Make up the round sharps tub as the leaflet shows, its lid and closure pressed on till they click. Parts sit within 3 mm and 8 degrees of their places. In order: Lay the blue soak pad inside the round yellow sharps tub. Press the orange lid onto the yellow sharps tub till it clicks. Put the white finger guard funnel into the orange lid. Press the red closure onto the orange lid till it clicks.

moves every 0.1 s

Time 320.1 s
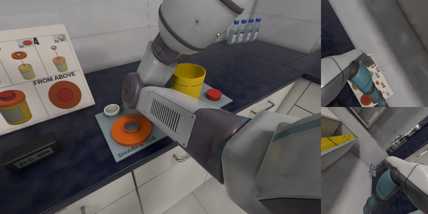C541 R554491393474527593596510525119t521487652i530630654m506630655e485572352 L379499301533519593592469474119t521513652i530370654m506370654e367580189 E452541

hold
B496500500
B484500500
B468501500
B453502499
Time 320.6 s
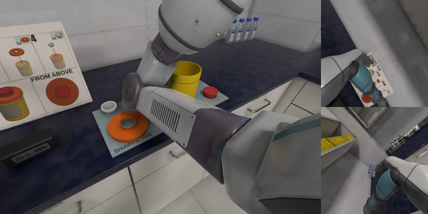C541 R554491393474527593597510524119t521487652i530630654m506630655e484571353 L379500301533519592591469474119t521513652i530370654m506370654e366580189 E452541

B442502499
B437502499
B438502500
B445502499
B455501499
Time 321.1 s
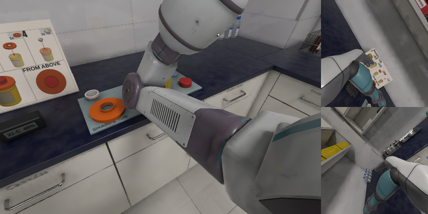C540 R555491392474526593596510525119t521487652i530630654m506630655e482572354 L379499301533519593592470474119t521514652i530370654m506370654e365580191 E452541

B469500500
B486500500
B496497494
B499491483
B495483470
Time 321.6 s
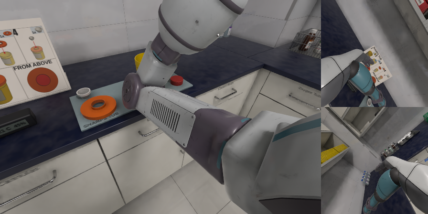C540 R554490393474527593596509525119t521486652i530630654m506630655e484572351 L379500301533519593591469474119t521514652i530370654m506370654e368580187 E452541

B491477458
B488471447
B486467440
B485465436
B485465435
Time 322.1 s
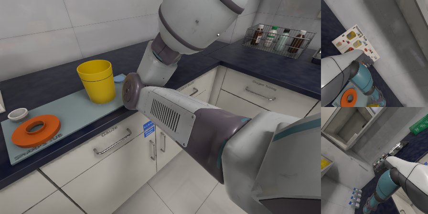C541 R554491393474527593596510525119t521486652i530630654m506630655e480572350 L379500301533519592591469474119t521514652i530370654m506370654e366580184 E452541

B486466437
B487469442
B489473450
B492479461
B495485473
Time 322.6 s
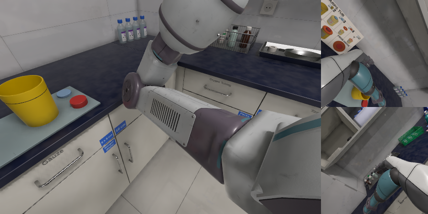C541 R555491393473527593596510525119t521486652i530630654m506630655e482571351 L379499301533520593592470474119t521514652i530370654m506370654e366580187 E452541

B498493487
hold
hold
hold
hold
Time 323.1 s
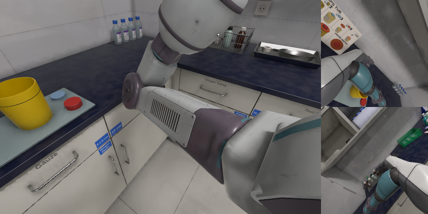C540 R554491392474527593596510525119t521486652i530630654m506630655e485572352 L379500301533519593592469474119t521514652i530370654m506370654e367580189 E452541

hold
E505499
E525496
E558491
E593485
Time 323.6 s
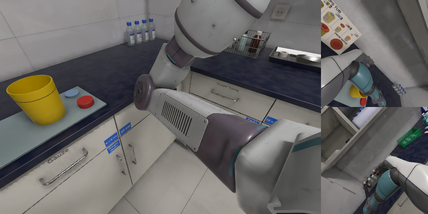C539 R573491385485527595599510513119t521486652i530630654m506630655e499572353 L388500315543519588588469463119t521514652i530370654m506370654e363581205 E458540

E621481
R500500500 L500500500 E633479
E628480
E604483
E568489
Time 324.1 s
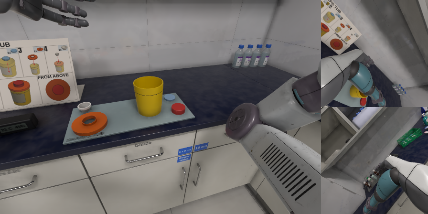C534 R645493319539527588590510457119t521486652i530630654m506630655e566574332 L452502360584519550554469422119t521514652i530370654m506370654e371582282 E491534

hold
hold
hold
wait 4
Ri499500500m500494500
Ri496500500m500465495
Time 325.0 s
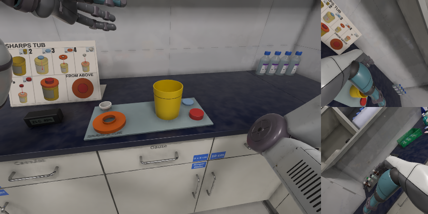C533 R655494300549527583584510447119t521486652i530630654m506629654e578574323 L469502365590519540544469416119t521514652i530370654m506370654e379583297 E498533

Ri493500499m501435470
Ri493500499m502436449
Rm503461446
Rm502487466
hold
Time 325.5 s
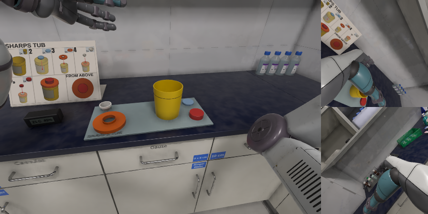C533 R655494300549527583584510447086t521486652i522629653m508556597e578574323 L469502365590519540544469416119t521514652i530370654m506370654e379583297 E498533

Rm500499496
hold
Li499500500m500504500
Li497500500m500529496
Li494500499m501561476
Li493500499m502564452
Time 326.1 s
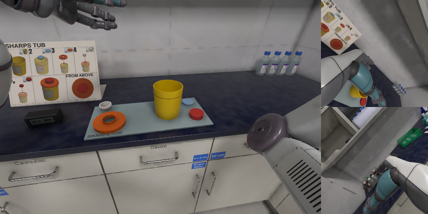C533 R655494300549527583584510447085t521486652i522629653m508555593e578574323 L469502365590519540544469416107t521514652i527371653m506401649e379583297 E498533

Lm502543448
Lm502518466
Lm501505487
Lm501502492
hold
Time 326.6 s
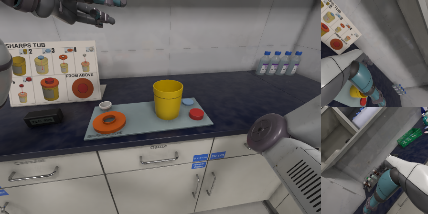C533 R655494300549527583584510447085t521486652i522629653m508555593e578574323 L469502365590519540544469416086t521514652i522371653m509445597e379583297 E498533

hold
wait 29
R499499500
R498496501500500499500
R495491502500499497500e505500499
R492487504500499496500e509502498
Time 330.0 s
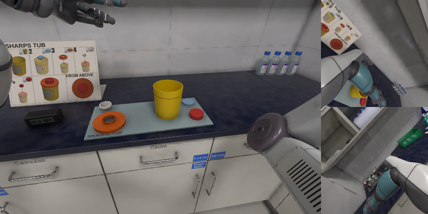C533 R654492301549526583584508447085t521486652i522629653m508555593e579574323 L469502365590519540544469416085t521514652i522371653m509445593e379583297 E498533

R489483505500499494500e512501496
R485478508500499493500e513501496
R480475509500498491500e514501496
R476473512499498490500e517500495
R472472514498497489500e520502495
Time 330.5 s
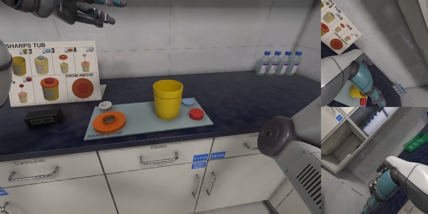C533 R646481304551520584586497448085t521486652i522629653m508555593e586575321 L469502365590519540544469416085t521514652i522371653m509445593e379583297 E498533

R468472517498497488500e523500492
R464474520498496487500e524501491
R459477524496495486500e525502490
R456481527495495485500e526502489
R453486530494495485500e527501488
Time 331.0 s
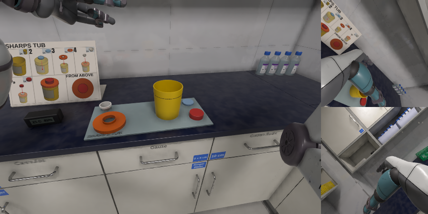C533 R627468315551513585585474454085t521486652i522629653m508555593e598575317 L469502365590519540544469416085t521514652i522371653m509445593e379583297 E498533

R451494533493495485500e529501486
R449501536491494485500e531501485
R450511538490494485500e532501482
R452520540488494485500e531501481
R455529543487495485500e532501479
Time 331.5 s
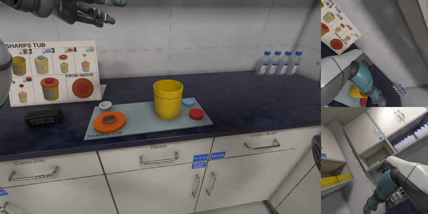C533 R602470333549514586577447465085t521486652i522629653m508555593e613575309 L469502365590519540544469416085t521514652i522371653m509445593e379583297 E498533

R458537549485493485500e533500477
R464545556483492485500e536498474
R472555558481491487500e538497471
R478565555480490488500e538495468
R476566549479488488500e535492471
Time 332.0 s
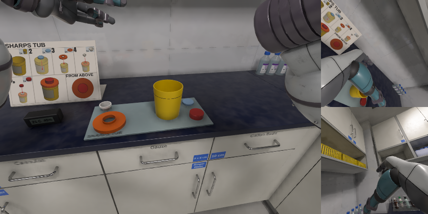C533 R585494359545527585563423492085t521486652i522629653m508555593e631574296 L469502365590519540544469416085t521514652i522371653m509445593e379583297 E498533

R463557540480482484500e529485476
R447546530481476482500e524478483
R441544521481472482500e521476485
R444548513481472485500e519477485
R452553507482474487500e519479483
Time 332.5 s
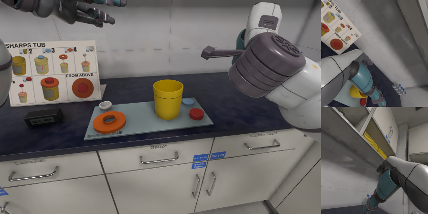C533 R561521374525545586532412536085t521486652i522629653m508555593e642564288 L469502365590519540544469416085t521514652i522371653m509445593e379583297 E498533

R460555501482477490500e518480483
R466555496482479493500e517482483
R472551492483482495500e516484484
R477547490485484496500e514486485
R482541489486486498500e511489487
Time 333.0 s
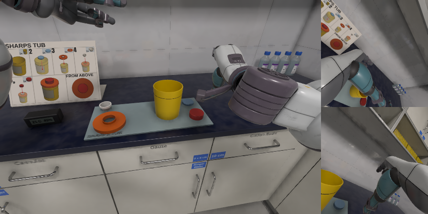C533 R544548372507565576504424565085t521486652i522629653m508555593e648556281 L469502365590519540544469416085t521514652i522371653m509445593e379583297 E498533

R486535488488489499500e511491488
R490528489490491500500e508492490
R493521491492493500500e505493492
R495514494494495500500e503496495
R497506497e501497498
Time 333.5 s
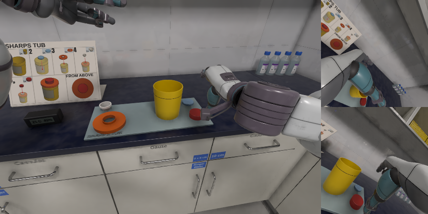C533 R539562367499575566493435575085t521486652i522629653m508555593e652553277 L469502365590519540544469416085t521514652i522371653m509445593e378583297 E498533

R499503499
hold
hold
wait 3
R499500500
hold
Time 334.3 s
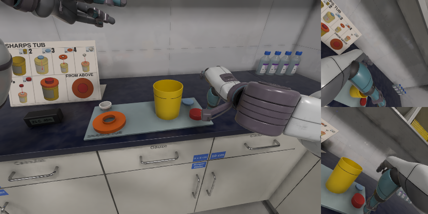C533 R538563367498576564492436576085t521486652i522629653m508555593e652553277 L469502365590519540544469416085t521514652i522371653m509445593e379583297 E498533

hold
hold
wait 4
R501502513495500500500t500501500i500492502 L501502500503502503500t500499500i499508502
R502504526490500499500t500504501i500488502 L502505499507504505500t500495501i499512502
R502508541484500499500t500508501i500486501e487490520 L503508500511506508500t500492501i500514501
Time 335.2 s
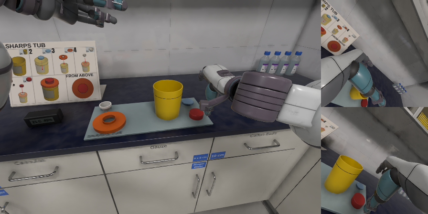C533 R539564373498582557492443582078t522489652i522620655m508555593e650552280 L469503365590521538542477412078t522511652i521380655m509445593e378584296 E498533

R501511547481500498500t500510501i500488500e483488525 L504510500513508510500t500490501i500512500
R500513550480500498500t500511501i500490500e477489530 L505510500514508511500t500490500i500511500
R498515549480500498500t500511500i500490499e474492532 L505510499515509511500t500490500i500510500
R496519548480500499500t500511500i500489494e469494534 L505511499515509511500t500489500i500511500
R493521547480500499500t500511500i500494496e467495534 L504510499515509510500t500489500i500511500
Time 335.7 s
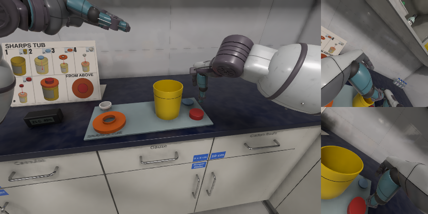C533 R538573396501597525491475596052t522506653i522601651m508555593e638548294 L472509364590531531530507405053t522495653i521398654m509445593e374589290 E498533

R491523544481500499500t500509498i500495492 L505510499514508510500t500488500i500511500
R491523540483500498500t501510491 L505511498514509510500t500488500i501511500
R493519532487500498500t501506497i500496498 L506510498514509511500t499489500i500505500
R495514522491500499500t500511502i502489497m500500497 L505510498515509511500t500490500i501504500
R497507511496500499500t499497503i500500499m500499500 L506509498515509511500t500501500i499500500
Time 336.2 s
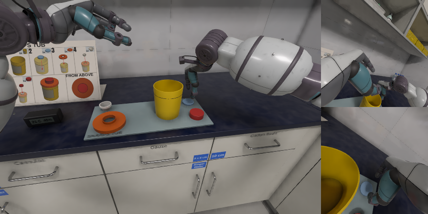C533 R534582411503600500490500600034t522519651i523592645m508555592e622547309 L475514363587541527512535407031t521478653i522409654m509445593e370592284 E498533

Rt500500494m500500501 L506510498515509511500t501495499i501509499m500500499
R500500500t500498491 L506509498514509510500t500501500i500501500m499500500
Rt500504495i500498499m500501500 L506510497514509510500t500496500i500501500
Rt500499499i500501500 L506510498514509511500t500496501m500500501
Rt500499499i500501500 L506511498514508511500t501491499i501508499m500500499
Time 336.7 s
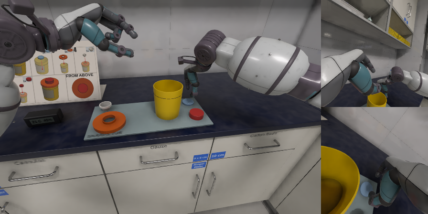C533 R534583411504600500490500600036t522519645i523596644m508555593e621547310 L478520362582552526489558419027t522475653i522411654m508445593e367592281 E498533

L506510498514508511500t501481496i503519496m500501496
Rm500499500 L506510498515509511500t500499500i500498500m500500501
Rt500500499 L506509498515509511500m500500502
L506510498514509511500t499509502
L506510497514509511500
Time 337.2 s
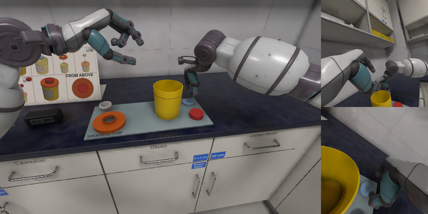C533 R534583411504600501490500600037t522518643i522598644m508554593e621547310 L480525361575560528466571439023t522472653i523411654m508446593e365591280 E498533

L507510497514509511500
L507510497514509511500
L507510498514509511500
L506510498514509511500
L506510497514509511500
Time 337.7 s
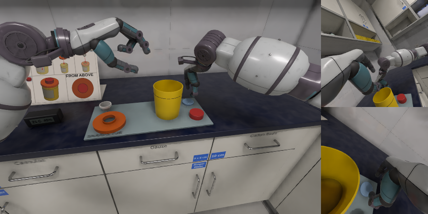C533 R534583411504600501490500600037t522518643i522598644m508554593e621547310 L483530360567566534444575465024t522473653i522411654m508446593e366590281 E498533

L507511497514509512500
L507511497514509512500
L506511497514509511500
L506510497514508511500
L506510497513508511500
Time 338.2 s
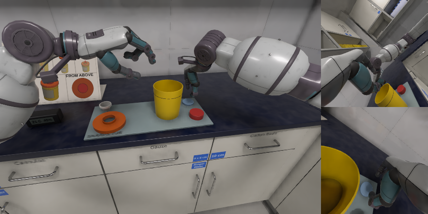C533 R534583411504600501490500600037t522518643i522598644m508554593e621547310 L486536359560569541428569490024t522473653i522411654m508446593e369590284 E498533

L506508497512508510500
L504507498510506508500
L503505499507504506500
L501503499
hold
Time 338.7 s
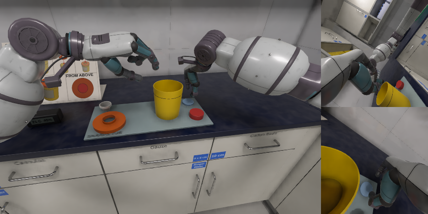C533 R534583411504600501490500600037t522518643i522598644m508554593e621547310 L488539358555570546420559506024t522473653i522411654m508446593e370590286 E498533

hold
L500500500
hold
hold
L499500500
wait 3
R499511498499500501500
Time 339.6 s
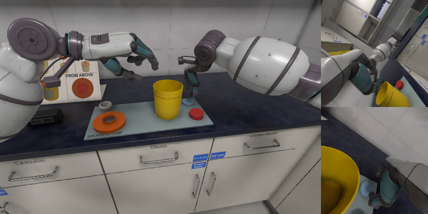C533 R534583411504600501490500600037t522518643i522598644m508554593e621547310 L487539358555570546420559506024t522473653i522411654m508446593e370590286 E498533

R497521495e502507498
R497527495e502509498
R498522497e502508498
R499520498e502508498
R500518499t501501497i501498497
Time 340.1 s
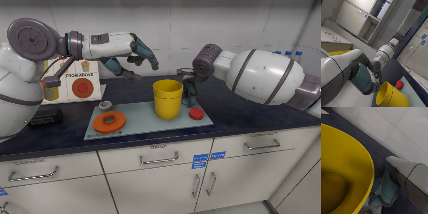C533 R533594410503600500490501600037t522518643i522598644m508554593e622551308 L487539358555570546420559506024t522473653i522411654m508446593e370589286 E498533

R500515500t502505491i502495491
R500511500t502508491i502492491
R500507500t501505494i501495495
R500503500t499500503i500499502
Rt499501503i500496502m500500498
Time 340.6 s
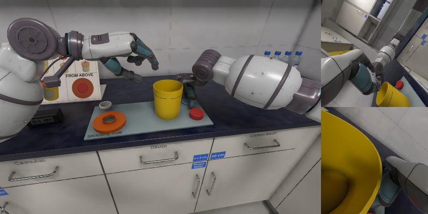C533 R533597410503600500490500600031t524523636i524594637m508554593e622553308 L487539358555570546420559506024t522473653i522411654m508446593e370590286 E498533

Rt499505502i500494501m500499496
Ri501493500
Rt500506498i501493498m500500496
Rm501500496
R500498499m501500496
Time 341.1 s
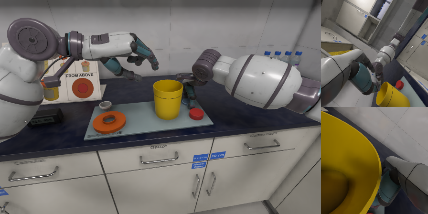C533 R533597410503600500490500600030t524523637i524593637m509554586e622553308 L487539358555570546420559506024t522473653i522411654m508446593e370590286 E498533

R500487499m500500496
R500475498500501502500
R500468496500502507500m500500496
R500467493500503512500e513493491 L505499503
R501467491500504516500 L514498510
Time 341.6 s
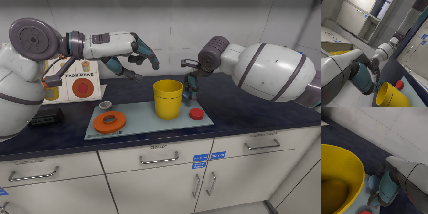C533 R533584407492600500493499600030t524523637i524593637m509554581e624550307 L489539359555570546420559506024t522473653i522411654m508446593e371589287 E498533

R502467490501504517500m500501498 L525496520
R501468489501504518500 L534494527
R501467488500504519500 L537493529
R500467488500505519500m500502499e518501484 L536493528501500500500e530489527
R498469487500505519500e517501484 L529494523
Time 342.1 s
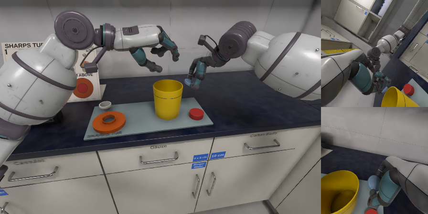C533 R531567402462592503502497600031t524523637i524593637m509555579e633551299 L505536372555570545420559507024t522473653i522411654m508446593e384586299 E498533

R495471485501504519500e516503484 L522495518
R494474484501504519500 L514497511
R493475483501504519500
R490478481500504519500
R487480479500504519500 L499500500
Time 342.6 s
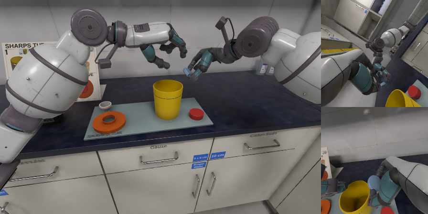C533 R526554393435575508510498599031t524523637i524593637m509556579e641554291 L510535376555569546420559507024t522473653i522411654m508446593e390584304 E498533

R486483479500504518500
R487486480500504517500
R488490482500503514500
R489493486500502511500e506505492
R493495491501501507500
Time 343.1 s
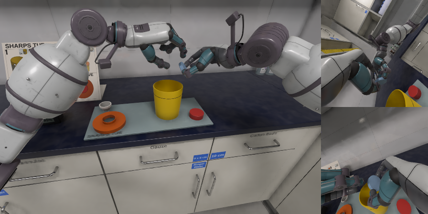C533 R520547385419557513516501599031t524523637i524593637m509556579e645558286 L510535376555569546420559507024t522473653i522411654m508446593e390584304 E498533

R496498496
R499500499500500501500
hold
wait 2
L507504504500500502500t500496500i500502500
L514508508t500494500i500503500
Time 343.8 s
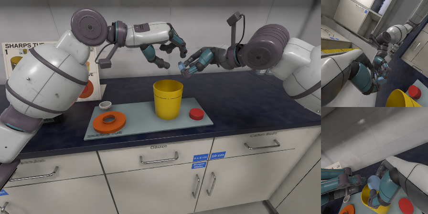C533 R519547384418556513516501599031t524523637i524593637m509556579e645559285 L510535376555569546420559507024t522473653i522411654m508446593e390584305 E498533

L517511510499500502500
L514511510499500502500i500503500
L511511509i500503500
L509510507
L505507504t500499500i500501500m500500499
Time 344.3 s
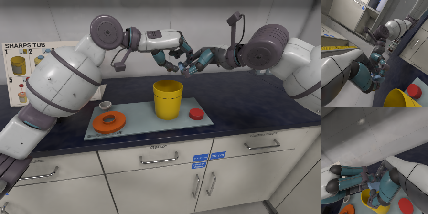C533 R519547384418556513516501599031t524523637i524593637m509556579e645559285 L517541381553572545418557506016t522467653i523415654m508446593e396584307 E498533

Lt500495499i500504499m500500497
Lt499500500i500501500m499500500
Lt500499500m500500501
Lt500497499i500503500m500500499
Lt500499501i500500501m500500501
Lt500497501i500503501m500500501
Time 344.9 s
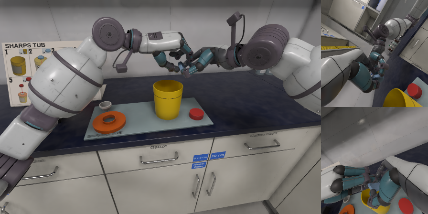C533 R519547384418556513516501599031t524523637i524593637m509556579e645559285 L517541381553572546418557506011t522463652i523418654m508446591e396585307 E498533

Lt500498501i500503501
Lt500495500i501506500
Lt500494500i501507500
Lt500499500i501507500
Li501506500
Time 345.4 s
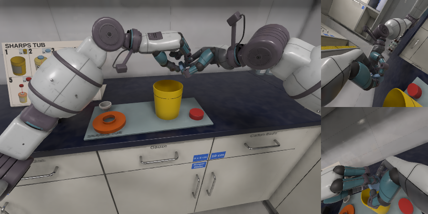C533 R519547384418556513516501599031t524523636i524593637m509556579e645559285 L517541381553572546418557506004t522460654i524425655m508446593e396585307 E498533

Li501506499
Li501506500
Li500505500
Li500505500
Lt500495499i500502499m500500499
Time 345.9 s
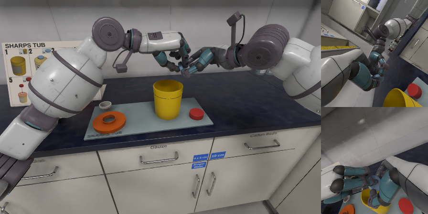C533 R519547384418556513516501599031t524523636i524593637m509556579e645559285 L517541381553572546418557506003t521462654i524432656m508446593e396585307 E498533

Lt501490498i501505498m500500497
Lt501487496i502508496m500501496
Lt501489497m500500496
Lt501489497i502510496m500500496
Lm500500496
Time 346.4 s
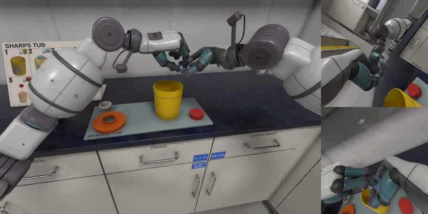C533 R519547384418556513516501599031t524523636i524593637m509556579e645559285 L517541381553572546418557506000t521459653i525432655m508446588e396585307 E498533

Lm500500496
hold
Li501510497m500500496
Rt500503499i500497499
R501500500t500501500i500499500 Lm500500496
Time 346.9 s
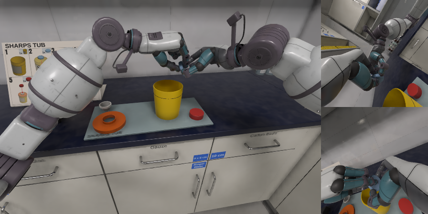C533 R519547384418556513516501599031t524523636i524593637m509556579e645559285 L517541381553572546418557506000t521459653i525432655m508446583e396585307 E498533

Rt500499501i500501501
R501499500t499500502i500501503 Lm500499498
R501499500t499500502
R502499500t499499503i499501503 Lm500498499
R507498499t499494510i498505509m500500501
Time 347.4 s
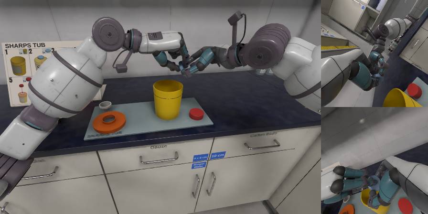C533 R520546384418556513516501599034t523521639i524595640m509556579e646559285 L517541381553572546418557506000t521459653i525432655m508445579e396585307 E498533

R517496498t499493511i498502509m500499506
R524503497500501501500t499498503i499502503m500498508
R525520497501503503500t498498503i499503504m500498509
R519537496501504505500t499498504i499506506m500500507
R512545497501504505500t498495506i500506507m500500506e513516475
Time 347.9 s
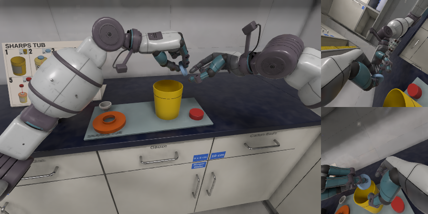C533 R529553383417553516520500598043t521515649i521603651m509554589e652561276 L517541381553572546418557506001t521459653i525432655m508444579e396585307 E498533

R507542498501504505500t500497503e508515481
R503534498501503504500t501498502e505513486
R502523498t503498501
R501510499
Rt500499500
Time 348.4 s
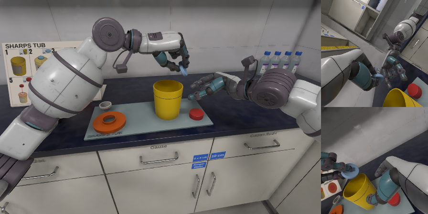C533 R531567382415548520523500597049t523510654i522605655m509554592e654567269 L517541381553572546418557506001t521459653i525432655m508444579e396585307 E498533

Rt499500500
hold
Ri500501500
Rt499494500i500509498m499502506
Rt499477498i502528492m498515527
Rt500458488i505540485m497555547
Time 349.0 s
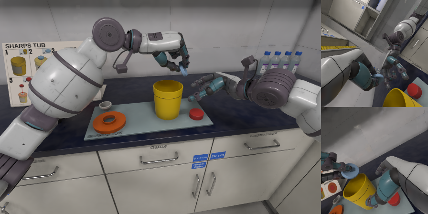C533 R531567382415549520523500597074t521497653i522622651m507561609e654567269 L517541381553572546418557506001t521459653i525432655m508444579e396585307 E498533

Rt500455480i508544478m498588536
Rt499469481m499590511
Rt499483485i504515489
Rt501492491m500525491
Rt501497496
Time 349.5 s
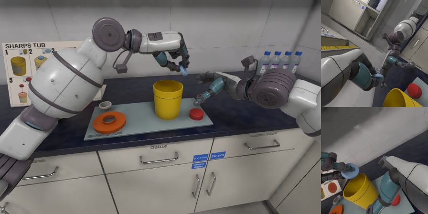C533 R531567382415549520523500597119t521456630i530659630m506659632e654567269 L517541381553572546418557506001t521459653i525432655m508444579e396585307 E498533

hold
R498501500t500502501i500499502m500499502
R490505503t500506504i500495505m500495505 L499500501498498502500
R480511505t500508508i500492508m500491508 L497501503494495504500
R471515507t500511510i500489510m500489510 L495501505490492505500
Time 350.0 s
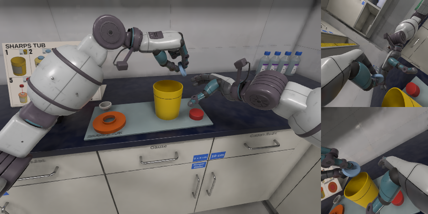C533 R526570383415549520523500597119t521462636i530654636m506654638e652569272 L516542382548576544416554500001t521459653i525432655m508444579e396583308 E498533

R469517508t500511510i500489510m500489510 L494503506488490507500
R468517509t500511507i500488509m500489509e479519522 L494502506487489508500
R469516508i500491506e479517521 L494502506487489508500
R472514506t500505503i500494504m500494504e480516518 L494502506487489508500
R478511505i500496503m500496503e484513513 L494503506487489508500
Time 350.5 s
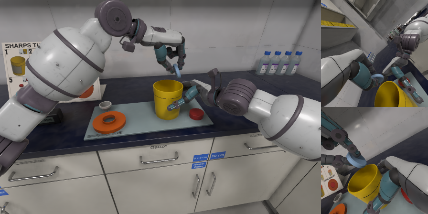C533 R511577387415549520523500597119t521475646i530640647m506641649e642578282 L513544385531590532412540473001t521459653i525432655m508444579e396572312 E498533

R487507503t500502502m500497502e491508507 L494502506487489508500
Rt500503502i500496502m500496502e496503503 L494502506487489508500
Rt500506503i500494503m500494503 L494502507488489508500
Rt500509505i500491505m500491504 L494503506488489508500
Rt500511505i500490505m500490503 L495503506488490508500
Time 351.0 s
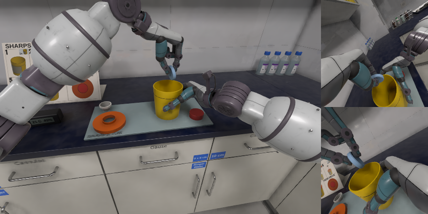C533 R509579388415549520524500597119t521482650i530632652m506632653e639580284 L509546387514598515416520450001t521459653i525432655m508444579e399561316 E498533

Rt501511504i500489503m500489502 L495503506489491507500t503490498
Rt501511502i500496501m500490501 L496502505491493505500
Rt501499500i500503499m500489500 L497501503494495504500
Rt500495499m500495500 L498501501497497503500
Rt500503501i500496501m500501500 L500500500
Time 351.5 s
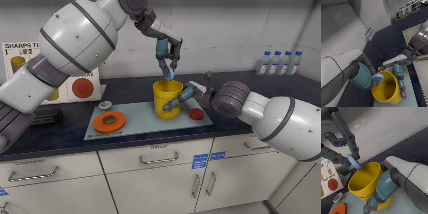C533 R509579388415549520524500597119t521486652i530631653m506620654e639580284 L507547389505600504420507440001t522459653i525432655m508444579e403555318 E498533

Rt500518503i500488503m500501500
Rt500528504i500483503m500497500
Rt501529503i500483503m500491500
Rm500490500
Rt501524502m500490500
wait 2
L501510499
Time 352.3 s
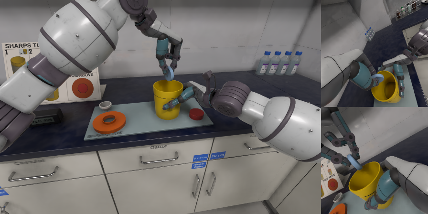C533 R509579388415549520524500597106t521495653i530623655m506621654e639580284 L507547389505600505420507440001t522459653i525432655m508444579e403554318 E498533

L502521498500500499500
L502531499500500498500
L502533500502500496500
L502535500503500495500e488527490
L502535500504500495500
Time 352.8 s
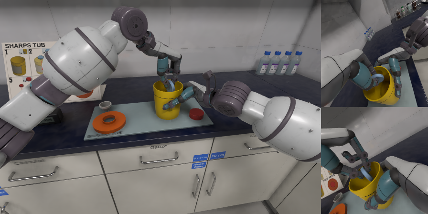C533 R509579388415549520523500597106t521495653i530623655m506621654e639580284 L508562388510599507421513440001t522459653i525432655m508444579e400565315 E498533

L501534501504500495500
L502533501504500495500
L501529501503500496500
L500523501
L500519500
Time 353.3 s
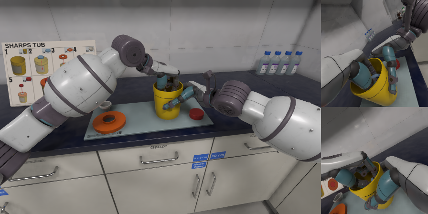C533 R509578388415549520523500597106t521495653i530623655m506621654e639580284 L509576389516598512422520441001t522459653i525432655m508444579e396577310 E498533

L501518500500500499500
L501517500
L500516500t501493498i501508497
L500511500t500498499i500503499
Lt500501500i500499500
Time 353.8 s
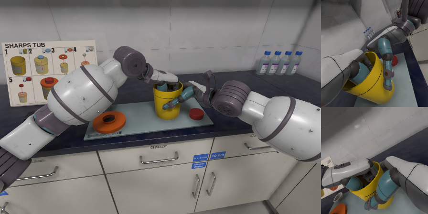C533 R509578387415549521524500597106t521495653i530623655m506620654e639580284 L509583389517598512422520441002t521460653i524431655m508444579e395582308 E498533

Rt502524503i499487503 L500501499
Lt500501500i500499500
Li500499500
L499500500500500500500t501503500i500497500
L498499499498500503500t501507500i499491500m500501503
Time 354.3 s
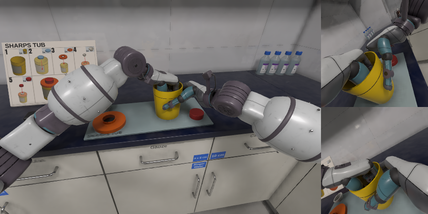C533 R509578387415549521524500597107t521494653i530623655m506620654e639580284 L509584389516598511422519441004t522461653i525428655m508444579e395582308 E498533

L497498498496500506500m500501504
L497496497493500510500t500507500i499495500m500502509
L496494497491500512500i499495500m500501505
L496488497493500510500t499507500m500502506e510472513
L497481498496500506500t499508500i499495500m500501505
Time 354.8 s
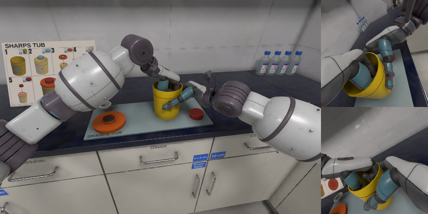C533 R509578387415548520523500597107t522493653i530623655m506618654e639580284 L507581387500600499420500440008t522464653i524424654m509447588e400573313 E498533

R501500501500501500500 L498472499i499494501m500501505
L499465499501500499500
L500459500t500501500i500498500m500498502
L500457500t501494500i501505499
L500456500t501489499i501509498m500499497
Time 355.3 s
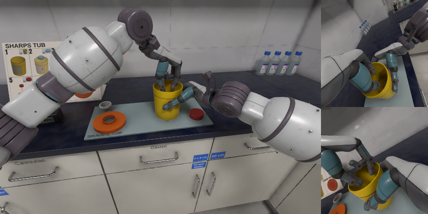C533 R509579388415548521524500597107t522493653i530623655m506619654e639580284 L507563387500600500420500440011t522466653i524422654m509446592e402563317 E498533

Rt501520503i499491502m500495501 L500458500t500497500i500501500m500500501
R501499500t500507501i500497500m500498500 L500465500t500501500m500500501e505476506
Rt500499500i500500501m500501500 L500474500t500499500i500501500m500500501
R501499499i501500500 L500486500t500501501i500498501m500500501
Rt500499500i500501500 Lt500499500i499500500
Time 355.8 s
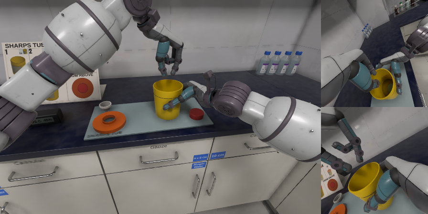C533 R509578387415548521524500597112t521490653i530625655m505620654e639580284 L507549387500600500420500440008t522463653i524423655m509446593e405553319 E498533

Rm500501500 Li500497500
Rt501499500i500502500m500503500 Li500499500
Rt501495499i500507498m500510500
Rt500490497i500511495m500513498
Rt500487494i500515492m500514496
Rt500489494i500516490
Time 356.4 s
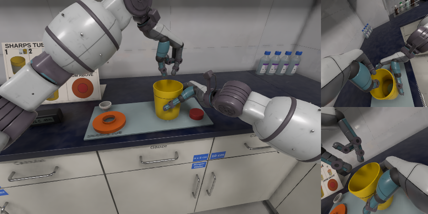C533 R509578387415548521524500597119t522480650i530634652m505633653e639580284 L507549387500600500420500440008t522462653i524422655m509446593e405553319 E498533

Rt500496497i501514492
Ri500504497
Ri500494502
Rt500502499i500491504
Rt500501500i500494503 Lt514494500i499490501m500500505
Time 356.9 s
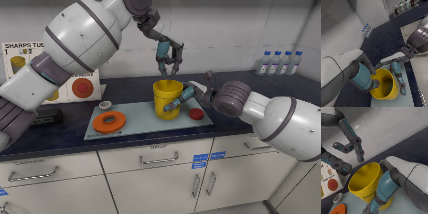C533 R509578387415548521524500597119t522477647i530640648m505638651e639580284 L507549387500600500420500440008t522462653i524422655m509446593e405553319 E498533

Lt545474492i500455498m498488535
Lt561453474i505424483m496438561
Lt549436455i512419468m496384539
Lt509431446i513447470m500384503
Lt487450459i510474479m502426476
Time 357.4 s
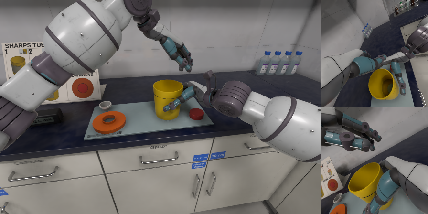C533 R509578387415548521524500597119t522478647i530638649m505638651e639580284 L507549387500600500420500440039t590397611i533333630m504342649e405553319 E498533

Lt489478481m502476484
Lt495497499i502501501m500502501
Lt497509512i502512512m500550523
Lt488518520i502529523m501612503
Lt476525521i502533523m501621449
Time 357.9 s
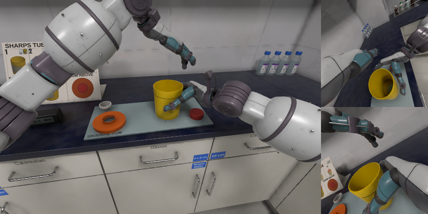C533 R509578387415548521524500597119t522478647i530638649m505638651e639580284 L507549387500600500420500440007t572382604i539337634m507371656e405553319 E498533

Lt474520514m501579426
Lt481512505i501512506
Li500505502
Lt498504501m500500494
R501499500t500499499i500501499m501502498
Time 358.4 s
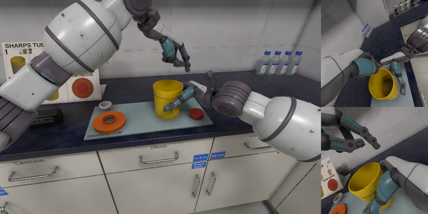C533 R509578387415548521524500597119t522478647i530638649m505638651e639580284 L507549387500600500420500440000t545402617i540363649m508450582e405553319 E498533

R509496499t500497498i500503498m501504497 L498499499497500503500t500503501
R518491496m500504497 L496498498494500507500t500501500
R528486494e520482483 L495496496491501511500t499500499
R533483492i500501499e524478479 L494495495489501513500
R534482492500499500500e524477477 L493495495487501514500
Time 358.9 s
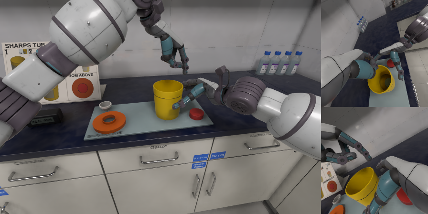C533 R519574385415548521524500597119t522475645i530641647m506642647e646574278 L504549385488599489420483442000t545404617i540364650m507450580e409546321 E498533

R532484492e522479477 L492495495486501515500t499500500
R526486494 L493497495486501516500e524470506
R520490495 L493498495487501516500e520464504
R511494498 L494500496487502515500e519463502
L494501496487502515500e521466501
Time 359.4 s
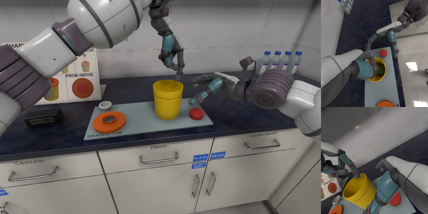C533 R531567383415548521524500597119t522475645i530641646m506642647e654567270 L499547382463587467428451451000t544404617i540364650m507450580e420531324 E498533

R500500500 L495504497487501515500e526471502
L495507497488501514500e525476502
L494522496492500509500e506485499
L493540495497500504500e487489496
L493551497e479492494
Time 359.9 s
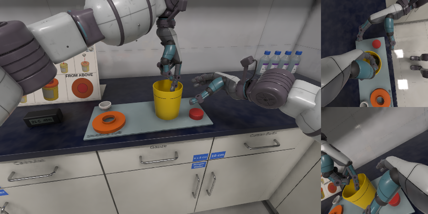C533 R531567382415548520523500597119t522475645i530641646m506642647e654566269 L496555379447571454439431462000t544404617i540364650m507450580e425520324 E498533

L495550499e484502497
L499542500e490513500
L501533500e493515501
L501524500
L500521499
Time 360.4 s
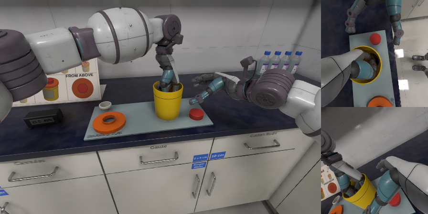C533 R531568383415548520523500597119t522475645i530641646m506642647e654566269 L495575379447572454439431462000t544404617i540364650m507450580e421524323 E498533

L500513500
hold
L500503501504500500500
L500503503509499500500
L499503504512498500500
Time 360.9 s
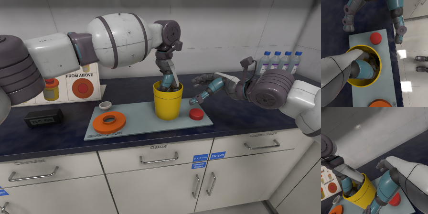C533 R531568383415548520523500597119t522475645i530641646m506642647e654567270 L495578380448575459438434458000t544404617i540367651m507450580e419526323 E498533

L499503504512498500500i500496498
L500503504512499500500i500495498
L500503504512499500500e486494495
L500503503508499500500e492494497
Li499496499
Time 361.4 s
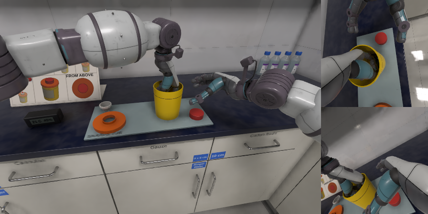C533 R531567383415548520523500597119t522475645i530641646m506642647e654567270 L495579382450582473438444445000t544404617i541365650m507450580e412523321 E498533

L500498501i499496499
L500493501
L500483501i500499499
L500472500i500502501
L500460499i500503501
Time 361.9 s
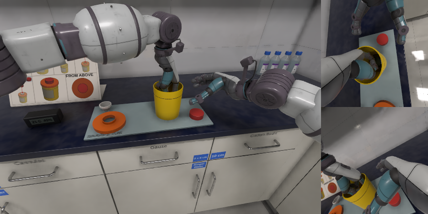C533 R531568382415548520523500597119t522475645i530641646m506642647e654566269 L495573382450582473439444444000t544404617i540362649m507450580e413521321 E498533

L500451500e506474496
L500446501e508470495
L499446501e510472496
L497455504497500499500e511481498
L493468508493501498500e514489501
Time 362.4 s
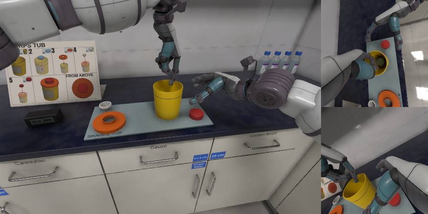C533 R531567383415548520523500597119t522475645i530641646m506642647e654566270 L495548383450582472438444445000t544404617i540364650m507450580e416508319 E498533

L491482510491501498500
L492489509491501499500
L496495505
L499498501498500500500
hold
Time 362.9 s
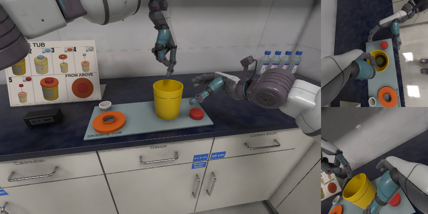C533 R531567382415548520523500597119t522475645i530641646m506642647e654566269 L492542385452580464436440452000t544404617i540364650m507450580e421507320 E498533

hold
hold
hold
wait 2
Lt501509511i499496498m500500505
Lt500539532i496488493m500491530
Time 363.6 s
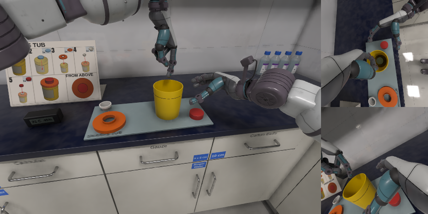C533 R531567382415548520523500597119t522475645i530641646m506642647e654566270 L492542385452580464436440452000t544408622i539362649m507451583e421507320 E498533

Lt489597536i493483489m499457556
Lt480620510i493485488m498406550
Lt481597489i494487487m498404524
Lt487556476
Lt499524484m500475492
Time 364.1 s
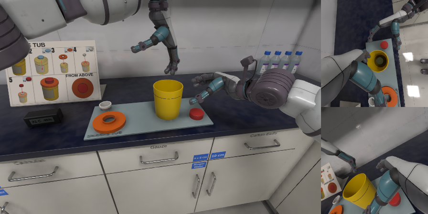C533 R531567382415548520523500597119t522475645i530641646m506642647e654566269 L492542385452580464436440452119t525538637i530342632m505349636e421507320 E498533

Lm500488494
Lt499504496i500499499
Lt496501497
hold
L494499499501499499500t497496501i500503503m500502503
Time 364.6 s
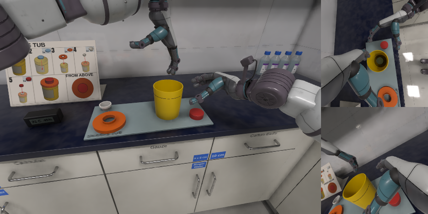C533 R531567382415548520523500597119t522475645i530641646m506642647e654566269 L492542385452580464436440452119t522544631i530340630m505340631e421507320 E498533

L483498495504495498500t499493506i500507507m500506507
L469498491507491496500t499490509i500510509m500509509
L459500487509488494500t500489510i500511510m500511510e438503480
L455505486511486493500t500488508i500511509m500511509e431507474
L457511486512485492500t500491506i500505504m500506504e432511471
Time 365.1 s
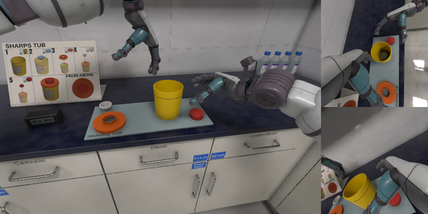C533 R531568383415548520523500597119t522475645i530641646m506642647e654566270 L476544380465588469442453433119t521530643i530354644m505354645e398509313 E498533

L461518487511485492500i500505504m500506504e437516470
L464524488511485492500t500502500i500501500m500501500e442517468
L467530489511485493500t500506496i500504502m500502501
L469537489511485493500t500507495i500502501m500501501
L472541490511485493500t500501498
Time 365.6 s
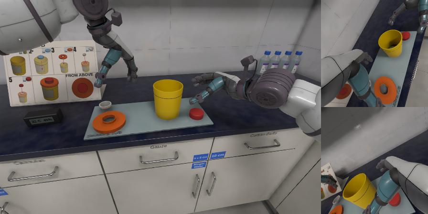C533 R531567382415548520523500597119t522475645i530641646m506642647e654566269 L459558375484597481458476412119t522531641i530358646m505357647e370518297 E498533

L473545490512485492500t500495503
L475545490511486493500e462525465
L476542491511486493500t500498501i500501501m500501501
L480536492509488494500i500500501
R500502500 L484530493507491495500t500499500i500500499
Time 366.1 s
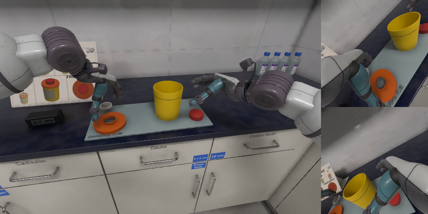C533 R531569383415548520523500597119t522475645i530641646m506642647e654567270 L449580372498600497479496402119t522527644i530359647m505358648e352533281 E498533

L490518496505494497500t500499501i500500499
L496509498t503499501m500500499
Lt500499500
L500500500
Lt498500500i500500501
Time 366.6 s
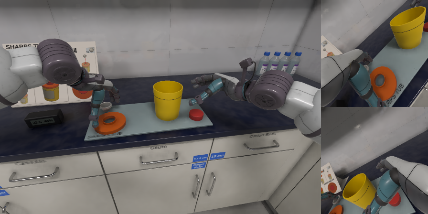C533 R531569383415548520523500597119t522475645i530641646m506642647e654567270 L447583371500600500483500402119t522525645i530359646m505359647e349536277 E498533

hold
hold
hold
L501509500
L502519500
L502524499
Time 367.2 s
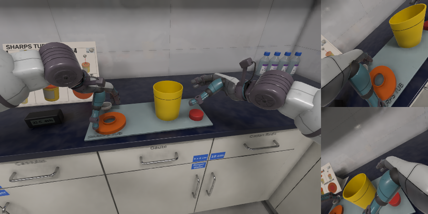C533 R531569383415548520523500597119t522475645i530641646m506642647e654567270 L447587371500600500482500402119t521525645i530359647m505359647e349537277 E498533

L501520500
L500517500
L500515500t500499501i500502501m500500501
L500510500t500495503i500506503m500504503
L500505500t500492505i500509505m500508505
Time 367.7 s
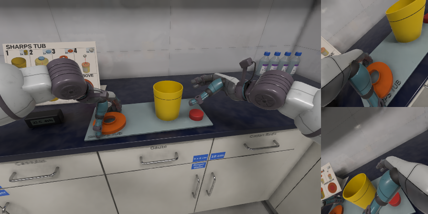C533 R531569383415548520523500597119t522475645i530641646m506642647e654567270 L447595371500600500482500402119t521524646i530361648m505359648e349541277 E498533

L500501500t501489506i500511506m500510506
Lt501490505i500510505m500512505
Lt500490504i500510503m500514503
Lt500499500i500500499m500502500
Lt500494501i500503500m500500499
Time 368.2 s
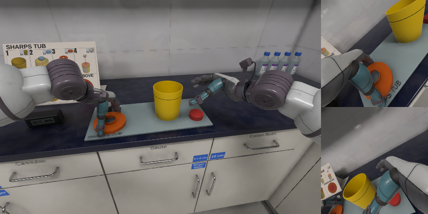C533 R531569383415548520523500597119t522475645i530641646m506642647e654567270 L447595371500600501482501402119t521516651i530371653m505368653e349541277 E498533

Lt501488502i500506502m500500499
Lt501487502i500508503m500501500
Li499510503m500503501
Lt500485504i499518505m500510503
Lt500487504
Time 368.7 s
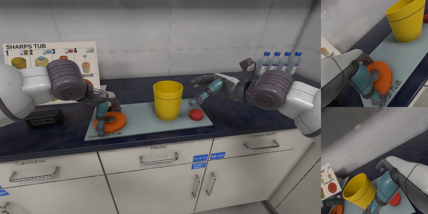C533 R531569383415548520523500597119t522475645i530641646m506642647e654567270 L447595371500600501482501402119t522511652i530368652m506368652e349541277 E498533

hold
Lt500483504i499515504m500506501
hold
L500498499e501495501
L500487499e501490501
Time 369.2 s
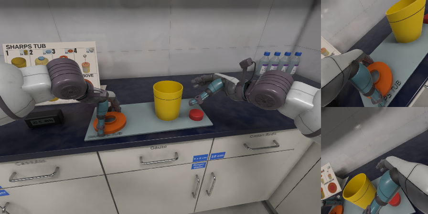C533 R531569383415548520523500597119t522475645i530641646m506642647e654567270 L447594371500600500482500402119t521513652i530370653m505371654e349541277 E498533

L504473500
L510463501
L519457501
L526455502t501483504i499516504e516479519
L532453503e521474523
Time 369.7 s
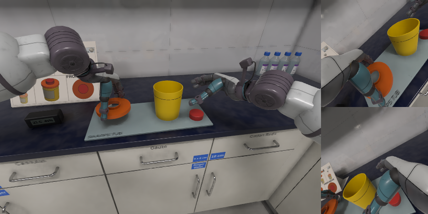C533 R531569383415548520523500597119t522475645i530641646m506642647e654567270 L455574371500600500482500402119t521514652i530370653m505371654e353533282 E498533

L534453503
L536456506
L539460511
L542468517e537480531
L545477523e540481531
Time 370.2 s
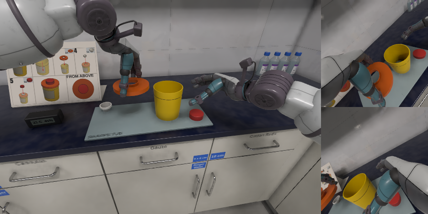C533 R531569383415549520523500597119t522475645i530641646m506642647e654567270 L472556376500600500483499402119t521514652i530371653m505372654e368522296 E498533

L547486529e544486532
L546495533e545492531
L544500534
L540503532
L534504527
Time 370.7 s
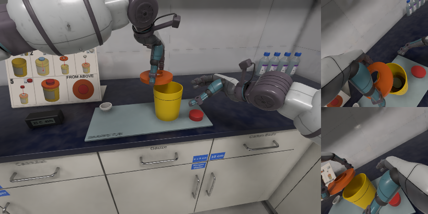C533 R531569383415548520523500597119t522475645i530641646m506642647e654567270 L495553391499600499482499402119t521514652i530371653m505372654e390519311 E498533

L525503521
L515502514
L506502506
hold
hold
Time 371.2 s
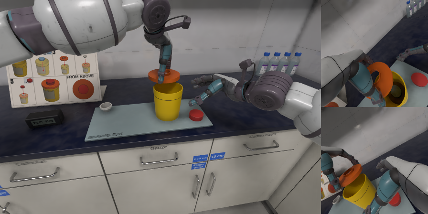C533 R531569383415548520523500597119t522475645i530641646m506642647e654567270 L502554397500600500482499402119t521514652i530371653m505372654e399519315 E498533

hold
hold
Re501505501 L503504492
L507508483
L509511478
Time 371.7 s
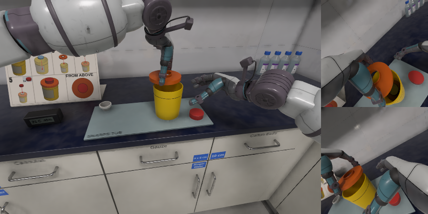C533 R531568382415548520523500597119t522475645i530641646m506642647e654567269 L504555393500600500483500402119t521514652i530371653m505372654e398519315 E498533

L510509480
L507512485
L504514492
L501514498m501503501
L500514500e499503500
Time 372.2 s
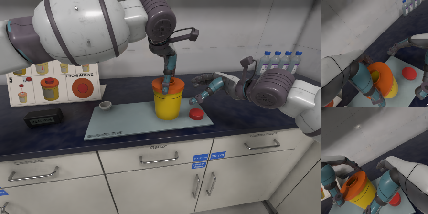C533 R531568383415548520523500597119t522475645i530641646m506642647e654566270 L506560388500600500483500402119t521514652i530371653m505372654e397522315 E498533

L500512500
L500510500
L500515500
L499517500
L499517500i500513504m500506501
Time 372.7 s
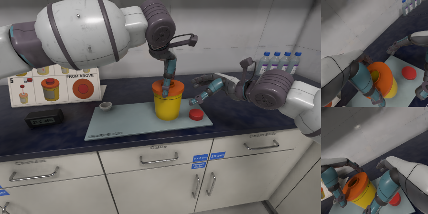C533 R531568383415548520523500597119t522475645i530641646m506642647e654567270 L506563388500600501482501402119t521515651i530370653m506371654e396524316 E498533

hold
L499511501
L499505501
L500501501498500501500
L500497500
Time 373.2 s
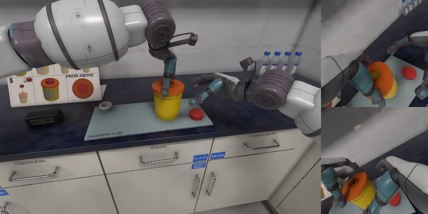C533 R531568383415548520523500597119t522475645i530641646m506642647e654567270 L506563388500600500482500402119t521515652i530369653m506372655e396524315 E498533

L500497500
hold
hold
hold
L500499500
hold
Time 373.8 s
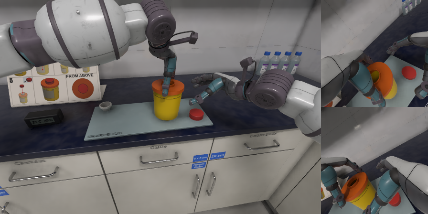C533 R531568383415548520523500597119t522475645i530641646m506642647e654567270 L506562388500600499482499402119t521515651i530370654m506372655e397523315 E498533

hold
L499499500
hold
L500499500
hold
hold
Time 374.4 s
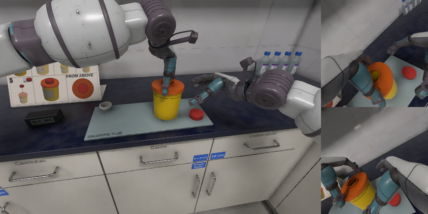C533 R531568383415548520523500597119t522475645i530641646m506642647e654567270 L506562388499600499482499402119t521515651i530370654m506372655e397523315 E498533

Lt499481504i499513503
Lt500490503i500506502m500502500
L500499500t500499500i500499500m500499500
L500498500t501500500
L500497500i500498499m500498500
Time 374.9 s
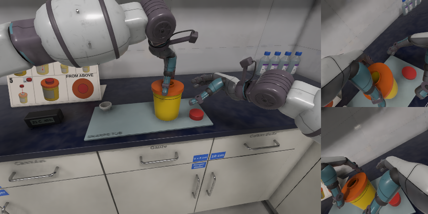C533 R531568383415548520523500597119t522475645i530641646m506642647e654567270 L506561388499600499482499402119t521517651i530371654m505372655e397523315 E498533

L500493500t500502499i500498499
L500486500t500502499i500496499m500498500e501491499
L500478500t500504497i500491496m500495497e503486499
L500472500t500506496i500486493m500490494e503484498
L500471500t500509495i500487493m500489493
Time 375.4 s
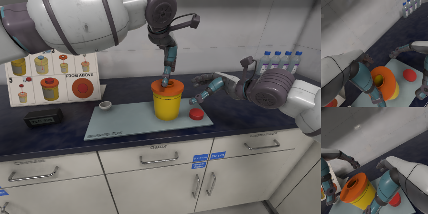C533 R531568383415548520523500597119t522475645i530641646m506642647e654567270 L506552388499600499482499402119t521523647i530362649m505364651e398518314 E498533

L500478499t500504497i500494495
L500486500i500499498
hold
hold
hold
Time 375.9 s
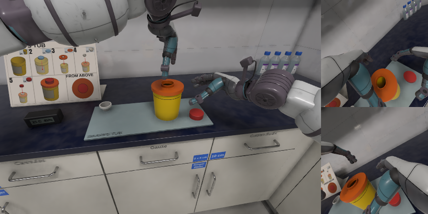C533 R531568383415548520523500597119t522475645i530641646m506642647e654567270 L506547388499600499482499402119t521525645i530359646m505359647e399515314 E498533

L500500500
hold
Lt500499501i498502502m500508501
Lt500496504i495505504m500535499
Lt500490506i493510506m501569478
Lt500490506i493511505m503574456
Lt500492504m503550448
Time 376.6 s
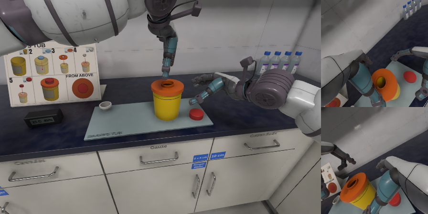C533 R531568383415548520523500597119t522475645i530641646m506642647e654567270 L506547388499600499482499402101t521518650i523367652m506425628e399515314 E498533

hold
hold
hold
L487503500501496498500t500496502i500501501
L474506501502491496500t500492502i500505502
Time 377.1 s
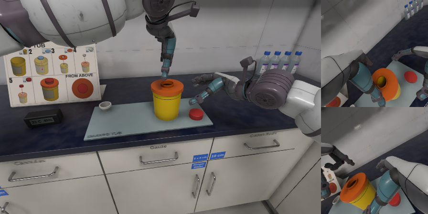C533 R531568383415548520523500597119t522475645i530641646m506642647e654567270 L503547388501600500486500401083t521512652i521371653m508446593e397515314 E498533

L459509502502486494500t500490502i500508502e467508485
L452511502502484493500t500489500i500510501e463510482
L448514502503482492500t500490499i500510500e459512479
L449516502503482492500t500491500i500510500
L450517502503482493500t500491500i500510500
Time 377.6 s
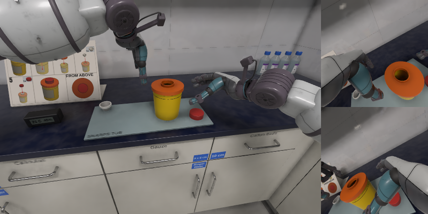C533 R531567382415548520523500597119t522475645i530641646m506642647e654566270 L480553389513599507515505401059t522496653i522387655m508446593e379521304 E498533

L451519502502482493500i500510500e467517478
L451520502502481493500i500504500e470515478
L452522501503481492500t500497500i500504500e471516477
L453524501503482492500t500497500e473517477
L454525501503482493500t500499500e476517478
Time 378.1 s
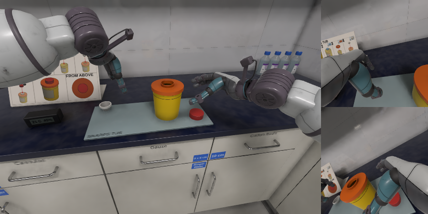C533 R531567383415548520523500597119t522475645i530641646m506642647e654567270 L456564390523596517546505411048t522489653i522396655m508446593e363530293 E498533

L454527502502482493500t500495500i500507500m500500498e477519478
L455528502503482493500t500499500i500501500m500500499e480517479
L458529501503482493500t500496500i500504500e482515480
L463525500502484494500t500501500i500497500m500500501
L470521500501487495500
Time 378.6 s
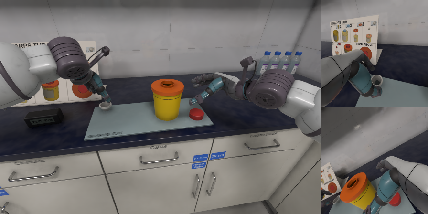C533 R531568383415548520523500597119t522475645i530641646m506642647e654567270 L435577391528592529571501429044t522487653i522398655m508446592e353539282 E498533

L478514501501491497500
L489508501501495498500
hold
L500500500
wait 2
L504508502
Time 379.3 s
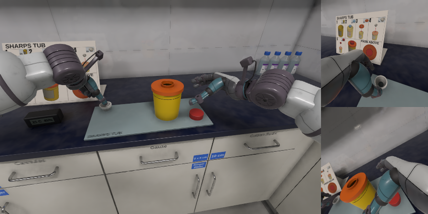C533 R531568383415548520523500597119t522475645i530641646m506642647e654567270 L431580391528591532575500434046t522488653i522397655m508446593e351541279 E498533

L508515504500500501500
L510520506
L508518506
L506515505e505503506
L505513504t500498500i500501500
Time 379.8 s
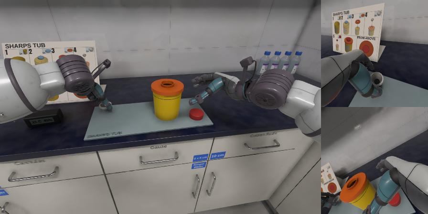C533 R531568383415549520523500597119t522475645i530641646m506642647e654567269 L435588394527591531575500434046t522488653i522397655m508446593e353544283 E498533

L503508503t500495500i500505500
L501505501t500491500i500508500
Lt500489500i500511500
Lt500489500i501511500
L500500500t500500499i500502500
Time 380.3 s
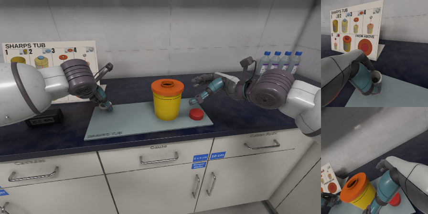C533 R531568383415548520523500597119t522475645i530641646m506642647e654567270 L436591395528591532575500434031t522477654i522407655m508446593e354545284 E498533

Lt500497499i500504499m500500498
Lt500494499i500508499m500501496
Lt501492499i501508499
Lt501490499i501509499m500500496
Lt501490499i501509499m500500496
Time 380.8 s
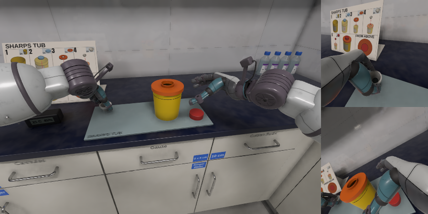C533 R531568383415548520523500597119t522475645i530641646m506642647e654567270 L436591395527591532575500434029t522477653i522409655m508446589e354545284 E498533

Lm500500496
Lm500500496
Lm500500496
L500494500
L501483500m500500496
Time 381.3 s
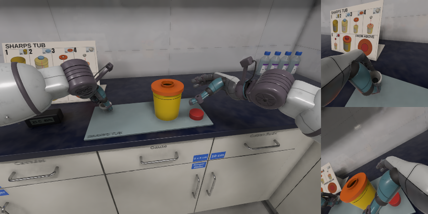C533 R531568383415548520523500597119t522475645i530641646m506642647e654567270 L436590395527591532575500434029t522477653i522408655m508446582e354545284 E498533

L507473500
L516468500e508486510
L527467500500501500500m500498498e515484517
L537468500500502500500e518484520
L543468499499503500500e523486524
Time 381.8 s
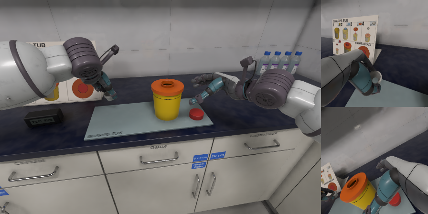C533 R531568383415548520523500597119t522475645i530641646m506642647e654567270 L443577395528591532575500433029t522477653i522408655m508445579e359539289 E498533

L546468499499503500500e527485526
L546468499500503500500e528484525
L546468499e531481525
L545469499500502500500e530483523
L546468499500503500500e534480523
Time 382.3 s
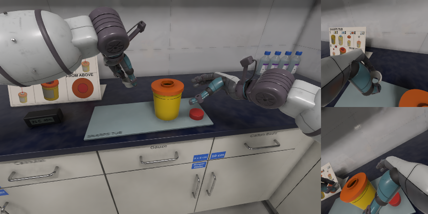C533 R531567383415548520523500597119t522475645i530641646m506642647e654566270 L468559394529591530571500430030t522477653i522408655m508444578e373530302 E498533

L546471499499503500500e535481522
L548473499500503500500e536482521
L548480499500503500500e536487520
L547488499e536491519
L540496499500502500500e532495516
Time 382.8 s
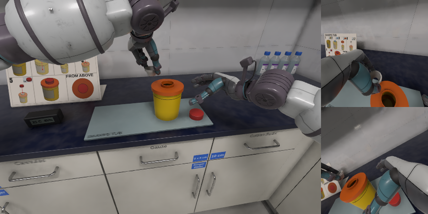C533 R531568383415548520523500597119t522475645i530641646m506642647e654567270 L492548394530591528568500427030t522477653i522408655m508444578e391523312 E498533

L532501500e525498512
L519502500e513499506
L508502499
hold
hold
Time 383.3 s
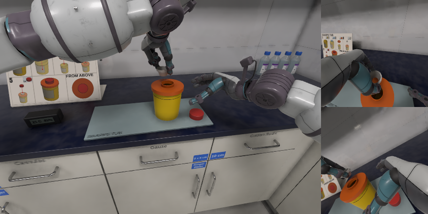C533 R531568383415548520523500597119t522475645i530641646m506642647e654567270 L501548393531591528567500426030t522477653i522408655m508444578e398522316 E498533

hold
hold
L506504492501500501500
L511508484
L512512482
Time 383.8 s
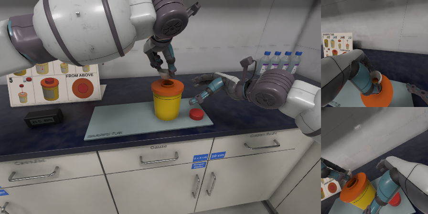C533 R531568383415548520523500597119t522475645i530641646m506642647e654567270 L503550389530591529567501426030t522477653i522408655m508444578e399522316 E498533

L509512487500500501500
L505514493
L502515498
L500516500e498505500
L499514500
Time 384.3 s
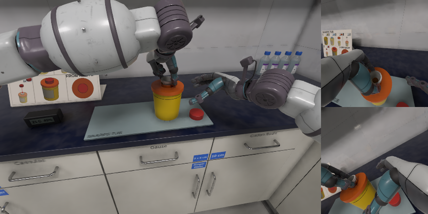C533 R531568382415548520523500597119t522475645i530641646m506642647e654566269 L505557387529591529567502426030t522477653i522408655m508444578e400525317 E498533

L500508500
L500503500
hold
hold
Rm500499501
Rt500502502i497497502m500479502
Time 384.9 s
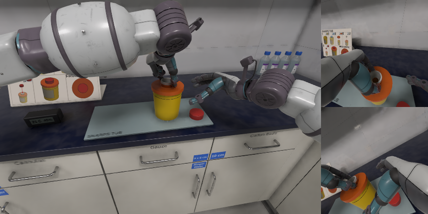C533 R531567383415548520523500597119t522475645i530641646m506642647e654567270 L505558387530591529567502426030t522476653i522408655m508444578e399526317 E498533

Rt500507505i494493505m501438488
Rt500510506i493490506m502420460
Rt500511505i494490504m502440450
Rt500506502m502472461
Rt500503501
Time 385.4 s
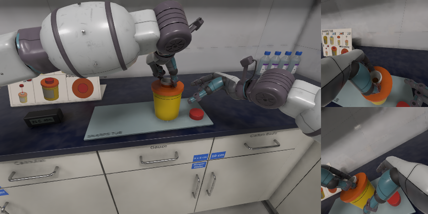C533 R531567383415548520523500597086t522486652i521629652m508556599e654567270 L505558387530591529567501426030t522476653i522408655m508444578e399526317 E498533

Rm501498492
Rm500499495
hold
hold
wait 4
R502503500499502497500t500508501i500490502 Lt500495499i501506499
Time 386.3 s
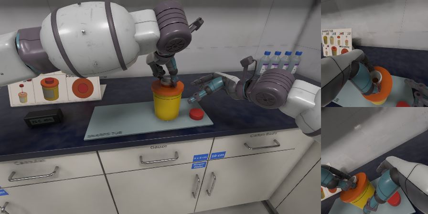C533 R531567383415548520523500597085t521486652i521629652m508554593e654566270 L505558387530591529567501426030t522476653i522408655m508444578e399526317 E498533

R504505499497504494500t500512501i500486502 L500501501t500499500i500501500
R506508497495506490500t500514501i500485502 L500500501t500501500i500499500
R507510496494508487500t500512500i500488500 L500498500t500501500
R507511496494509485500t500511500i500494500 L499488499t500501500i500499500
R507510497493509485500t500506500i500495500 L497478496t500501500i500499500
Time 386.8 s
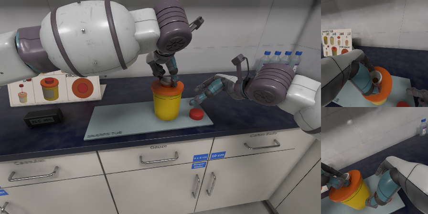C533 R535572381427563525534503594058t522504653i521610654m508554593e653565272 L505556387530591529567502426032t522478653i522407655m508444578e399525316 E498533

R507511497493509485500t500504500i500497500 L487476488502501502500t500505500i500495500
R508511497493509485500t500510500i501489500m500500497 L475482477503502504500t500508500i500492500m500501506e475487486
R507511497493509484500t500502500i500498500m500500499 L464490468504503505500t500510500i500490500m500502509
R507510497493509484500e487491521 L458497463503503506500t500506500m500501510
R505510497494508485500m500500502e486492521 L456502461503503506500t499503500m500500508
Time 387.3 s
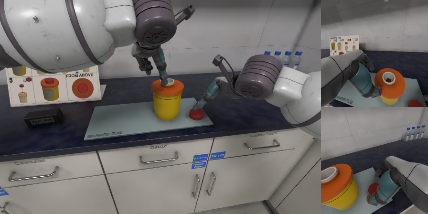C533 R539578380449582526549503587048t522511653i522605655m508554592e648562281 L492549375525591533564510424046t522487653i522396655m508446587e386521309 E498533

R506510498494507487500m500500501e488493518 L457502461503503506500i500499500m500500506
R505508498495506490500 L458502460503504506500
R504506499496505492500 L457503461503504506500e458501465
L459503463503503506500e459499464
R500502500 L462502466503502505500
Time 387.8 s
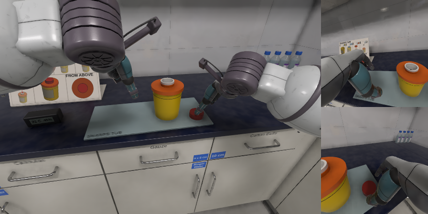C533 R542582379464590524557500582051t522509653i521606655m508554593e643560287 L470550356518591538558521421047t521488653i521396655m508446592e365521293 E498533

L470501473502502504500
L479502480501502504500
L489502490
hold
hold
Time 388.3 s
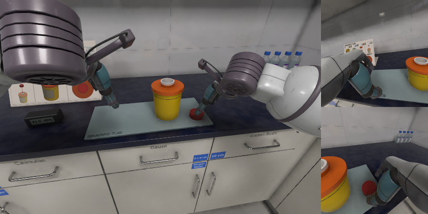C533 R542582379465590524557500582051t522509653i521606655m508554593e643560287 L461551347514590540555526421047t521488653i521396655m508446592e356523283 E498533

hold
hold
R497507502
R494515505
R493520506
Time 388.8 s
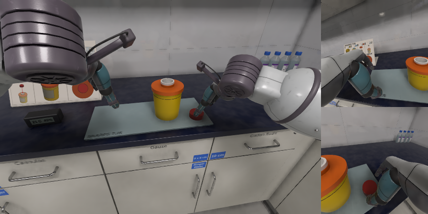C533 R541585380465590524557500582051t522509653i521606655m508554593e642561288 L461551347514591540555526421047t521488653i521396655m508446592e356523284 E498533

R494518505
R495515504
R495513503t500503500i500498500
R497509502t500506500i500494500
R498505502500500499500t500510500i500491500
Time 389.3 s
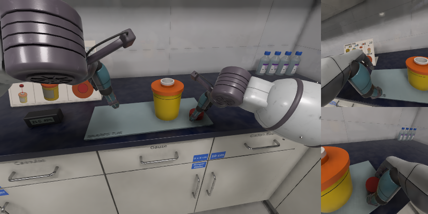C533 R539592382465590524557500582047t522511653i521604655m508554593e640565289 L461551347514591540555526421047t521488653i521396655m508446592e356523284 E498533

Rt500511500i500490500
Rt500511500i501489500
Rt500501500i500497500
Rt500508499i501490499m500500497
Rt501518497i502481497m500499496
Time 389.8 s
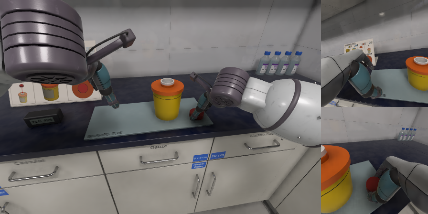C533 R539592382466591524557500582035t521519653i522595655m508554591e640565290 L461551347514591540555526421047t521488653i521396655m508446592e356523284 E498533

Rt502523496i503478496
Rt502525496i503476496m500500496
Ri503475495m501500496
Rm501500496
Rm500500496
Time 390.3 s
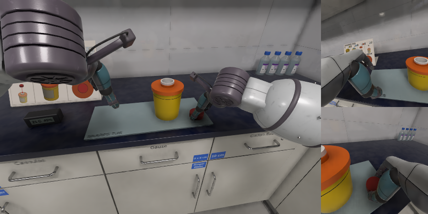C533 R539592382466591524557500582033t522521653i521595654m509554585e640565290 L461551347514591540555526421047t521488653i521396655m508446592e356523284 E498533

hold
R500494500m500500496
R500482500e500490503
R500469503m500501497e499483506
R499460507
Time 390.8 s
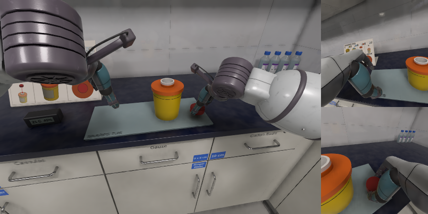C533 R539586383466591524557500582033t522521653i521595654m509554581e640562291 L461551347514591540555526421047t521488653i521396655m508446592e356523283 E498533

R498454512
R497449517m500501499
R495446521e484476520
R491446521e481474522
R482450518e475475525
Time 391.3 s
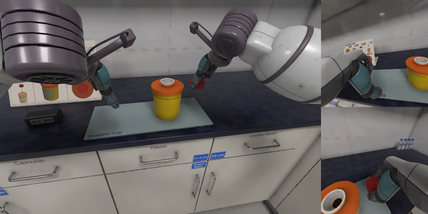C533 R536561391465591524557500582034t522521653i521595654m509556579e633551299 L461551347514591540555526421047t521488653i521396655m508446592e356523284 E498533

R468458513e467479529
R456471508e464483529
R451486502e463490527
R455496498e467495522
R465501496e475498516
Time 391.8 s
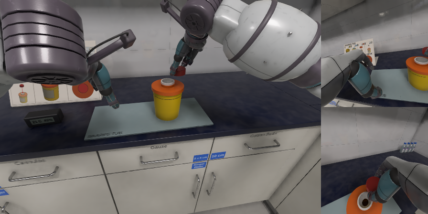C533 R515549394466591524557500582034t522521653i521595654m509556579e616544313 L461551347514591540555526421047t521488653i521396655m508446592e356523284 E498533

R479501497
R491501498
hold
hold
hold
hold
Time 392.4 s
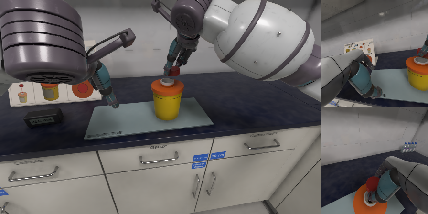C533 R511548393466591524557500582034t522521653i521595654m509556579e612544315 L461551347514591540555526421047t521488653i521396655m508446592e356523284 E498533

R495503492501500500500
R490506485502500499500
R488509483502500499500
R490509487502500499500
R495512492
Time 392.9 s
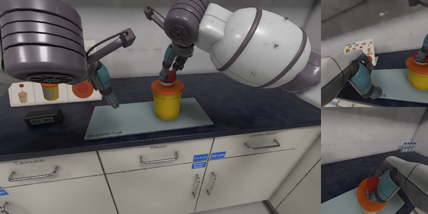C533 R507552387467590527557497582034t522521653i521595654m509556579e611546316 L461551347514591540555526421047t521488653i521396655m508446592e356523284 E498533

R498514497
R500514500
R500513500e503504498
R500512500
R500510500
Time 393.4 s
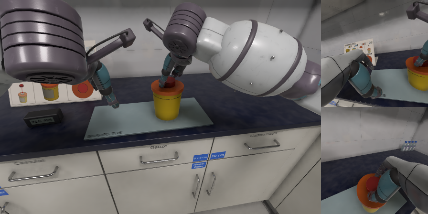C533 R507558387466590527557497582034t523521653i521595654m509556579e612549315 L461551347514591540555526421047t521488653i521396655m508446592e356523284 E498533

R500508500
Rt499524495
R499505501
R499503501
R499501501
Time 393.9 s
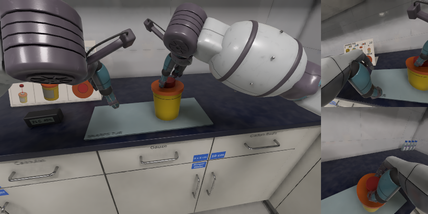C533 R507558387466590527557497582034t523521653i521595654m509556579e612549315 L461551347514591540555526421047t521488653i521396655m508446592e356523284 E498533

R500499501
hold
R500499500
hold
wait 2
R500499500t500519497i503480497
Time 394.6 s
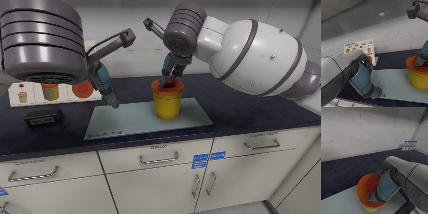C533 R507558387466590527557497582034t522521653i521595654m509556579e612549315 L461551347514591540555526421047t521488653i521396655m508446592e356523284 E498533

R500498500t500507499i501492499
Rt500499500i500501500
R501496500
R504488497i500501500
R509478493t501500500
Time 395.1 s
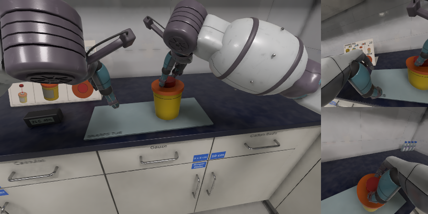C533 R507556386467590527557497582037t522519653i521597655m509556579e612548315 L461551347514591540555526421047t521488653i521396655m508446592e356523283 E498533

R515472488t500498500i500502500e511484494
R521470485t500494500i500506500m500499503
R529472481t499491500i500509500m500499508
R535475477i500508500m500498509
R536479477t500495500m500499509e529490479
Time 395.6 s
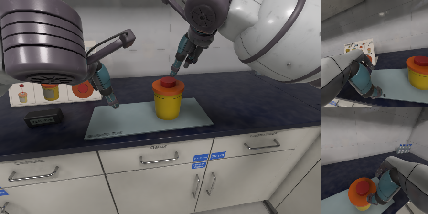C533 R519542378466590527557496582048t521511653i521605655m509554586e621542309 L461551347514591540555526420047t521488653i521396655m508446592e356523283 E498533

R533481478t500498500m500500506
R526485483m500501504
R519489488
R510495494m500500501
Rm500500501
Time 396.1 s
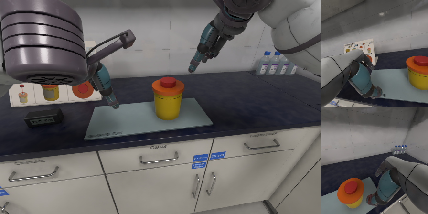C533 R531535371466590527557496582051t521509653i521607655m509554592e631540302 L461551347514591540555526421047t521488653i521396655m508446592e356523284 E498533

hold
hold
hold
hold
hold
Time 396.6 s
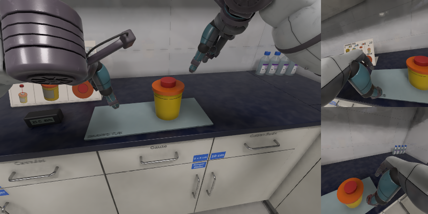C533 R531535371467590527557497582051t521509653i521607655m509554593e631540302 L461551347514591540555526421047t521488653i521396655m508446592e356523284 E498533

hold
hold
hold
hold
hold
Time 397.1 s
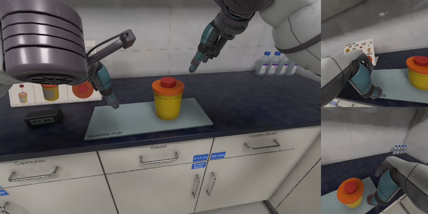C533 R531535371467590527557497582051t521509653i521607655m509554593e631540302 L461551347514591540555526421047t521488653i521396655m508446592e356523284 E498533

done
